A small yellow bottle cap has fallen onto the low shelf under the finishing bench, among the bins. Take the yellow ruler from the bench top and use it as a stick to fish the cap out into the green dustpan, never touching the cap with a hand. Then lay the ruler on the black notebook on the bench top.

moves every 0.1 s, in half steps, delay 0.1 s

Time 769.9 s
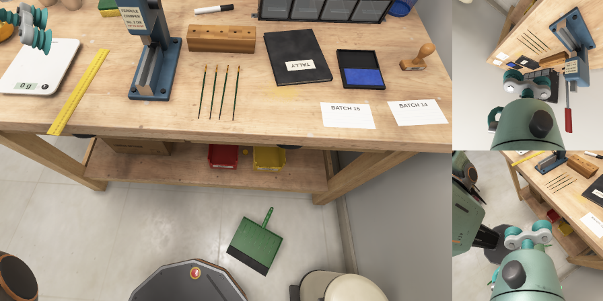C564 R553544252432562539545493589040e575510151 L440547317561573530456500590040e442483246

hold
L497504504500500502500
L493512509501500508500
L487526518504500517500
L480540527505502525500
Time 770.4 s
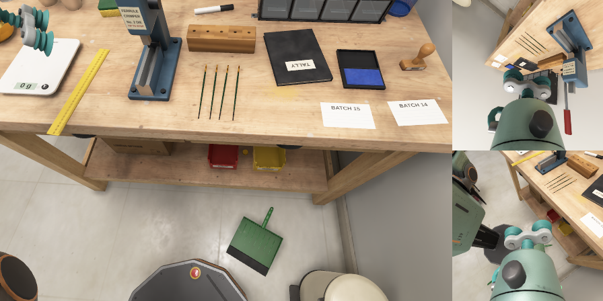C564 R553544252432562539545493589040e575510151 L438550319556577531457496590040e444484248

L472548530506504531500
L466550529505504533500
L464548525505506533500
L462546523507508533500e548526543
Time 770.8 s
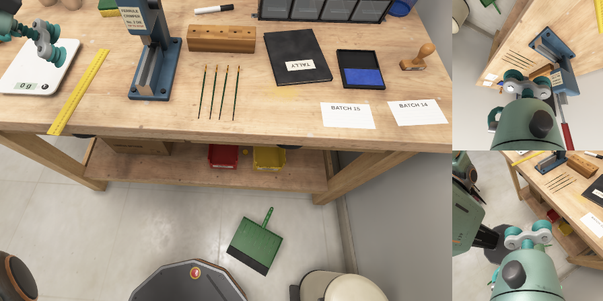C564 R553544252432562539545493589040e575510151 L431561326538587532463482591040e453488257

L458542524507510533500
L456540526505512533500
L451536530503514533500
L445534533502516531500
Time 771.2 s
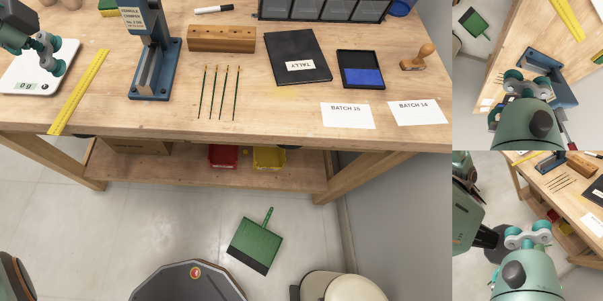C564 R553544252432562539545493589040e575510151 L420571332516593533480470593040e460494267

L441534544498518528500
L438536556496518526500e489536575
L440538568493518521500e478540582
L447538575490518517500
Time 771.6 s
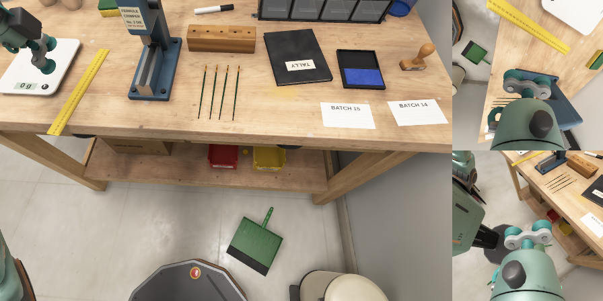C564 R553544252432562539545493589040e575510151 L408578343505596528497472596040e457501283

L455542578488516512500
L463546580487514506500
L474550581485512504500
L485556581486512502500
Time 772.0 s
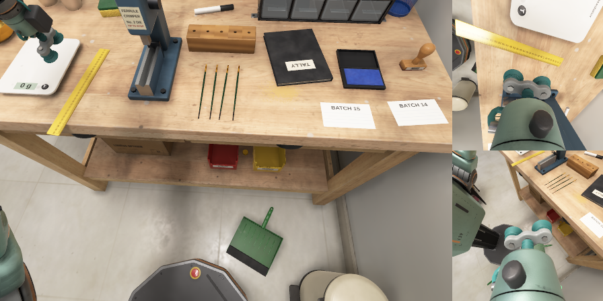C564 R553544252432562539545493589040e575510151 L399590363501599515511485598040e444510299

L493560580486510500500
L501562579486508500500
L510558572486506502500
L517552563488506502500
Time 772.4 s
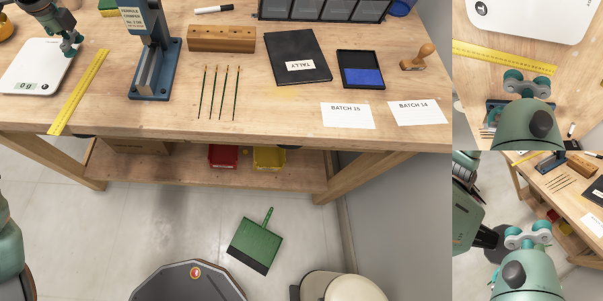C564 R553544252432562539545493589040e575510151 L399604380501600503517497598040e430524312

L518538547492504501500
L514524528496500501500
L510510514
L505502505
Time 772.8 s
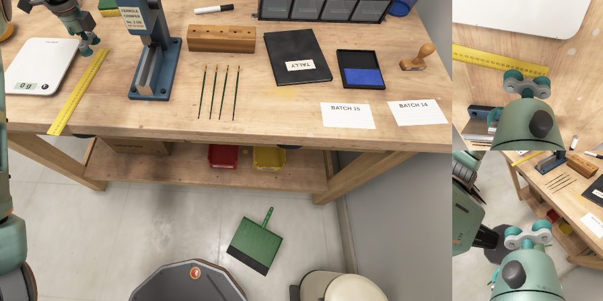C564 R553544252432562539545493589040e575510151 L402608385500600500518500598040e424532316

hold
hold
L500502500
L500510498
L499522496
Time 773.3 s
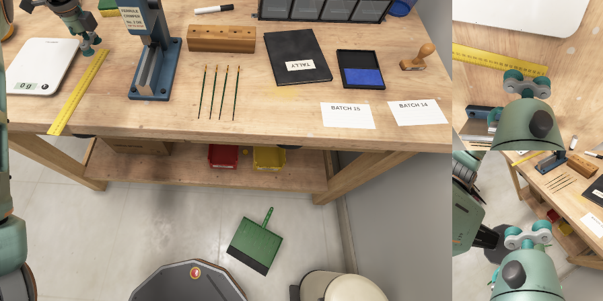C564 R553544252432562539545493589040e575510151 L402609385500600500518500598040e424533316

L499532494500502500500
L499538494e510522512
L498534498
L498528500
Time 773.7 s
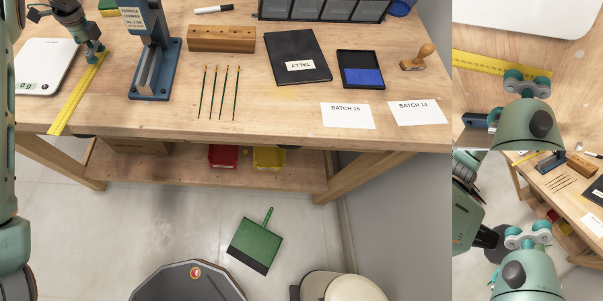C564 R553544252432562539545493589040e575510151 L401617384500600500519500598040e427537318

L500518498
L500510498
L500506500
hold
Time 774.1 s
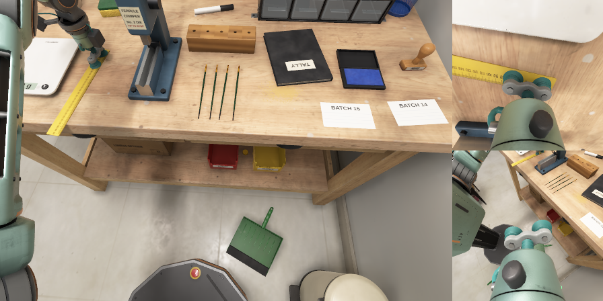C564 R553544251432562539545493589040e575510151 L401620384500600500519500598040e427538319

hold
L500502500498500500460
hold
hold
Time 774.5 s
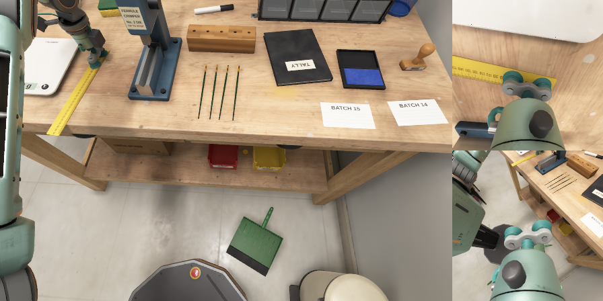C564 R553544252432562539545493589040e575510151 L401620384500600500519500598000e426538319

hold
hold
hold
hold
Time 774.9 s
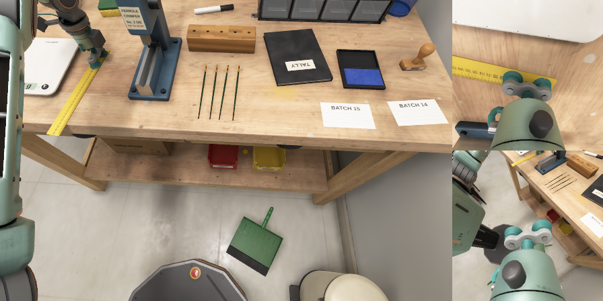C564 R553544251432562539545493589040e575510151 L401620384500600500519500598000e426538319

hold
L500486500
L500470498500500498500
L509456491503500490500
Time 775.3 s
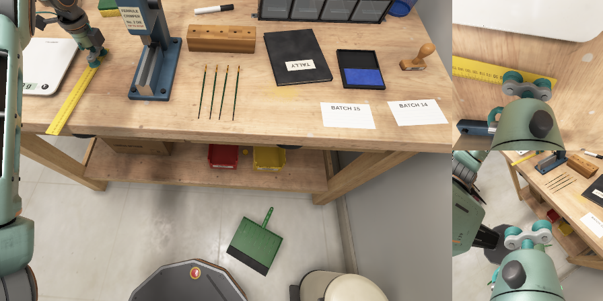C564 R553544252432562539545493589040e575510151 L401617384501600500519500598000e426536318

L519446478507500481500
L532438460508500475500
L542436445506498473500e512430459
L551436439506496473500e521430454
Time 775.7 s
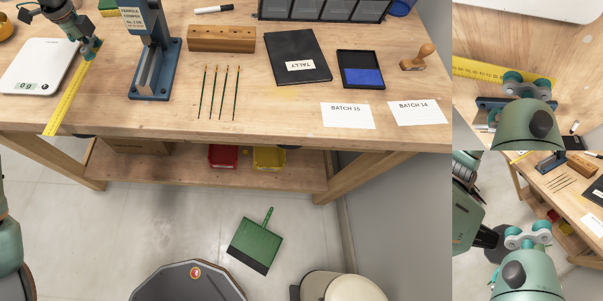C564 R553544251432562539545493589040e575510151 L408604376518598506517491598000e427522311

L558440435506496475500
L563446436507498477500
L569454437509498477500
L577466438511500477500
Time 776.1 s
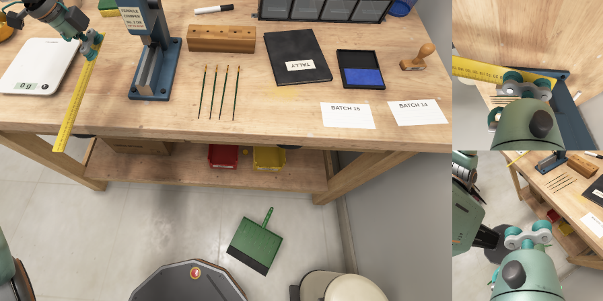C564 R553544251432562539545493589040e575510151 L422592362535593514512481597000e435508299

L583476441513504478500e545462450
L587486444517506478500e547472456
L590496446519508478500
L590508448519510480500
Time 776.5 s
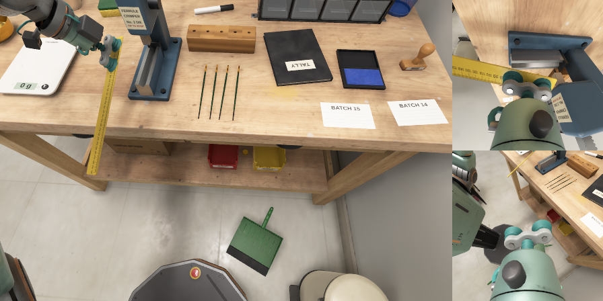C564 R553544252432562539545493589040e575510151 L441588349550583524511466593000e445500288

L588516448519510482500
L586524447518512484500
L584530447518514486500e535506493
L582536445516516486500e528512504
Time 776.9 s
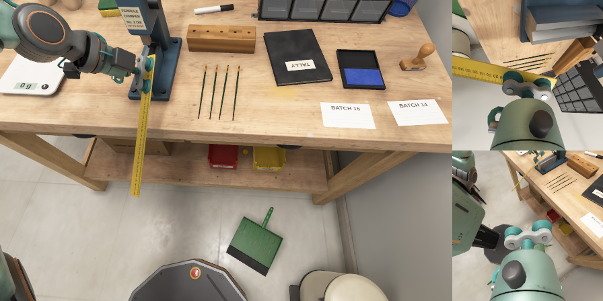C564 R553544251432562539545493589040e575510151 L461593338562572531514451586000e453499283

L580538445514518486500e497506510
L578540446512518488500e489510519
L578540446510520487500e506522529
L582538447510522487500e499528538
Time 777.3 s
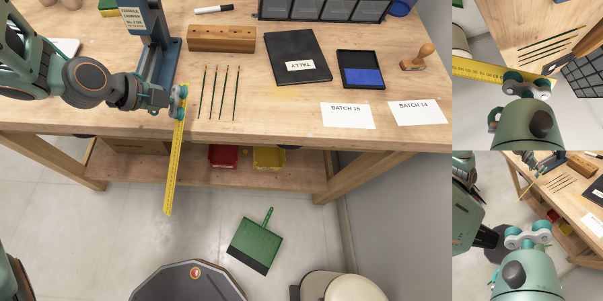C564 R552544251432562539545493589040e575510151 L481603324574561528521440577000e454503287

L586538449510522485500e488532545
L587536454510518485500
L587534456510516485500
L587536456514512490500
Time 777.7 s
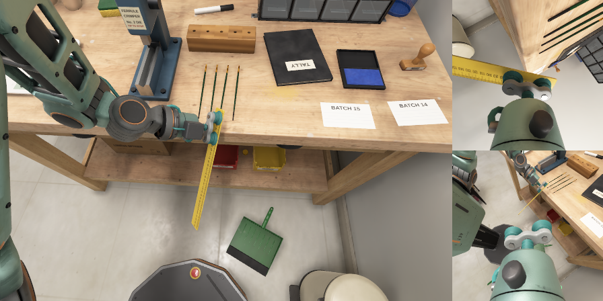C564 R552544252432562539545493589040e575510151 L500611314583551523524431568000e456511296

L585538455517506492500e534554531
L573538456519500497500e535552525
L556536459516496500500e549548509
L537528469512496502500e546538500
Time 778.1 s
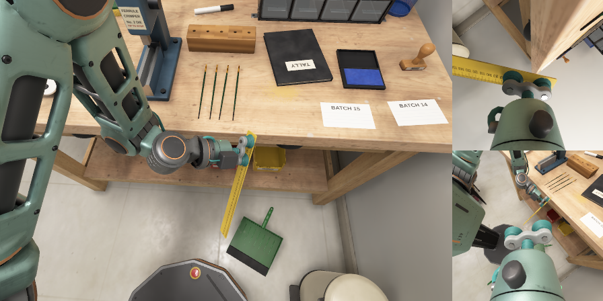C564 R552544252432562539545493589040e575510151 L515619304584546530522422559000e466522300

L521518479508498501500e530524500
L510508489504500501500
hold
hold
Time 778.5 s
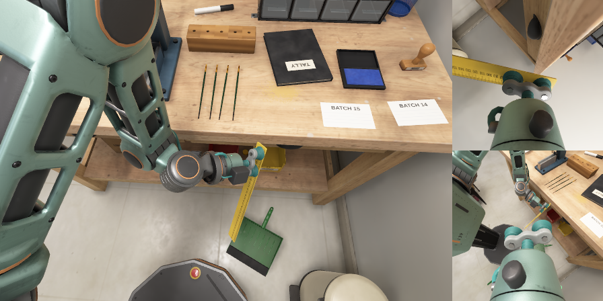C564 R553544252432562539545493589040e575510151 L517620302583545531522421557000e471526300

hold
hold
R500504500 L502504500
R500512500e500512500 L500512500e502512498
R500522500e500524500 L500522500e501520496
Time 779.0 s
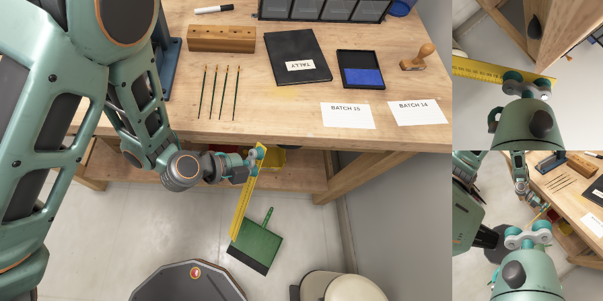C564 R552545252432562539545493589040e575511151 L517622302583545531522421557000e471527301

R502530500e500534500 L500530500e501528496
R502536500e500538500 L500536500e500536498
R500544500e500542500 L500544500e499546504
R500552500e502542500 L500552500e499554510
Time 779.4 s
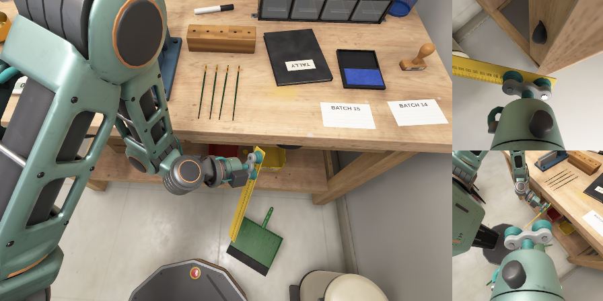C564 R553552252432562539545493589040e575519151 L517629302583545531522421557000e471535301

R500550500e502542500 L500550500e499552508
R500542500e500540500 L502542500e500542502
R500538500e500540500 L500538500e500538498
R500540500e500540500 L500538500e500538498
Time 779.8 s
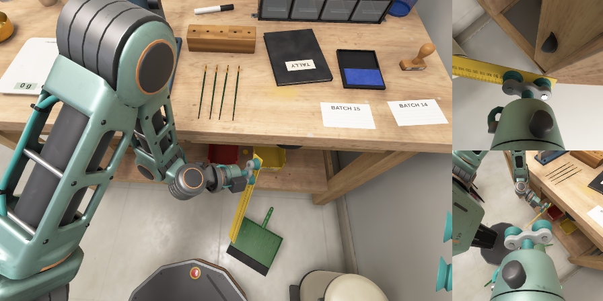C564 R553562252432562539545493589040e575528151 L517639303583545531522421557000e471546302

R500542500e500540500 L500542500e500540500
R502540500e500540500 L500540500e500538498
R502540500e500540500 L500540500e500540500
R500538500e500540500 L500538500e500538500
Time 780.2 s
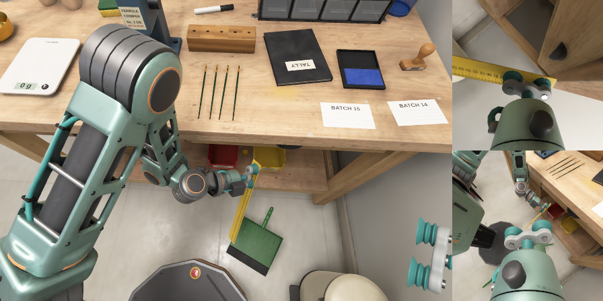C564 R553572252432562539545493589040e575537151 L517648303583546531522421557000e471555302

R500538500e500540500 L500538500e500536498
R500540500e500540500 L500540500e500540500
R500540500e500538500 L500540498e500540500
R500538500e500538500 L500538500e500536498
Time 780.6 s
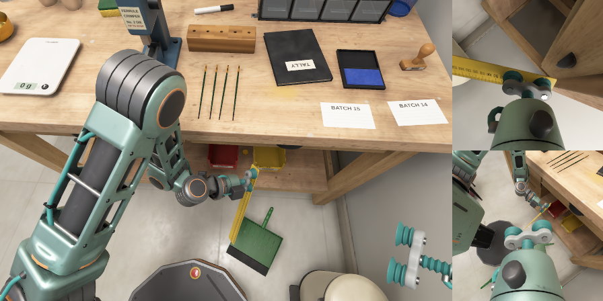C564 R553582252432562539545493589040e575546151 L517658302583545531522421557000e471564302

R500540500e500540500 L500538500e500538500
R500538498e500540500 L500538500e500538498
R500538500e500540500 L500538500e500538498
R500540500e500540500 L500540500e500538500
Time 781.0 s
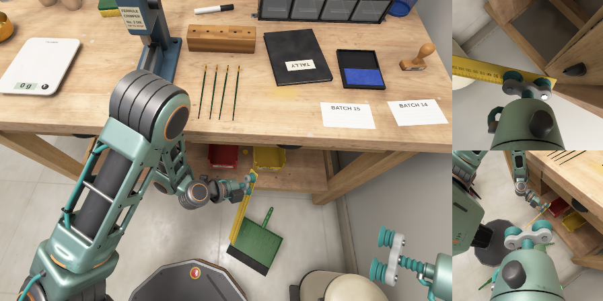C564 R553589252432562539545493589040e575555151 L517666303583545531522421557000e471572302

R500540500e500540500 L500540500e500538500
R502540500e500540500 L500540500e500540500
R502540500e500540500 L500540500e500540500
R500538500e500540500 L500538500e500538498
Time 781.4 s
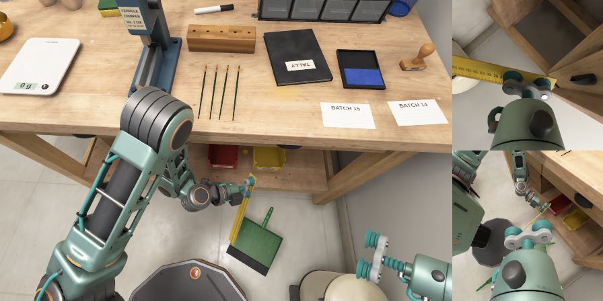C564 R553599252432562539545493589040e575564151 L517676303583545531522421557000e471581302

R500540500e500540500 L500540500e500538500
R500538500e500540500 L500538500e500538498
R500536500e498538500 L500536500e501534496
R500530500e498538500 L500530498e499526490
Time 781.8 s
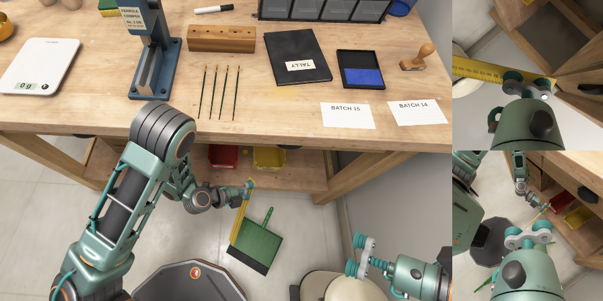C564 R553607252432562539545493589040e575572151 L517683303583545531522421557000e471590301

R500520500e500530500 L500520498e499518490
R500510498e500516500 L500510500e501510494
Le500504500
R500502500
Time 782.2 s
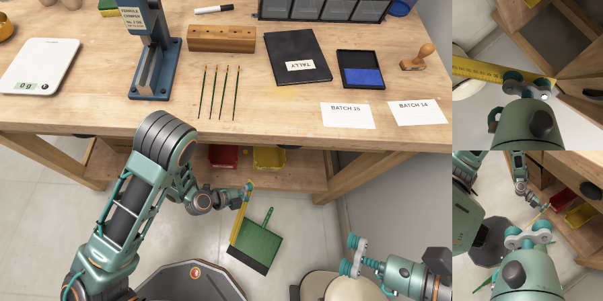C564 R553610251432562539545493589040e575577151 L517687302583545531522421557000e471592300

hold
hold
hold
R500502500 L500502500
R500508500e500508500 L500508500e500508500
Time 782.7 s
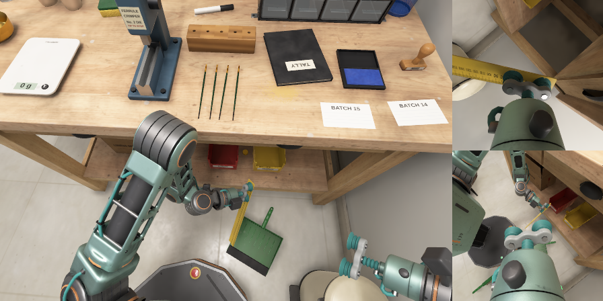C564 R553611252432562539545493589040e575577151 L517687302583545531522421557000e471592300

R500516500e500516500 L500516500e500516500
R500524500e500526500 L500524500e500524500
R500532500e500534500 L500532500e500532500
R500540500e500540500 L500540500e500540500
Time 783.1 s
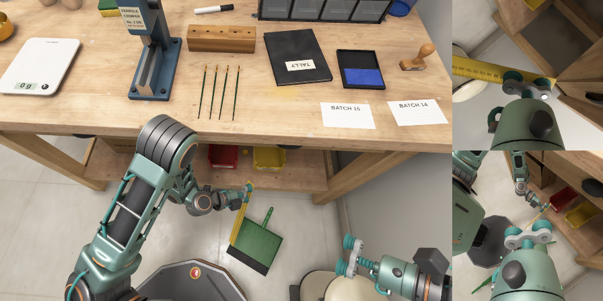C564 R553616252432562539545493589040e575582151 L517693302583545531522421557000e471598300

R500548500e500542500 L500548500e501548504
R500554500e502542500 L500554500e500558512
R500548500e502540500 L500548500e499552508
R502542500e500540500 L500540500e500540502
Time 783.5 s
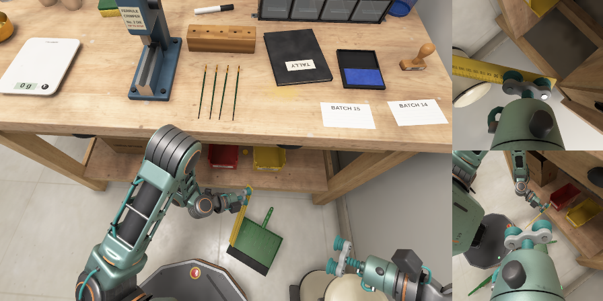C564 R553628252432562539545493589040e575591151 L517705303583545531522421557000e471609302

R500540500e500540500 L500538500e500538500
R500536500e500538500 L500538500e500536498
R500536500e498538500 L500536500e501534496
R500538500e500540500 L500538498e500538498
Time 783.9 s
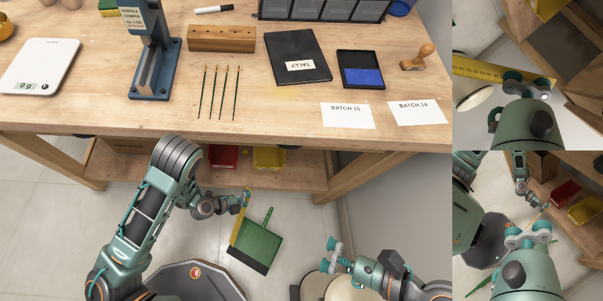C564 R553635252432562539545493589040e575600151 L517712303583545531522421557000e471617302

R500538500e500540500 L500538500e500538498
R500542500e500540500 L500542500e500540500
R500540500e500540500 L500540500e500540500
R500540500e500540500 L500540500e500542502
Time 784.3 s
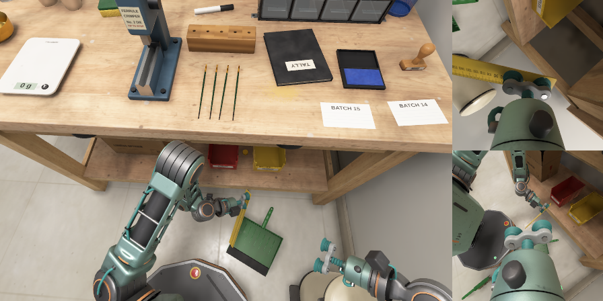C564 R553645252432562539545493589040e575609151 L517722303583545531522421557000e471627302

R500540500e500540500 L500540500e500540500
R500542500e500542500 L500542500e500540500
R500540500e500542500 L500538500e500538498
R500540500e500540500 L500538500e500538498
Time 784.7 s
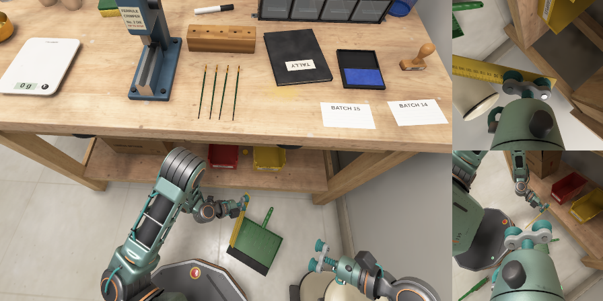C564 R552654252432562539545493589040e575618151 L517731302583545531522421557000e471636302

R500540500e500540500 L500540500e500540500
R500540500e500540500 L500542500e500542500
R500538500e500540500 L500540500e500538498
R500540500e500540500 L500540500e500538498
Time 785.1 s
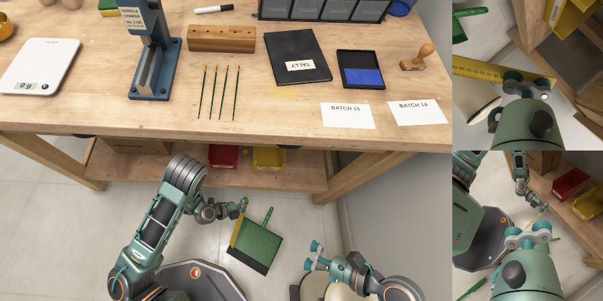C564 R552663252432562539545493589040e575627151 L517740303583546531522421557000e471645302

R500540500e500540500 L500538500e500538500
R500540500e500540500 L500540500e500540500
R500540500e500540500 L500540500e500540500
R502540500e500540500 L500540500e500540500
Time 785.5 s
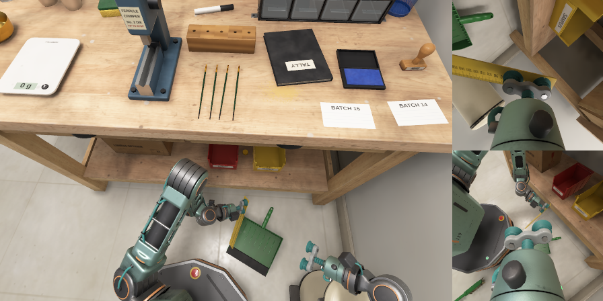C564 R553672252432562539545493589040e575636151 L517749303583545531522421557000e471653302

R500534500e500538500 L500534500e501532496
R500526500e498536500 L500526500e500522488
R500516500e498526500 L498516500e499514490
R500508500e500512500 L498508500e501508496
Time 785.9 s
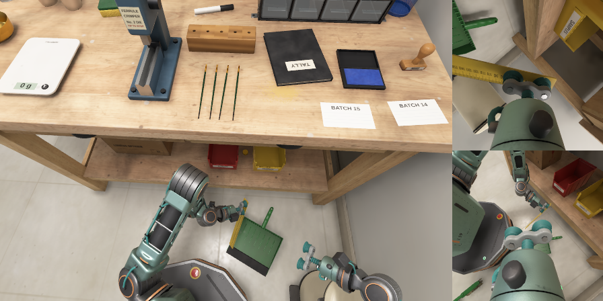C564 R553677252432562539545493589040e575643151 L517754303583545531522421557000e471659300

Le502502500
hold
hold
hold
L511504491504500499500
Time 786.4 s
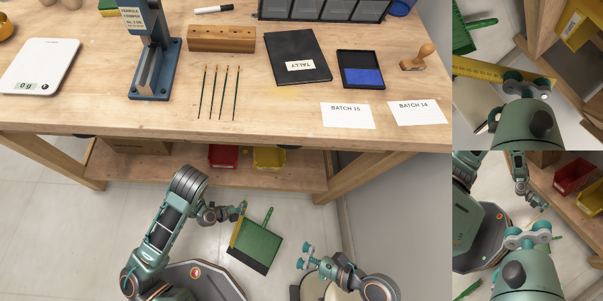C564 R553677252432562539545493589040e575644151 L517754303583546531522421557000e471659300

L525506479510502499500
L547506466518504499500
L565504455523506495500
L574504448525508493500
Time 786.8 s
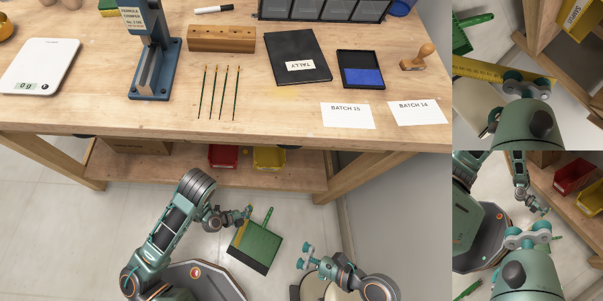C564 R553678252432562539545493589040e575644151 L529755294585538535522413543000e479665298

L580498447525512493500e560528458
L580496447525514493500e560516446
L580498447527516494500
L578502448527516494500
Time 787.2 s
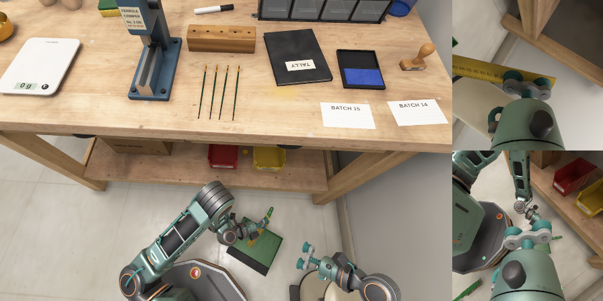C564 R553678252432562539545493589040e575644151 L544755284590528533521405525000e492669288

L574506448527518496500
L572508448527520498500
L571508451526522502500
L571506455523524505500
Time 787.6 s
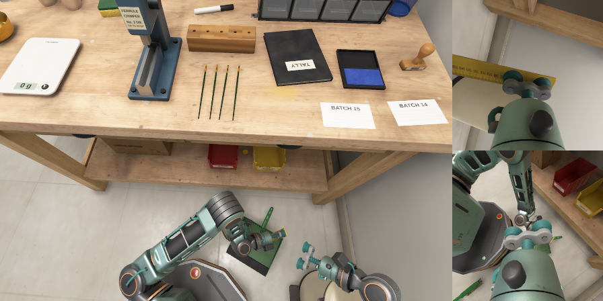C564 R553678252432562539545493589040e575644151 L563756271595520523521402499000e497673284

L568502463519526509500
L560496474512524512500
L548492487508520515500
L531494494504514513500
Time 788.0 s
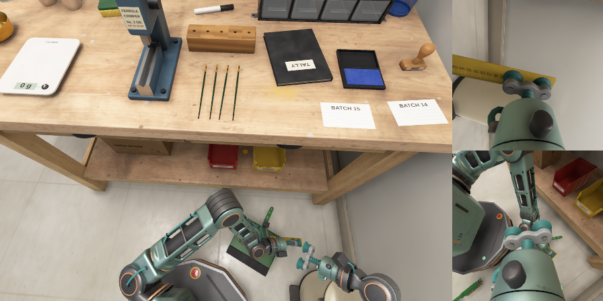C564 R553678252432562539545493589040e575644151 L576756267596526509528405486000e496672285

L518496501501508508500
L508498501
L502500500500500502500
hold
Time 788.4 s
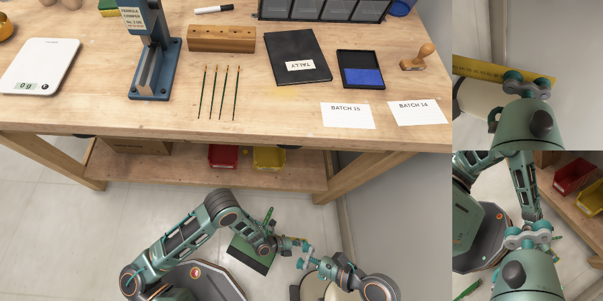C564 R553678252432562539545493589040e575644151 L577755266595529507530406486000e495671285

hold
L496510501502500500500
L492524501502502502500
L486544500
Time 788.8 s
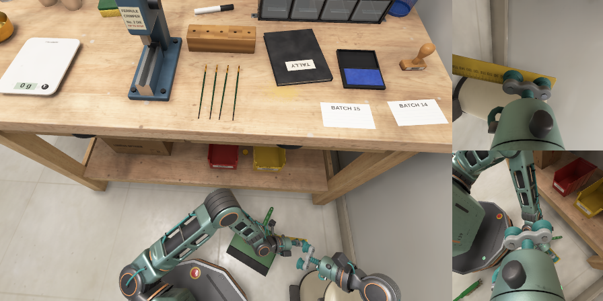C564 R553678252432562539545493589040e575644151 L576759267595530507531406485000e496672285

L482556501502504500500
L484554502
L488544502502502500500
L490534511
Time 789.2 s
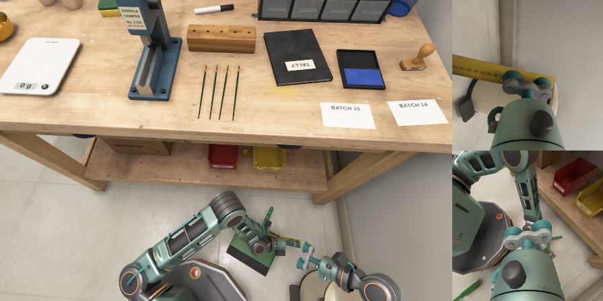C564 R553678252432562539545493589040e575644151 L573770267595530505531406483000e499682285

L495526520
L504512529
L511502538
L517500553
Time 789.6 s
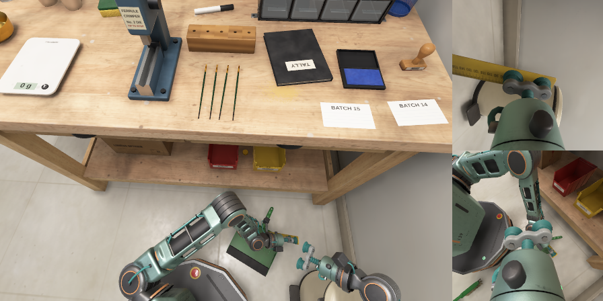C564 R553678252432562539545493589040e575644151 L574773273595530505531406483000e499685287

L521500568
L524500576
L525498578
L525498578
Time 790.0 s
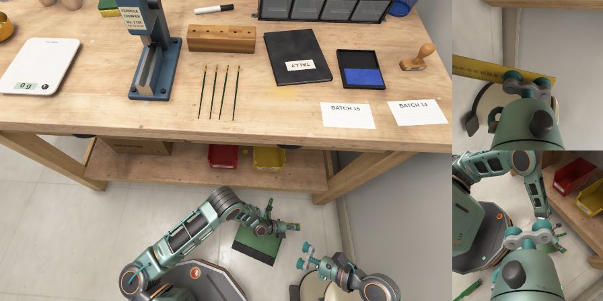C564 R553678252432562539545493589040e575644151 L578773289595530505531406483000e496687292

L523498578
L523500578
L523498578
L521498568
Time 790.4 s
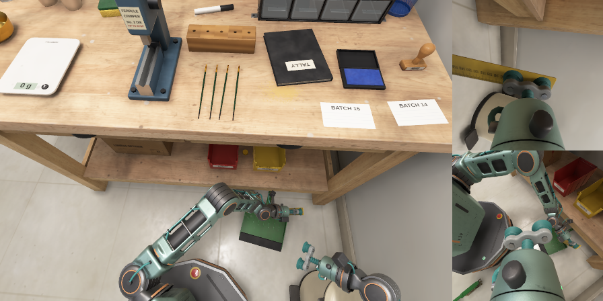C564 R553678252432562539545493589040e575644151 L584773309595531505531406483000e493692297

L517498555
L514496542
L514490530
L513476510
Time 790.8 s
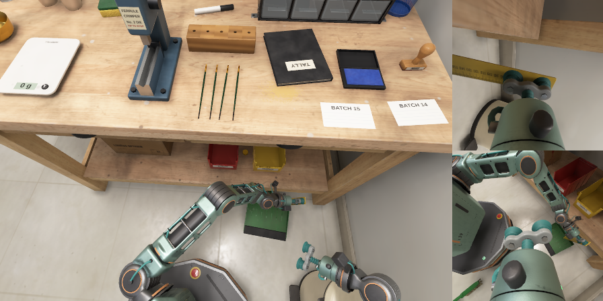C564 R553678252432562539545493589040e575644151 L587771317595531505531406483000e492695298

L513460492
L517440482
L513430480500500502500
L491430495497498506500
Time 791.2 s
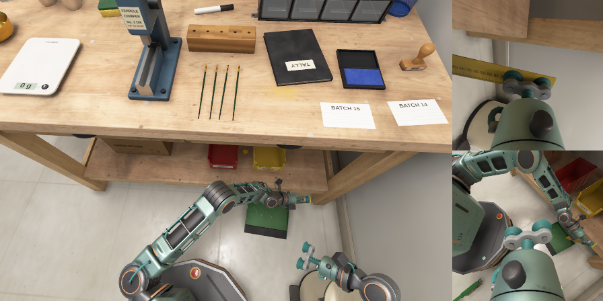C564 R553678252432562539545493589040e575644151 L590760314595531505531407483000e492685296

L468438512494494511500e475420492
L459452518494494511500
L463466519497496510500
L478484513497496506500
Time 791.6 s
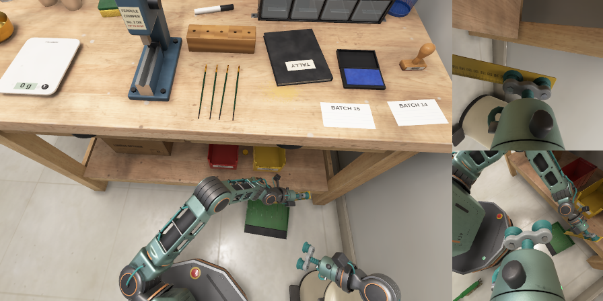C564 R553678252432562539545493589040e575644151 L582748317592538508539409488000e486670296

L494494503
hold
L500500500
L498498502
L485488508499498504500
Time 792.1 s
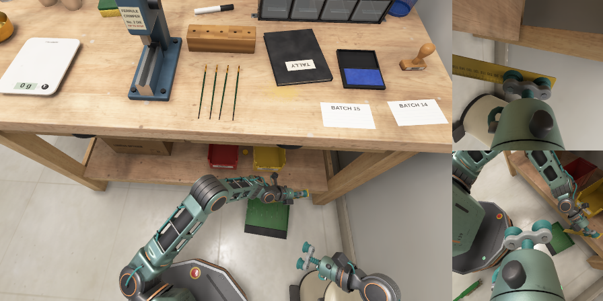C564 R553678252432562539545493589040e575644151 L581748317592539509539409488000e485669296

L468472516497494508500
L448452523494488511500
L437438530492482515500
L435432533492476517500
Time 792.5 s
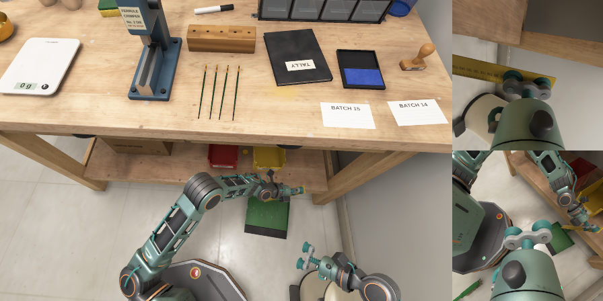C564 R553678252432562539545493589040e575644151 L573740321589545513546411494000e476656294

L436434537494472515500
L442438540496468514500
L448444539498466512500
L454452538501464510500
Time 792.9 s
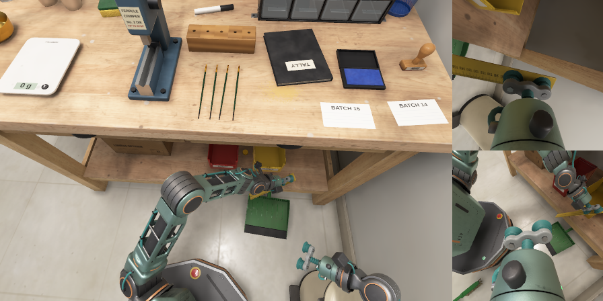C564 R553678252432562539545493589040e575644151 L558725330577555532555417511000e467642286

L458456541503464506500
L460462541503464505500e500470456
L464464539506464503500
L464466539508464501500
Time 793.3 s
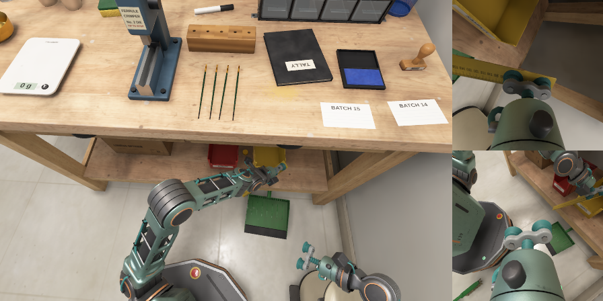C564 R553678252432562539545493589040e575644151 L549716339564557552553418524000e466635277

L464470537508464499500
L466472538508466497500
L468474538511466495500
R500500500 L468476540513466494500
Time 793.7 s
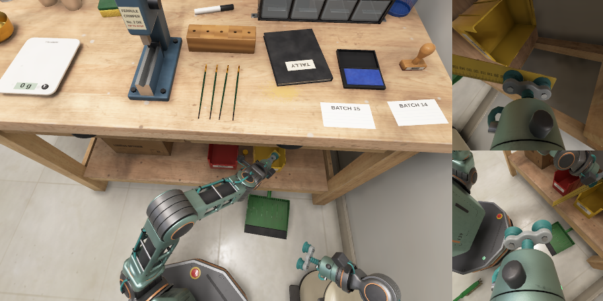C564 R553678252432562539545493589040e575644151 L542710346551553568545416531000e468633272

L470476542513466492500
L472478542513468492500
L472482542516470490500
L474482545518472488500
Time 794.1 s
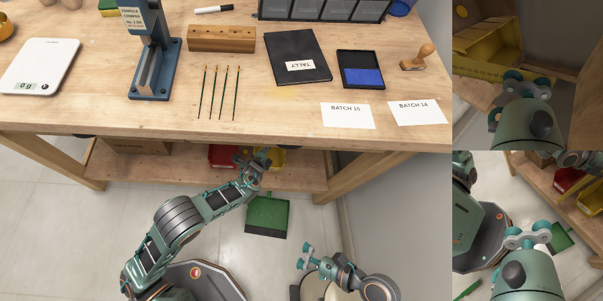C564 R553678252432562539545493589040e575644151 L535705357533540585530410531000e473635269

L475484551520474489500
L476486557520474487500
L479490564522476485500
L480492572524478485500
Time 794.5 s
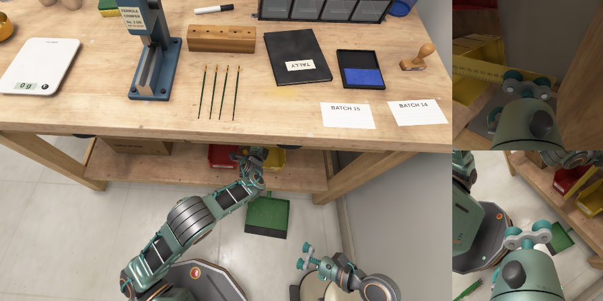C564 R553678252432562539545493589040e575644151 L530702368521527594517404523000e480642273

L479494576524482485500
L480498574522486487500
L480504568518488488500
L483514552515492492500
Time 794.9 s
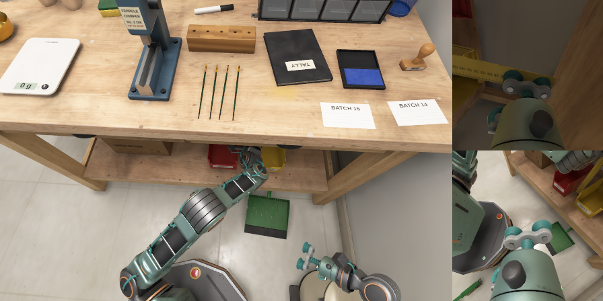C564 R553678252432562539545493589040e575644151 L525701384509508599505400508000e485654282

L487520537511494493500
L493518523506496497500
L496512514504498499500
hold
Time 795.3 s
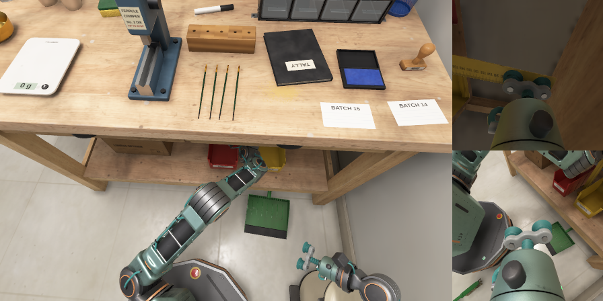C564 R553678252432562539545493589040e575644151 L523705391505501600501400501000e487661287

L500502502
hold
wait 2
L498504500
L498508500
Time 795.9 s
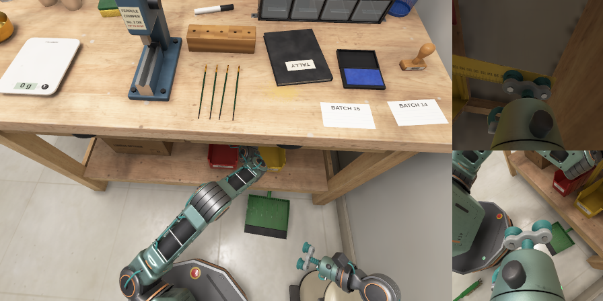C564 R553678252432562539545493589040e575644151 L522705392505500600501400500000e487661287

L500510500
L500510500
L500508500
L500508500
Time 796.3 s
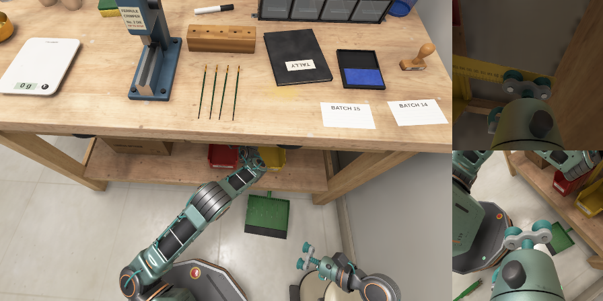C564 R553678252432562539545493589040e575644151 L522707392505500600501400500000e488662288

L500508500
L500510500
L500508500
L500508500
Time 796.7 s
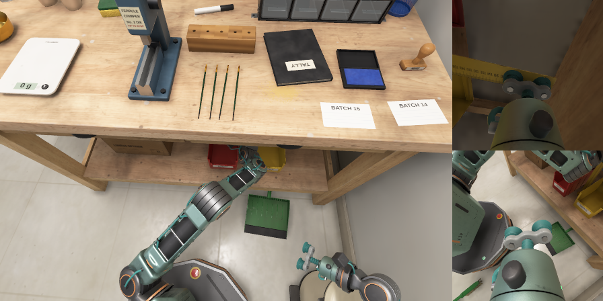C564 R553678252432562539545493589040e575644151 L522709392505500600501400500000e488664288

L500506500e506504497
L500506502e505504497
L500506500e502504500
L500508500e502504500
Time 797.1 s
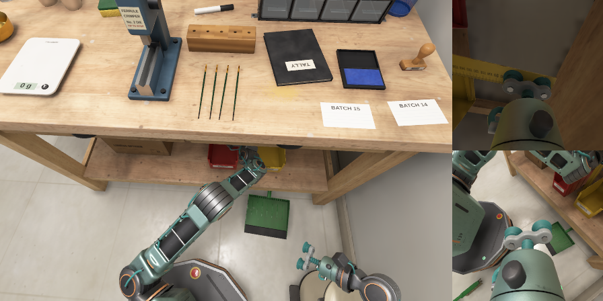C564 R553678252432562539545493589040e575644151 L522711392505500600501400500000e489665288

L500500500
hold
hold
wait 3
L499496494
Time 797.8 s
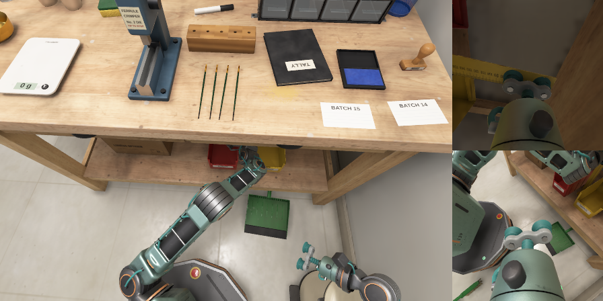C564 R553678252432562539545493589040e575643151 L522711392505500600501400500000e489665288

L498492486498500498500
L498492488494498499500
L499500494486496500500
L496504501478494501500
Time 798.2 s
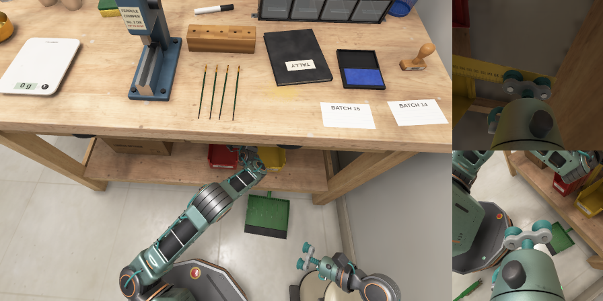C564 R553678252432562539545493589040e575643151 L522710390504504600501400504000e488661287

L493506505471492502500
L495508493474490500500
L493508477482486499500
L487504466490478499500
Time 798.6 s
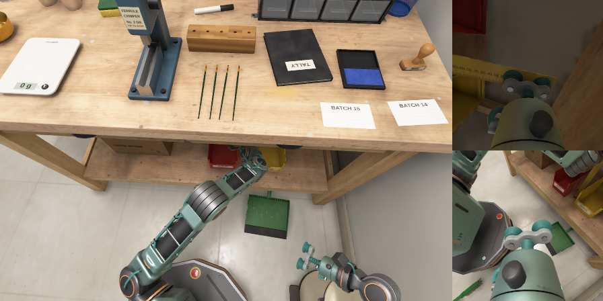C564 R553678252432562539545493589040e575643151 L521711388496523597500403523000e485658286

L479502461498470500500
L477500460500466500500
L479500465500464500500
L477502475496464499500
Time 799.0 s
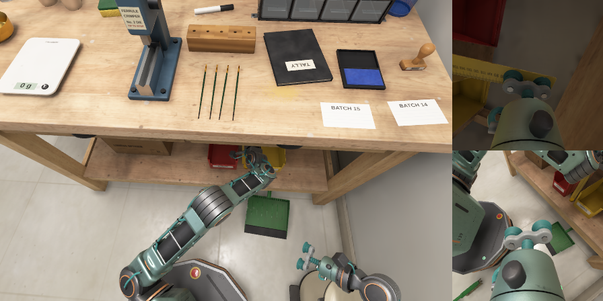C564 R553678252432562539545493589040e575643151 L516711379473525593493403524000e491661282

L478506485492466497500
L483506494492474497500
L488506496494486497500
L494502497498494498500
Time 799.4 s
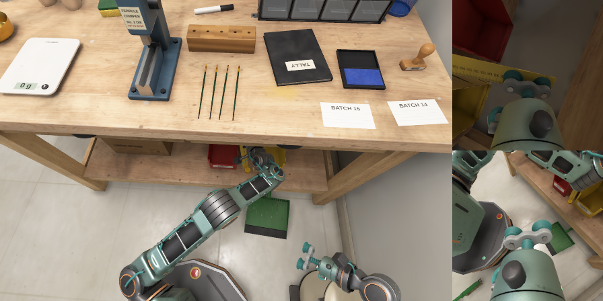C564 R553678252432562539545493589040e575643151 L513713377457530585487405527000e494666283

L498500500
hold
hold
hold
hold
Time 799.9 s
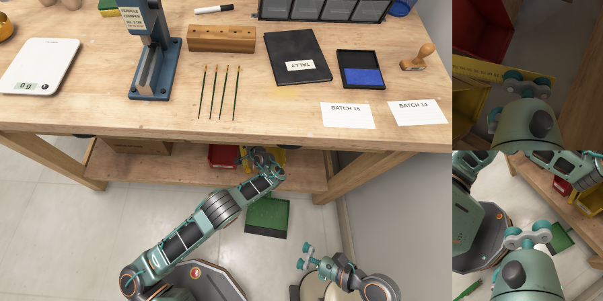C564 R553678252432562539545493589040e575643151 L512713377456531585486405527000e494666283

L494502501496496499500
L488504500494490497500e506508497
L480510499491484495500e513514496
L474512500487478492500e508518501
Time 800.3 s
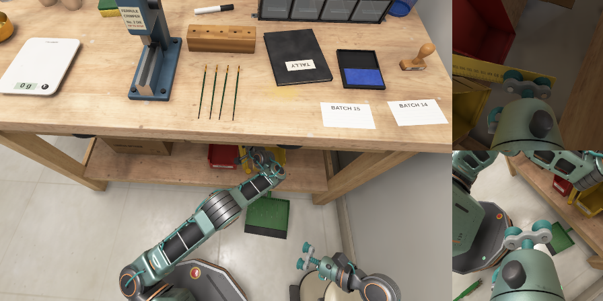C564 R553678252432562539545493589040e575644151 L509714377450536578481407531000e495668282

L466516499484474488500e503516508
L466522495482474487500e498516512
L471524492482478485500e494506513
L479528491480484483500e490496511
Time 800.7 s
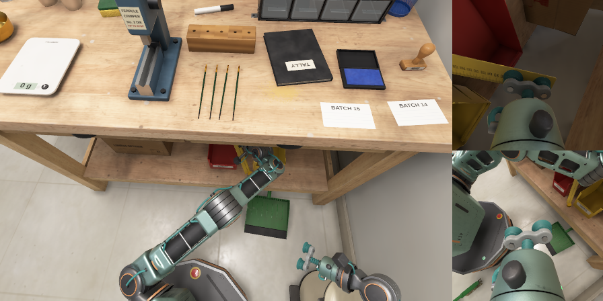C564 R553678252432562539545493589040e575643151 L502719376442552563465414538000e495671285

L492534497478494483500e484490514
L508538501478504481500
L525536495480508481500
L539532481484510486500
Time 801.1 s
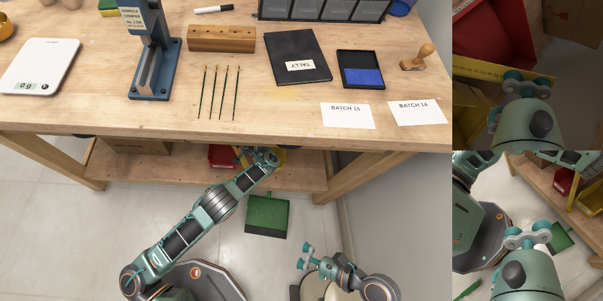C564 R553678252432562539545493589040e575643151 L506727374451568555455427551000e491668288

L548518458491506493500
L557502441498504498500
L556488447502512502500
L547484464499520504500
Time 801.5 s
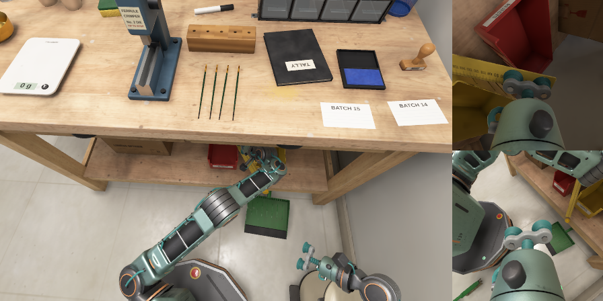C564 R553678252432562539545493589040e575643151 L518727364456569557459428556000e495667282

L542484478498528502500
L538488485496532499500
L536492487494534499500
L534496487492534499500
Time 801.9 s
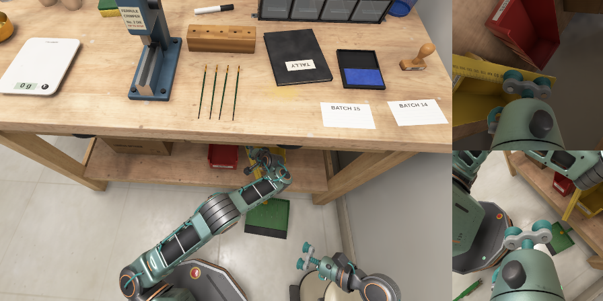C564 R553678252432562539545493589040e575643151 L526725360470571564475430566000e493660279

L532500486492534499500
L532502484494534501500
L533506482494536501500
L531508480492536499500
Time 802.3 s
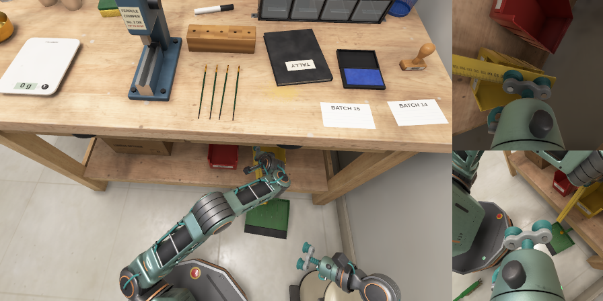C564 R553678252432562539545493589040e575643151 L534725356488574566494433574000e489654278

L529508478492534499500
L529510478492534499500
L529512478492534499500
L527512478494534499500
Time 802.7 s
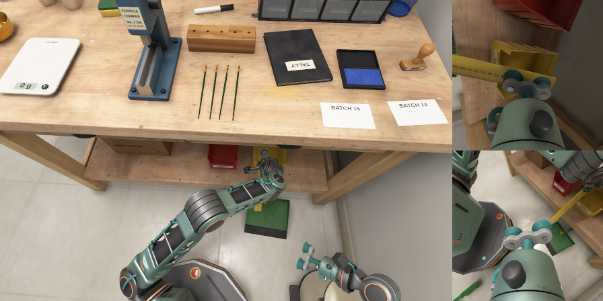C564 R553678252432562539545493589040e575643151 L539727352503577563511437577000e484649279

L521510481496528499500
L514508486496520499500
L507506493
L502502498
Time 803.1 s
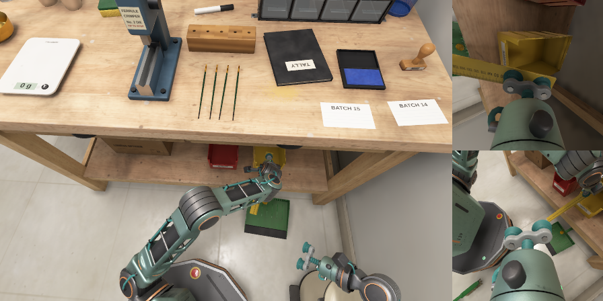C564 R553678252432562539545493589040e575643151 L543729348513579560523438575000e481648280

hold
hold
L507504495498508500500
L514508486498518500500
L521512477496528499500e492494499
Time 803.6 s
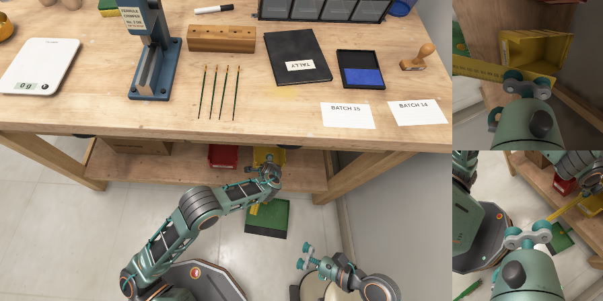C564 R553678252432562539545493589040e575643151 L545730347517579559527439574000e481648281

L526514471496534499500e490494503
L528516470496536497500e486496510
L530518470497536495500
L531518466497538495500
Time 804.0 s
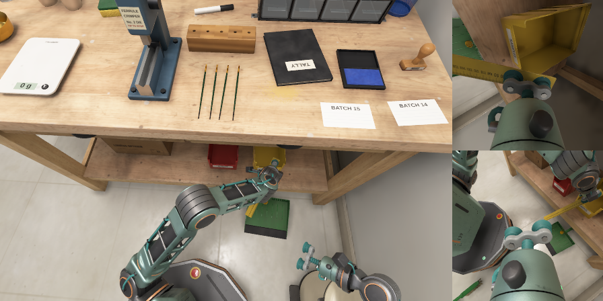C564 R553678252432562539545493589040e575644151 L551734341533580551545440566000e478647282

L529518466499538496500
L529518468499538494500
L531518468501536492500
L531518468503536490500
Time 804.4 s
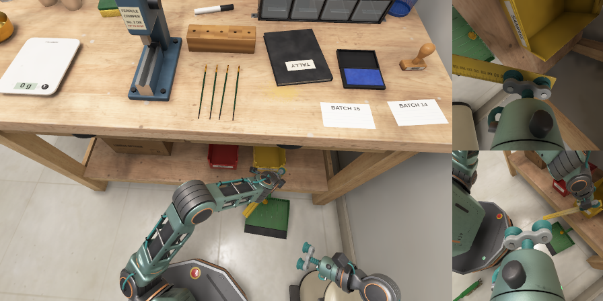C564 R553678252432562539545493589040e575644151 L558738333549578539559437551000e476648285

L533518468505536491500
L534518471506536489500
L534518471508534489500
L536518475510532487500
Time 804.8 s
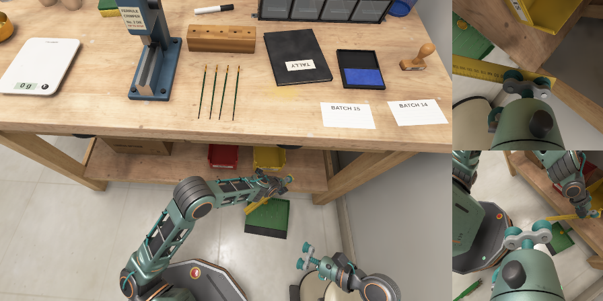C564 R553678252432562539545493589040e575644151 L564741327562573529565431533000e477652289

L538520475512532486500
L539522479516530484500
L541522482519528482500
L543524482519526482500
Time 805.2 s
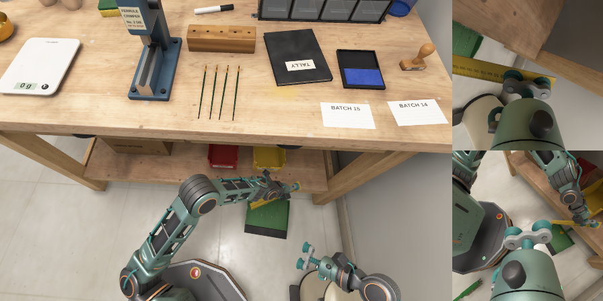C564 R553678252432562539545493589040e575644151 L573746322576562521562422509000e481659292

L545526482521524483500
L547528480525522481500
L549530479525520479500
L552532477525516479500
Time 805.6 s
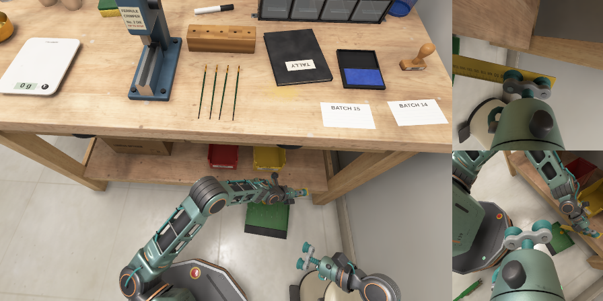C564 R553678252432562539545493589040e575644151 L583751318586548516550415485000e488670293

L552532473527514480500
L547530470525512481500
L541526469520510485500
L530516474514508488500
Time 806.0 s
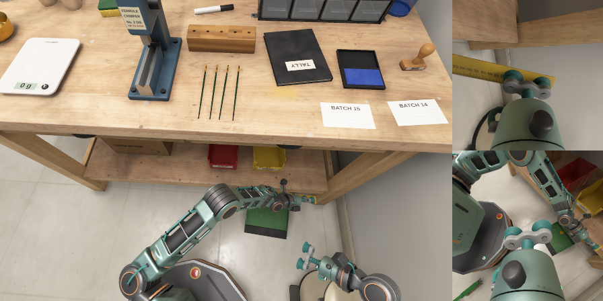C564 R553678252432562539545493589040e575644151 L594758312594532514535414463000e496684290

L519510482509504491500
L509504491
hold
L500500500
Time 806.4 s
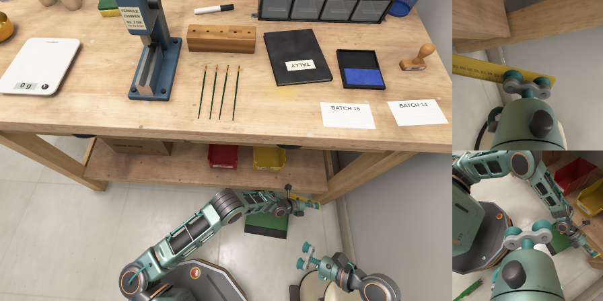C564 R553678252432562539545493589040e575644151 L598760309596526514530414457000e498687289

hold
hold
L501504508500496500500
L504512517498490500500
L500532526498488500500
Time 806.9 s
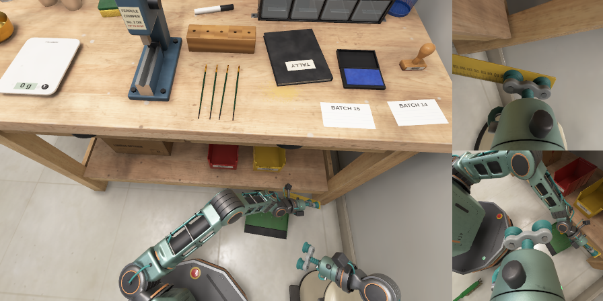C564 R553678252432562539545493589040e575644151 L598762311595526517531414459000e499688289

L493548533498488500500
L488552531e503542505
L484546524
L486538516
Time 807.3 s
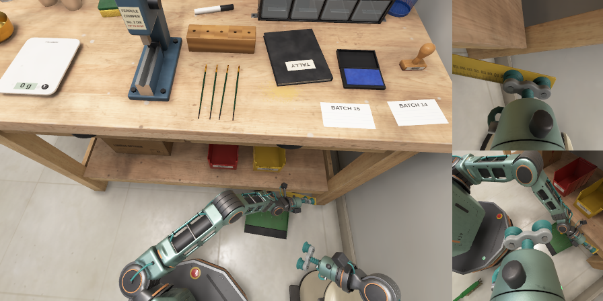C564 R553678252432562539545493589040e575644151 L596772317594526522533414461000e499698291

L487532508
L487520492
L487508474
L490502458
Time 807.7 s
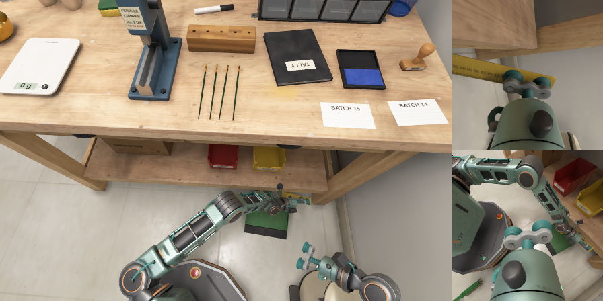C564 R553678252432562539545493589040e575644151 L593777315594526522533414461000e499700291

L489500446
L485500433
L482500425
L483500423
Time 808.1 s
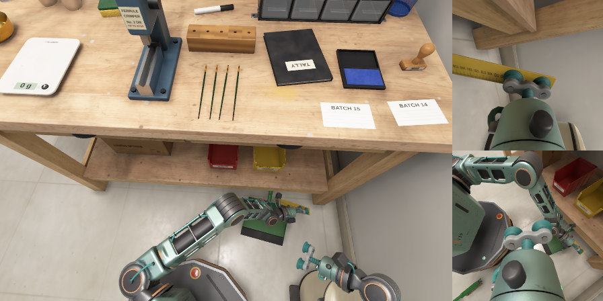C564 R553678252432562539545493589040e575644151 L590777299594526522533414461000e501695287

L483502421498500502500
L483500421
L483500423
L484500425
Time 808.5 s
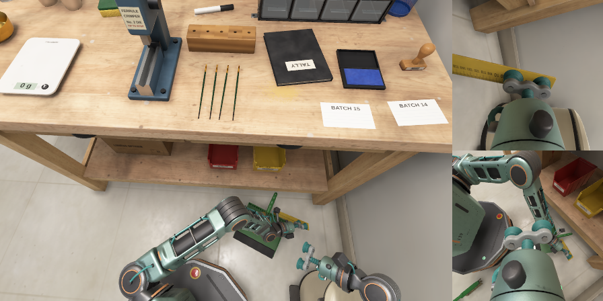C564 R553678252432562539545493589040e575644151 L586777282594527521533414461000e503691283

L485500431
L488500444
L490500454
L495494465
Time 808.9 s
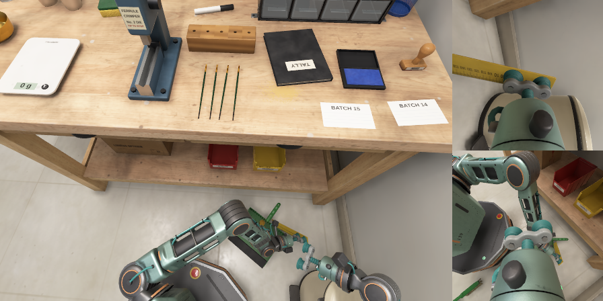C564 R553678252432562539545493589040e575644151 L584777270594526521533414461000e505691280

L502482472
L511466479
L518452484
L525440483
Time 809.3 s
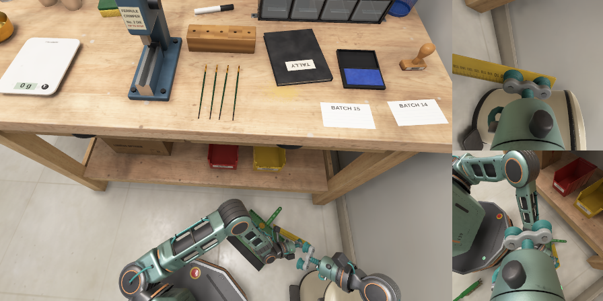C564 R553678252432562539545493589040e575644151 L586768266594527522533414462000e503687282

L525434481
L511446479507506507500
L497460479516514512500
L492472483516514514500
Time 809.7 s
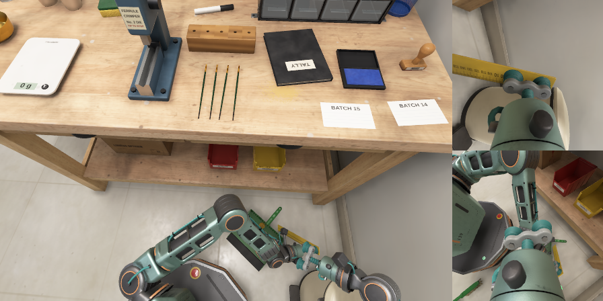C564 R553678252432562539545493589040e575644151 L588757261593531518536419453000e500679282

L494480487512510512500
L495490493
hold
hold
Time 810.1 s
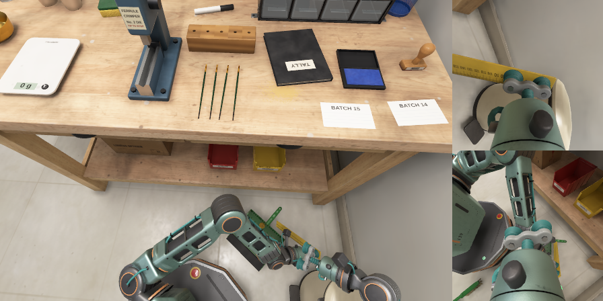C564 R553678252432562539545493589040e575644151 L587755260593534516537422449000e499674281

hold
L497490495505506505500
L493480489511512510500
L490470484518516513500
L487464480522520515500
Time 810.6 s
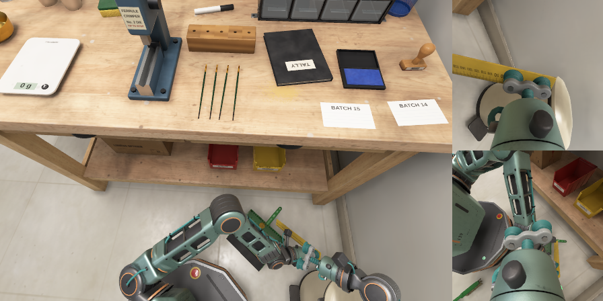C564 R553678252432562539545493589040e575644151 L586752258592537513537427443000e498668279

L486462482524522517500
L486464486524524517500
L485466490524524517500
L485468492524524517500
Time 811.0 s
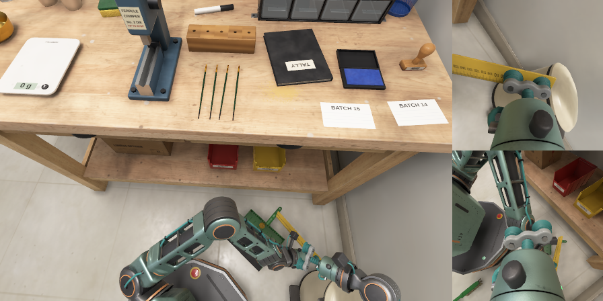C564 R553678252432562539545493589040e575644151 L583743254587549504533446423000e493656274

L487472494522526515500
L486476496520528513500
L488478498521530511500
L488480500521530511500
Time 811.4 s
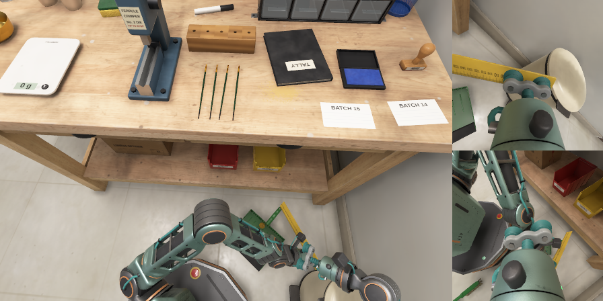C564 R553678252432562539545493589040e575644151 L580738253582557495520463409000e487648272

L490482503519530509500
L489484505517532506500
L491486507516534504500
L493488507514534502500
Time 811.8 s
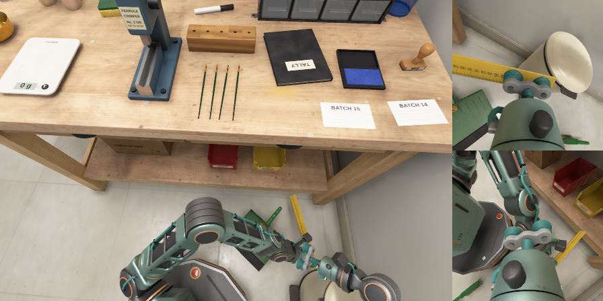C564 R553678252432562539545493589040e575644151 L578734254576563483498477403000e483645273

L493488509514534500500
L493488509514534498500
L493488509514534498500
L494490511512534498500
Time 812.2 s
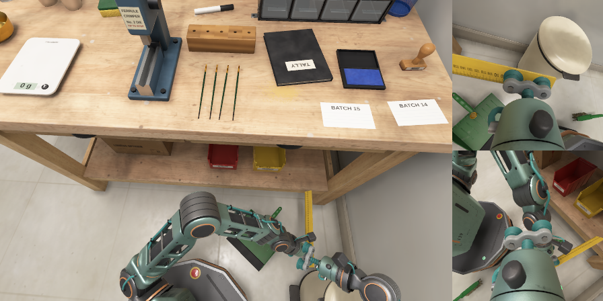C564 R553678252432562539545493589040e575644151 L576732256571565471472488405000e481645276

L496490514513534496500
L494492513513534494500
L496490514513534494500
L496490512513534496500
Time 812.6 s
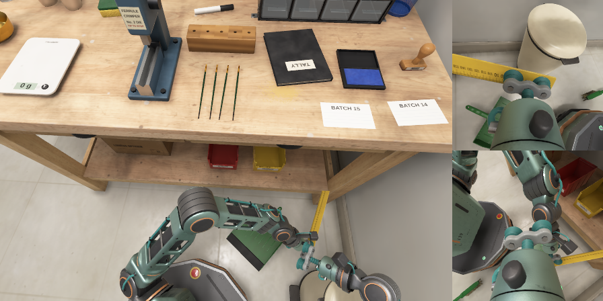C564 R553678252432562539545493589040e575644151 L575729259564566460448499415000e480646279

L496488512515534496500
L499486510517534496500
L499486508514530500500
L501486504512524502500
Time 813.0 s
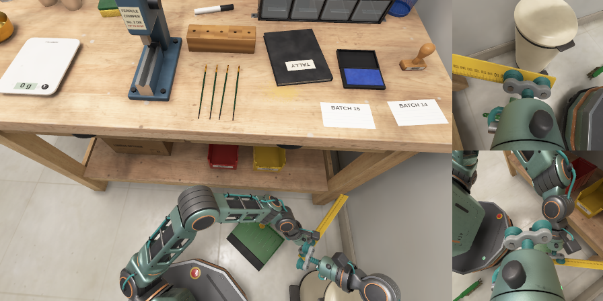C564 R553678252432562539545493589040e575644151 L574727261556569453430508429000e481647279

L502488502510516501500
L500492500508510501500
L500496500
hold
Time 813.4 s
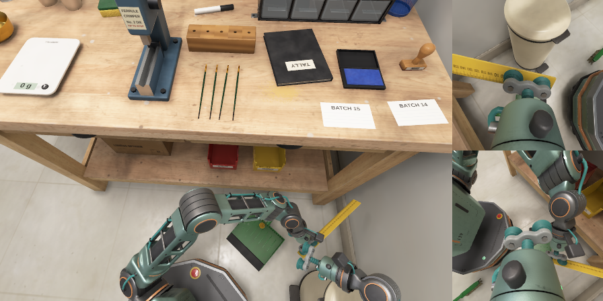C564 R553678252432562539545493589040e575644151 L574725261549573452422512438000e481646278

hold
L500498500
R500494500e500494500 L500494500e500494498
R500486500e500486500 L500486500e502486498
R500480500e500478500 L500480500e502480500
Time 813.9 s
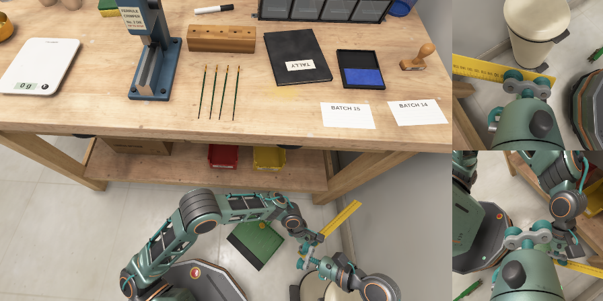C564 R553676252432562539545493589040e575642151 L574723261549573452422512438000e482645277

R500476500e500474500 L500474500e500474500
R500470500e500468500 L500468500e500468500
R500462498e500462500 L500462500e500462500
R500456500e500458500 L500456500e500458500
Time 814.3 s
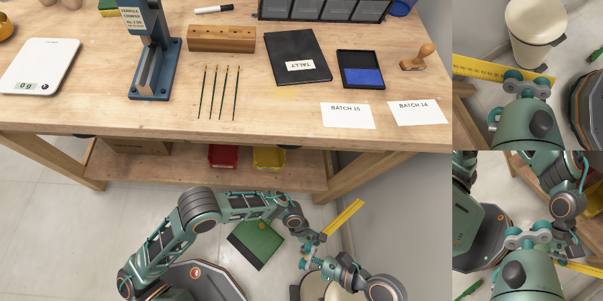C564 R553670252432562539545493589040e575635151 L574717261549573452422512438000e481638278

R500450500e500458500 L500452500e498456500
R500448500e500458500 L500448500e496456497
R500456500e500460500 L500454500e498458498
R500462500e500460500 L500462500e500462500
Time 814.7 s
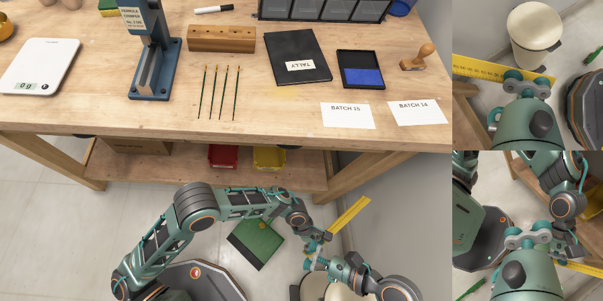C564 R553659252432562539545493589040e575626151 L574706261549572452422512438000e481628277

R500464500e500460500 L500464498e502462500
R500462498e500460500 L500460498e500460500
R500460498e500460500 L500458500e500460500
R500458500e500460500 L500458500e500460500
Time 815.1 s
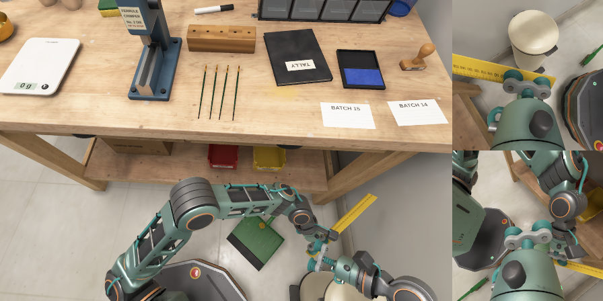C564 R553651252432562539545493589040e575617151 L574698261549572452422512438000e481619277

R500460500e500460500 L500460500e500460500
R500462500e500460500 L500464500e502462500
R500460500e500460500 L500462500e502460500
R500460500e500460500 L500460500e500460500
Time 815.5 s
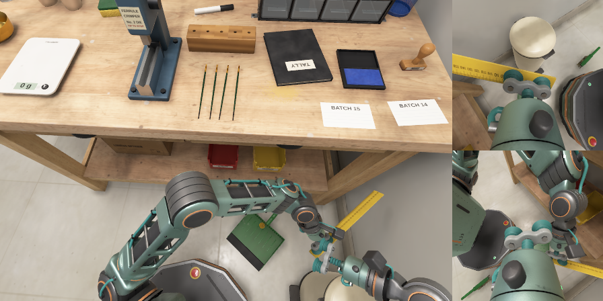C564 R553641252432562539545493589040e575608151 L574688261549572452422512438000e481610277

R500460500e500460500 L500460500e500460500
R500458500e500460500 L500458500e500460500
R500458500e500460500 L500458500e500460500
R500460498e500460500 L500460500e500460500
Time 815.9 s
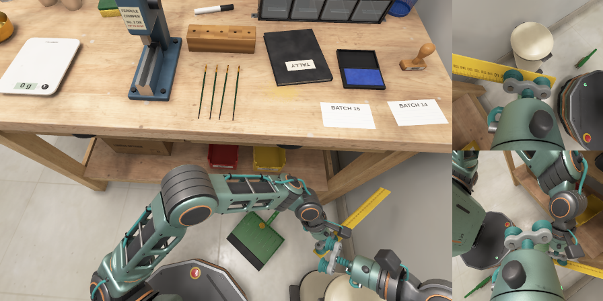C564 R552632252432562539545493589040e575599151 L574679261549572452422512438000e481601277

R500462498e500460500 L500462500e502460500
R500462500e500460500 L500462500e502460500
R500458500e500460500 L500458500e500460500
R500458500e500460500 L500458500e500460500
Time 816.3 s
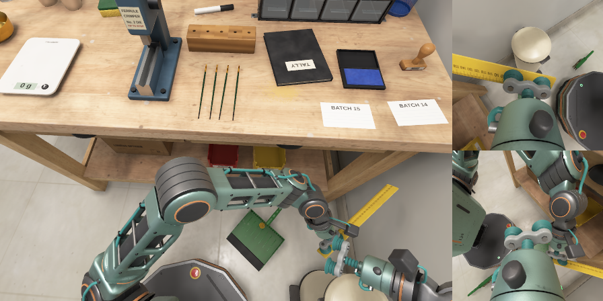C564 R552624252432562539545493589040e575590151 L574671261549572452422512438000e481592277

R500460500e500460500 L500460498e500460500
R502464500e500460500 L500462498e502462500
R502462500e500460500 L500460500e500460500
R500460500e500460500 L500460500e502460500
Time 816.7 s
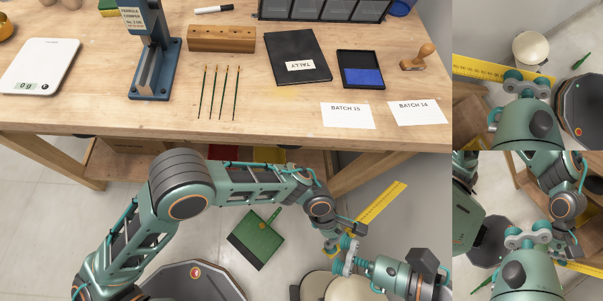C564 R553615252432562539545493589040e575581151 L574662261549572452422512438000e481584277

R500458498e500460498 L500458500e502460498
R500458498e500460498 L502458500e500460498
R500462500e500460500 L502462500e502462500
R500460500e500460500 L500460500e500460500
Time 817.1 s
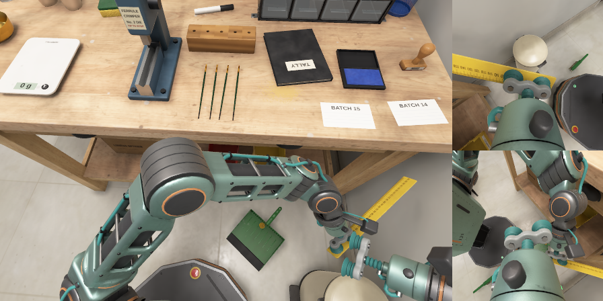C564 R553605252432562539545493589040e575572151 L574652261549573452422512438000e481575277

R500460500e500460500 L500460500e500460500
R500460498e500460500 L500460500e500460500
R500462500e500460500 L500460498e500460500
R500460500e500460500 L500458498e500460500
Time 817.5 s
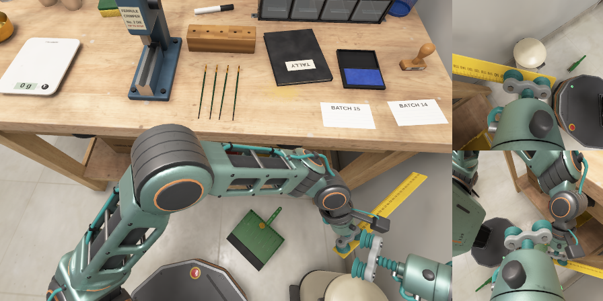C564 R553596252432562539545493589040e575564151 L574643261549572452422512438000e481566277

R500460500e500460500 L500460500e500460500
R500460498e500460500 L500460500e500460500
R500462500e500460500 L500462500e500462500
R500462500e500462500 L500464500e502462500
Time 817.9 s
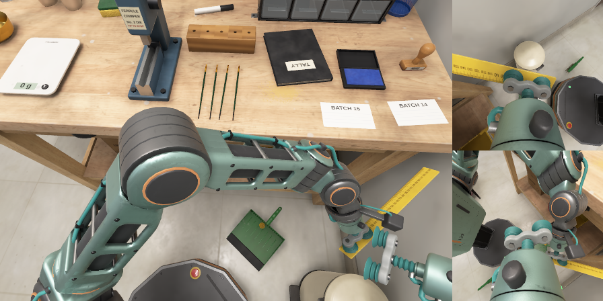C564 R552588252432562539545493589040e575555151 L574635261549572452422512438000e481557277

R500466500e502462500 L500468500e502464500
R502474498e502462500 L500472500e504466501
R502480498e500472500 L500478500e504474501
R500486500e500484500 L500486498e502486500
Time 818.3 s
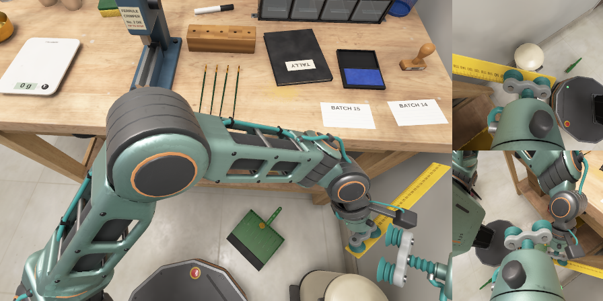C564 R553582252432562539545493589040e575547151 L574628261549573452422512438000e482550277

R500492500
hold
L502498500
hold
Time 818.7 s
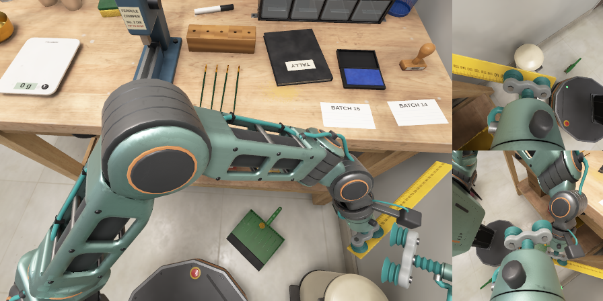C564 R552580252432562539545493589040e575546151 L574627261549573452422512438000e482549277

L500498500
hold
L497494506504502499500
L496488514508504499500
L490480531516502500500
L483470552526500504500
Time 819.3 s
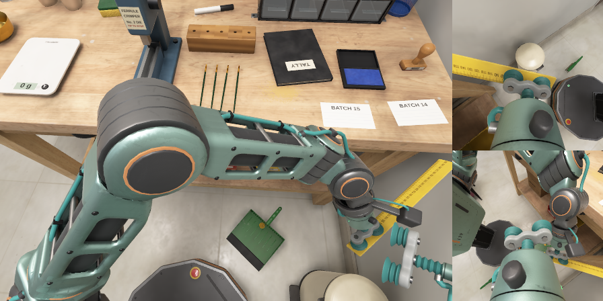C564 R553580252432562539545493589040e575546151 L574626264549574454421515440000e480547276

L478466568531494508500
L477468576533488513500
L474470581532484515500
L471468589530482514500
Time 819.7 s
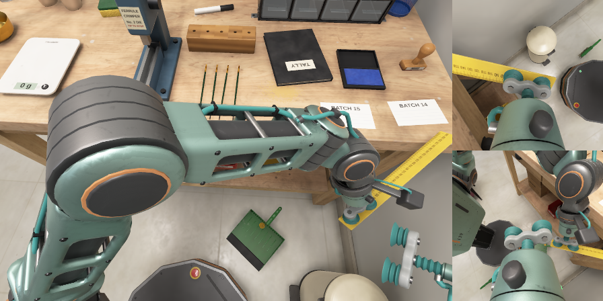C564 R552580252432562539545493589040e575546151 L568619279545586475424523440000e476539268

L469468595526482514500
L466470598522482513500
L464472598516484514500
L464474598512486514500
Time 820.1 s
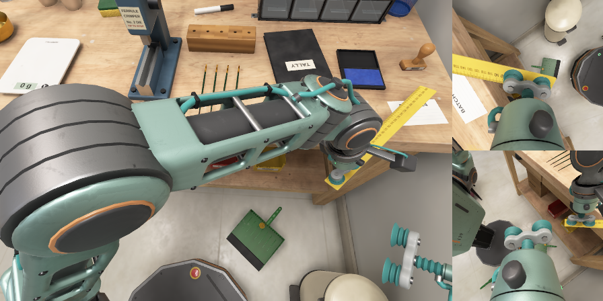C564 R553580252432562539545493589040e575546151 L560611303536593499430526434000e475537265

L464478598510490514500
L464482598508490515500
L462484598506490517500
L462486600502492516500
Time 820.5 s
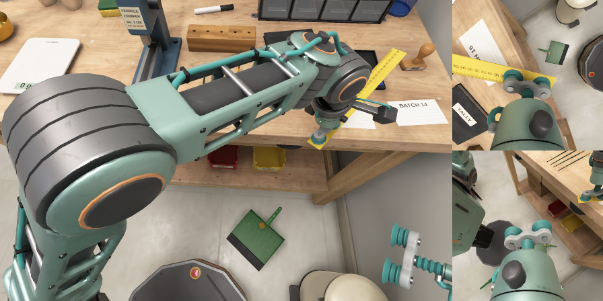C564 R553580252432562539545493589040e575546151 L553608322526596506432523430000e476541272

L462490600499490518500
L462492600499488520500
L460492595497486520500
L459494593494482517500
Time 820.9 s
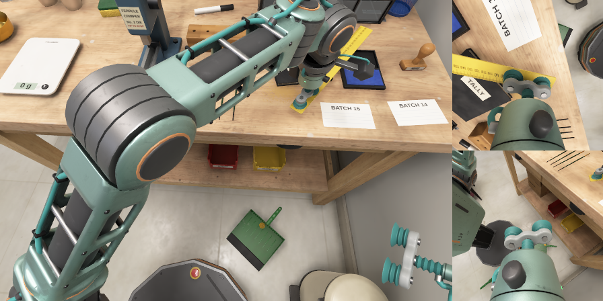C564 R553580252432562539545493589040e575546151 L542605346509599506436510424000e478552285

L456498585492482515500
L455502573492484511500
L467514548495488507500
L485530518
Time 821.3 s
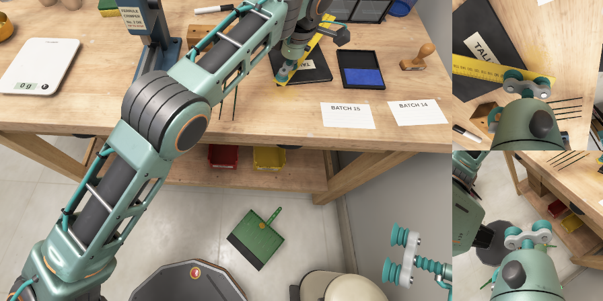C564 R553580252432562539545493589040e575546151 L534606361501600501445501417000e479568298

L498532502
L500522500
L500512500
hold
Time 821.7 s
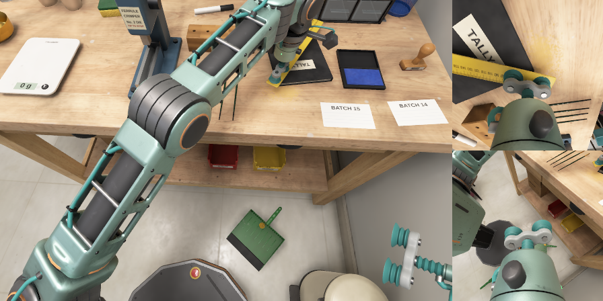C564 R553580251432562539545493589040e575546151 L533612362499600500446500416000e479568298

L500500500
hold
hold
L500504500
L500508500498498498500
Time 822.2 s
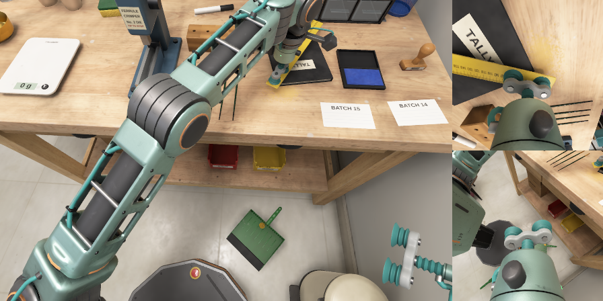C564 R553580252432562539545493589040e575546151 L533612362500600500446500416000e479567298

L500510500
L500510502
L500508502
L500508500
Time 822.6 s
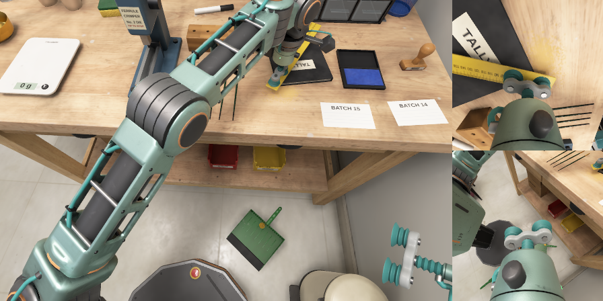C564 R553580252432562539545493589040e575546151 L533614362501600500446500416000e478568298

L500508500
L500508500
L500508500
L500500500
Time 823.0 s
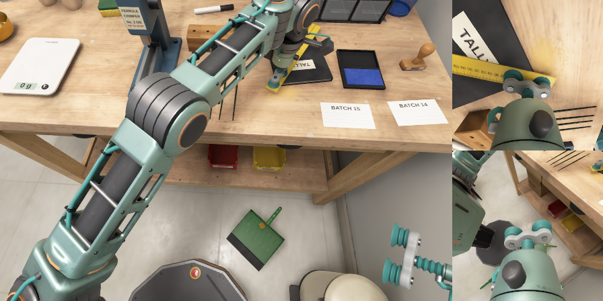C564 R553580251432562539545493589040e575546151 L533615362501600500446501416000e478567298

hold
hold
hold
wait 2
L500500500500500502530
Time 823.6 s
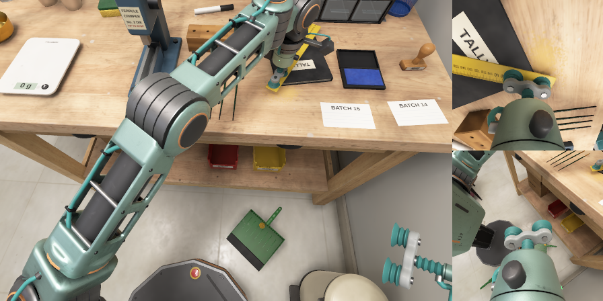C564 R553580252432562539545493589040e575546151 L533615362501600500446501416000e478567298

hold
L500502500498500500500
hold
hold
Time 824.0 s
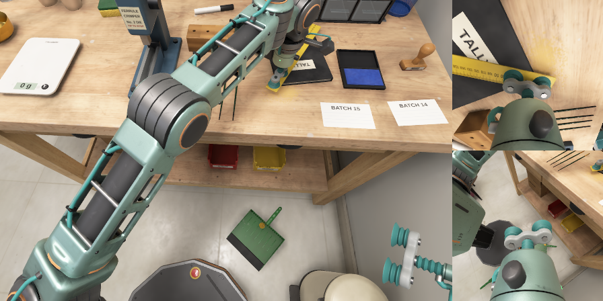C564 R553580252432562539545493589040e575546151 L533615362501600499446500416040e479568298

hold
L500496500
L500490500
L498480500
L498466498502500500500
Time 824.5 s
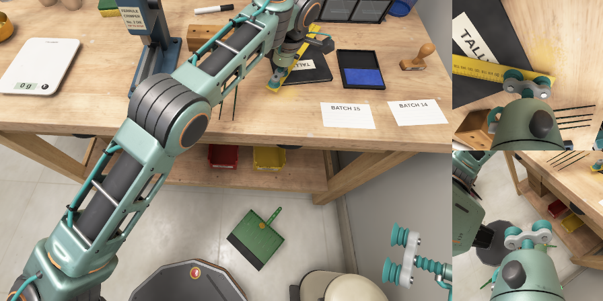C564 R553580252432562539545493589040e575546151 L533613362500600499446500416040e478568298

L493454493505500497500
L486442484507500493500
L476434472514500490500
L467432461518500486500
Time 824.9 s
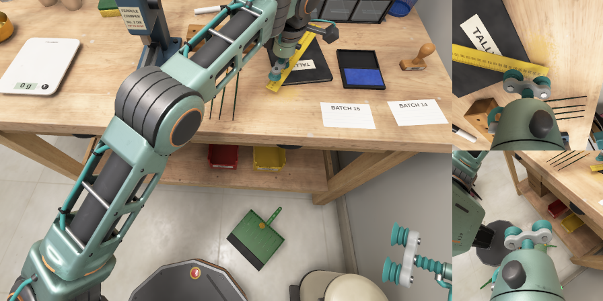C564 R553580252432562539545493589040e575546151 L531603360504600504446505416040e474554292

L460436452521500483500
L459444450523500481500
L458454454523500481500
L461462458520500485500
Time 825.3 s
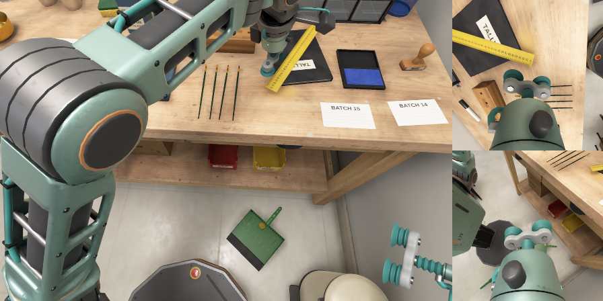C564 R553580252432562539545493589040e575546151 L522589348520595523449530419040e463533271

L470472468516500488500
L481482479509500491500
L490492488505500497500
hold
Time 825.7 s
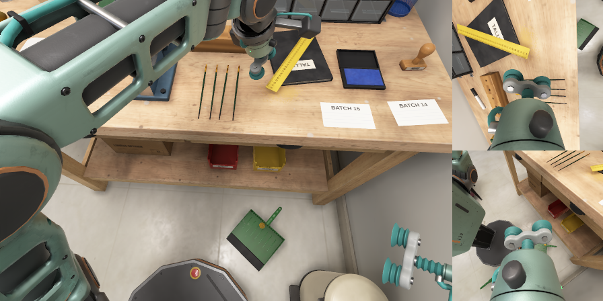C564 R552580252432562539545493589040e575546151 L517584343526591531451540422040e458527260

L500500500500500500500
hold
hold
hold
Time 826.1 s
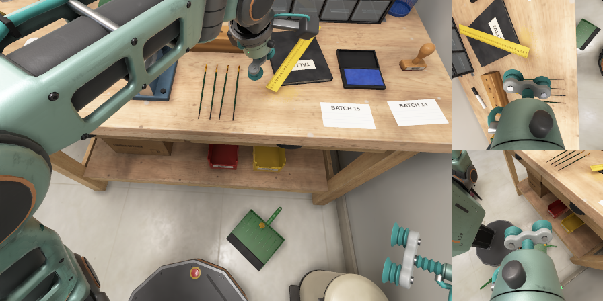C564 R553580252432562539545493589040e575546151 L517584343526591531451540422040e458527260

hold
hold
hold
hold
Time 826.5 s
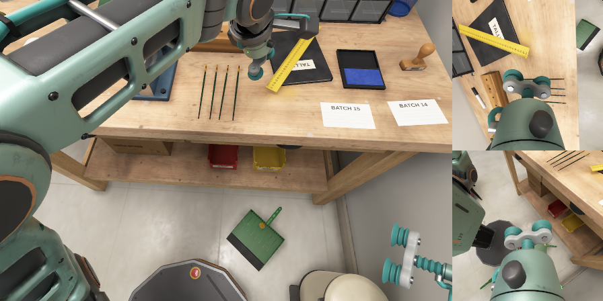C564 R553580252432562539545493589040e575546151 L517584343526591531451540422040e458527260

done
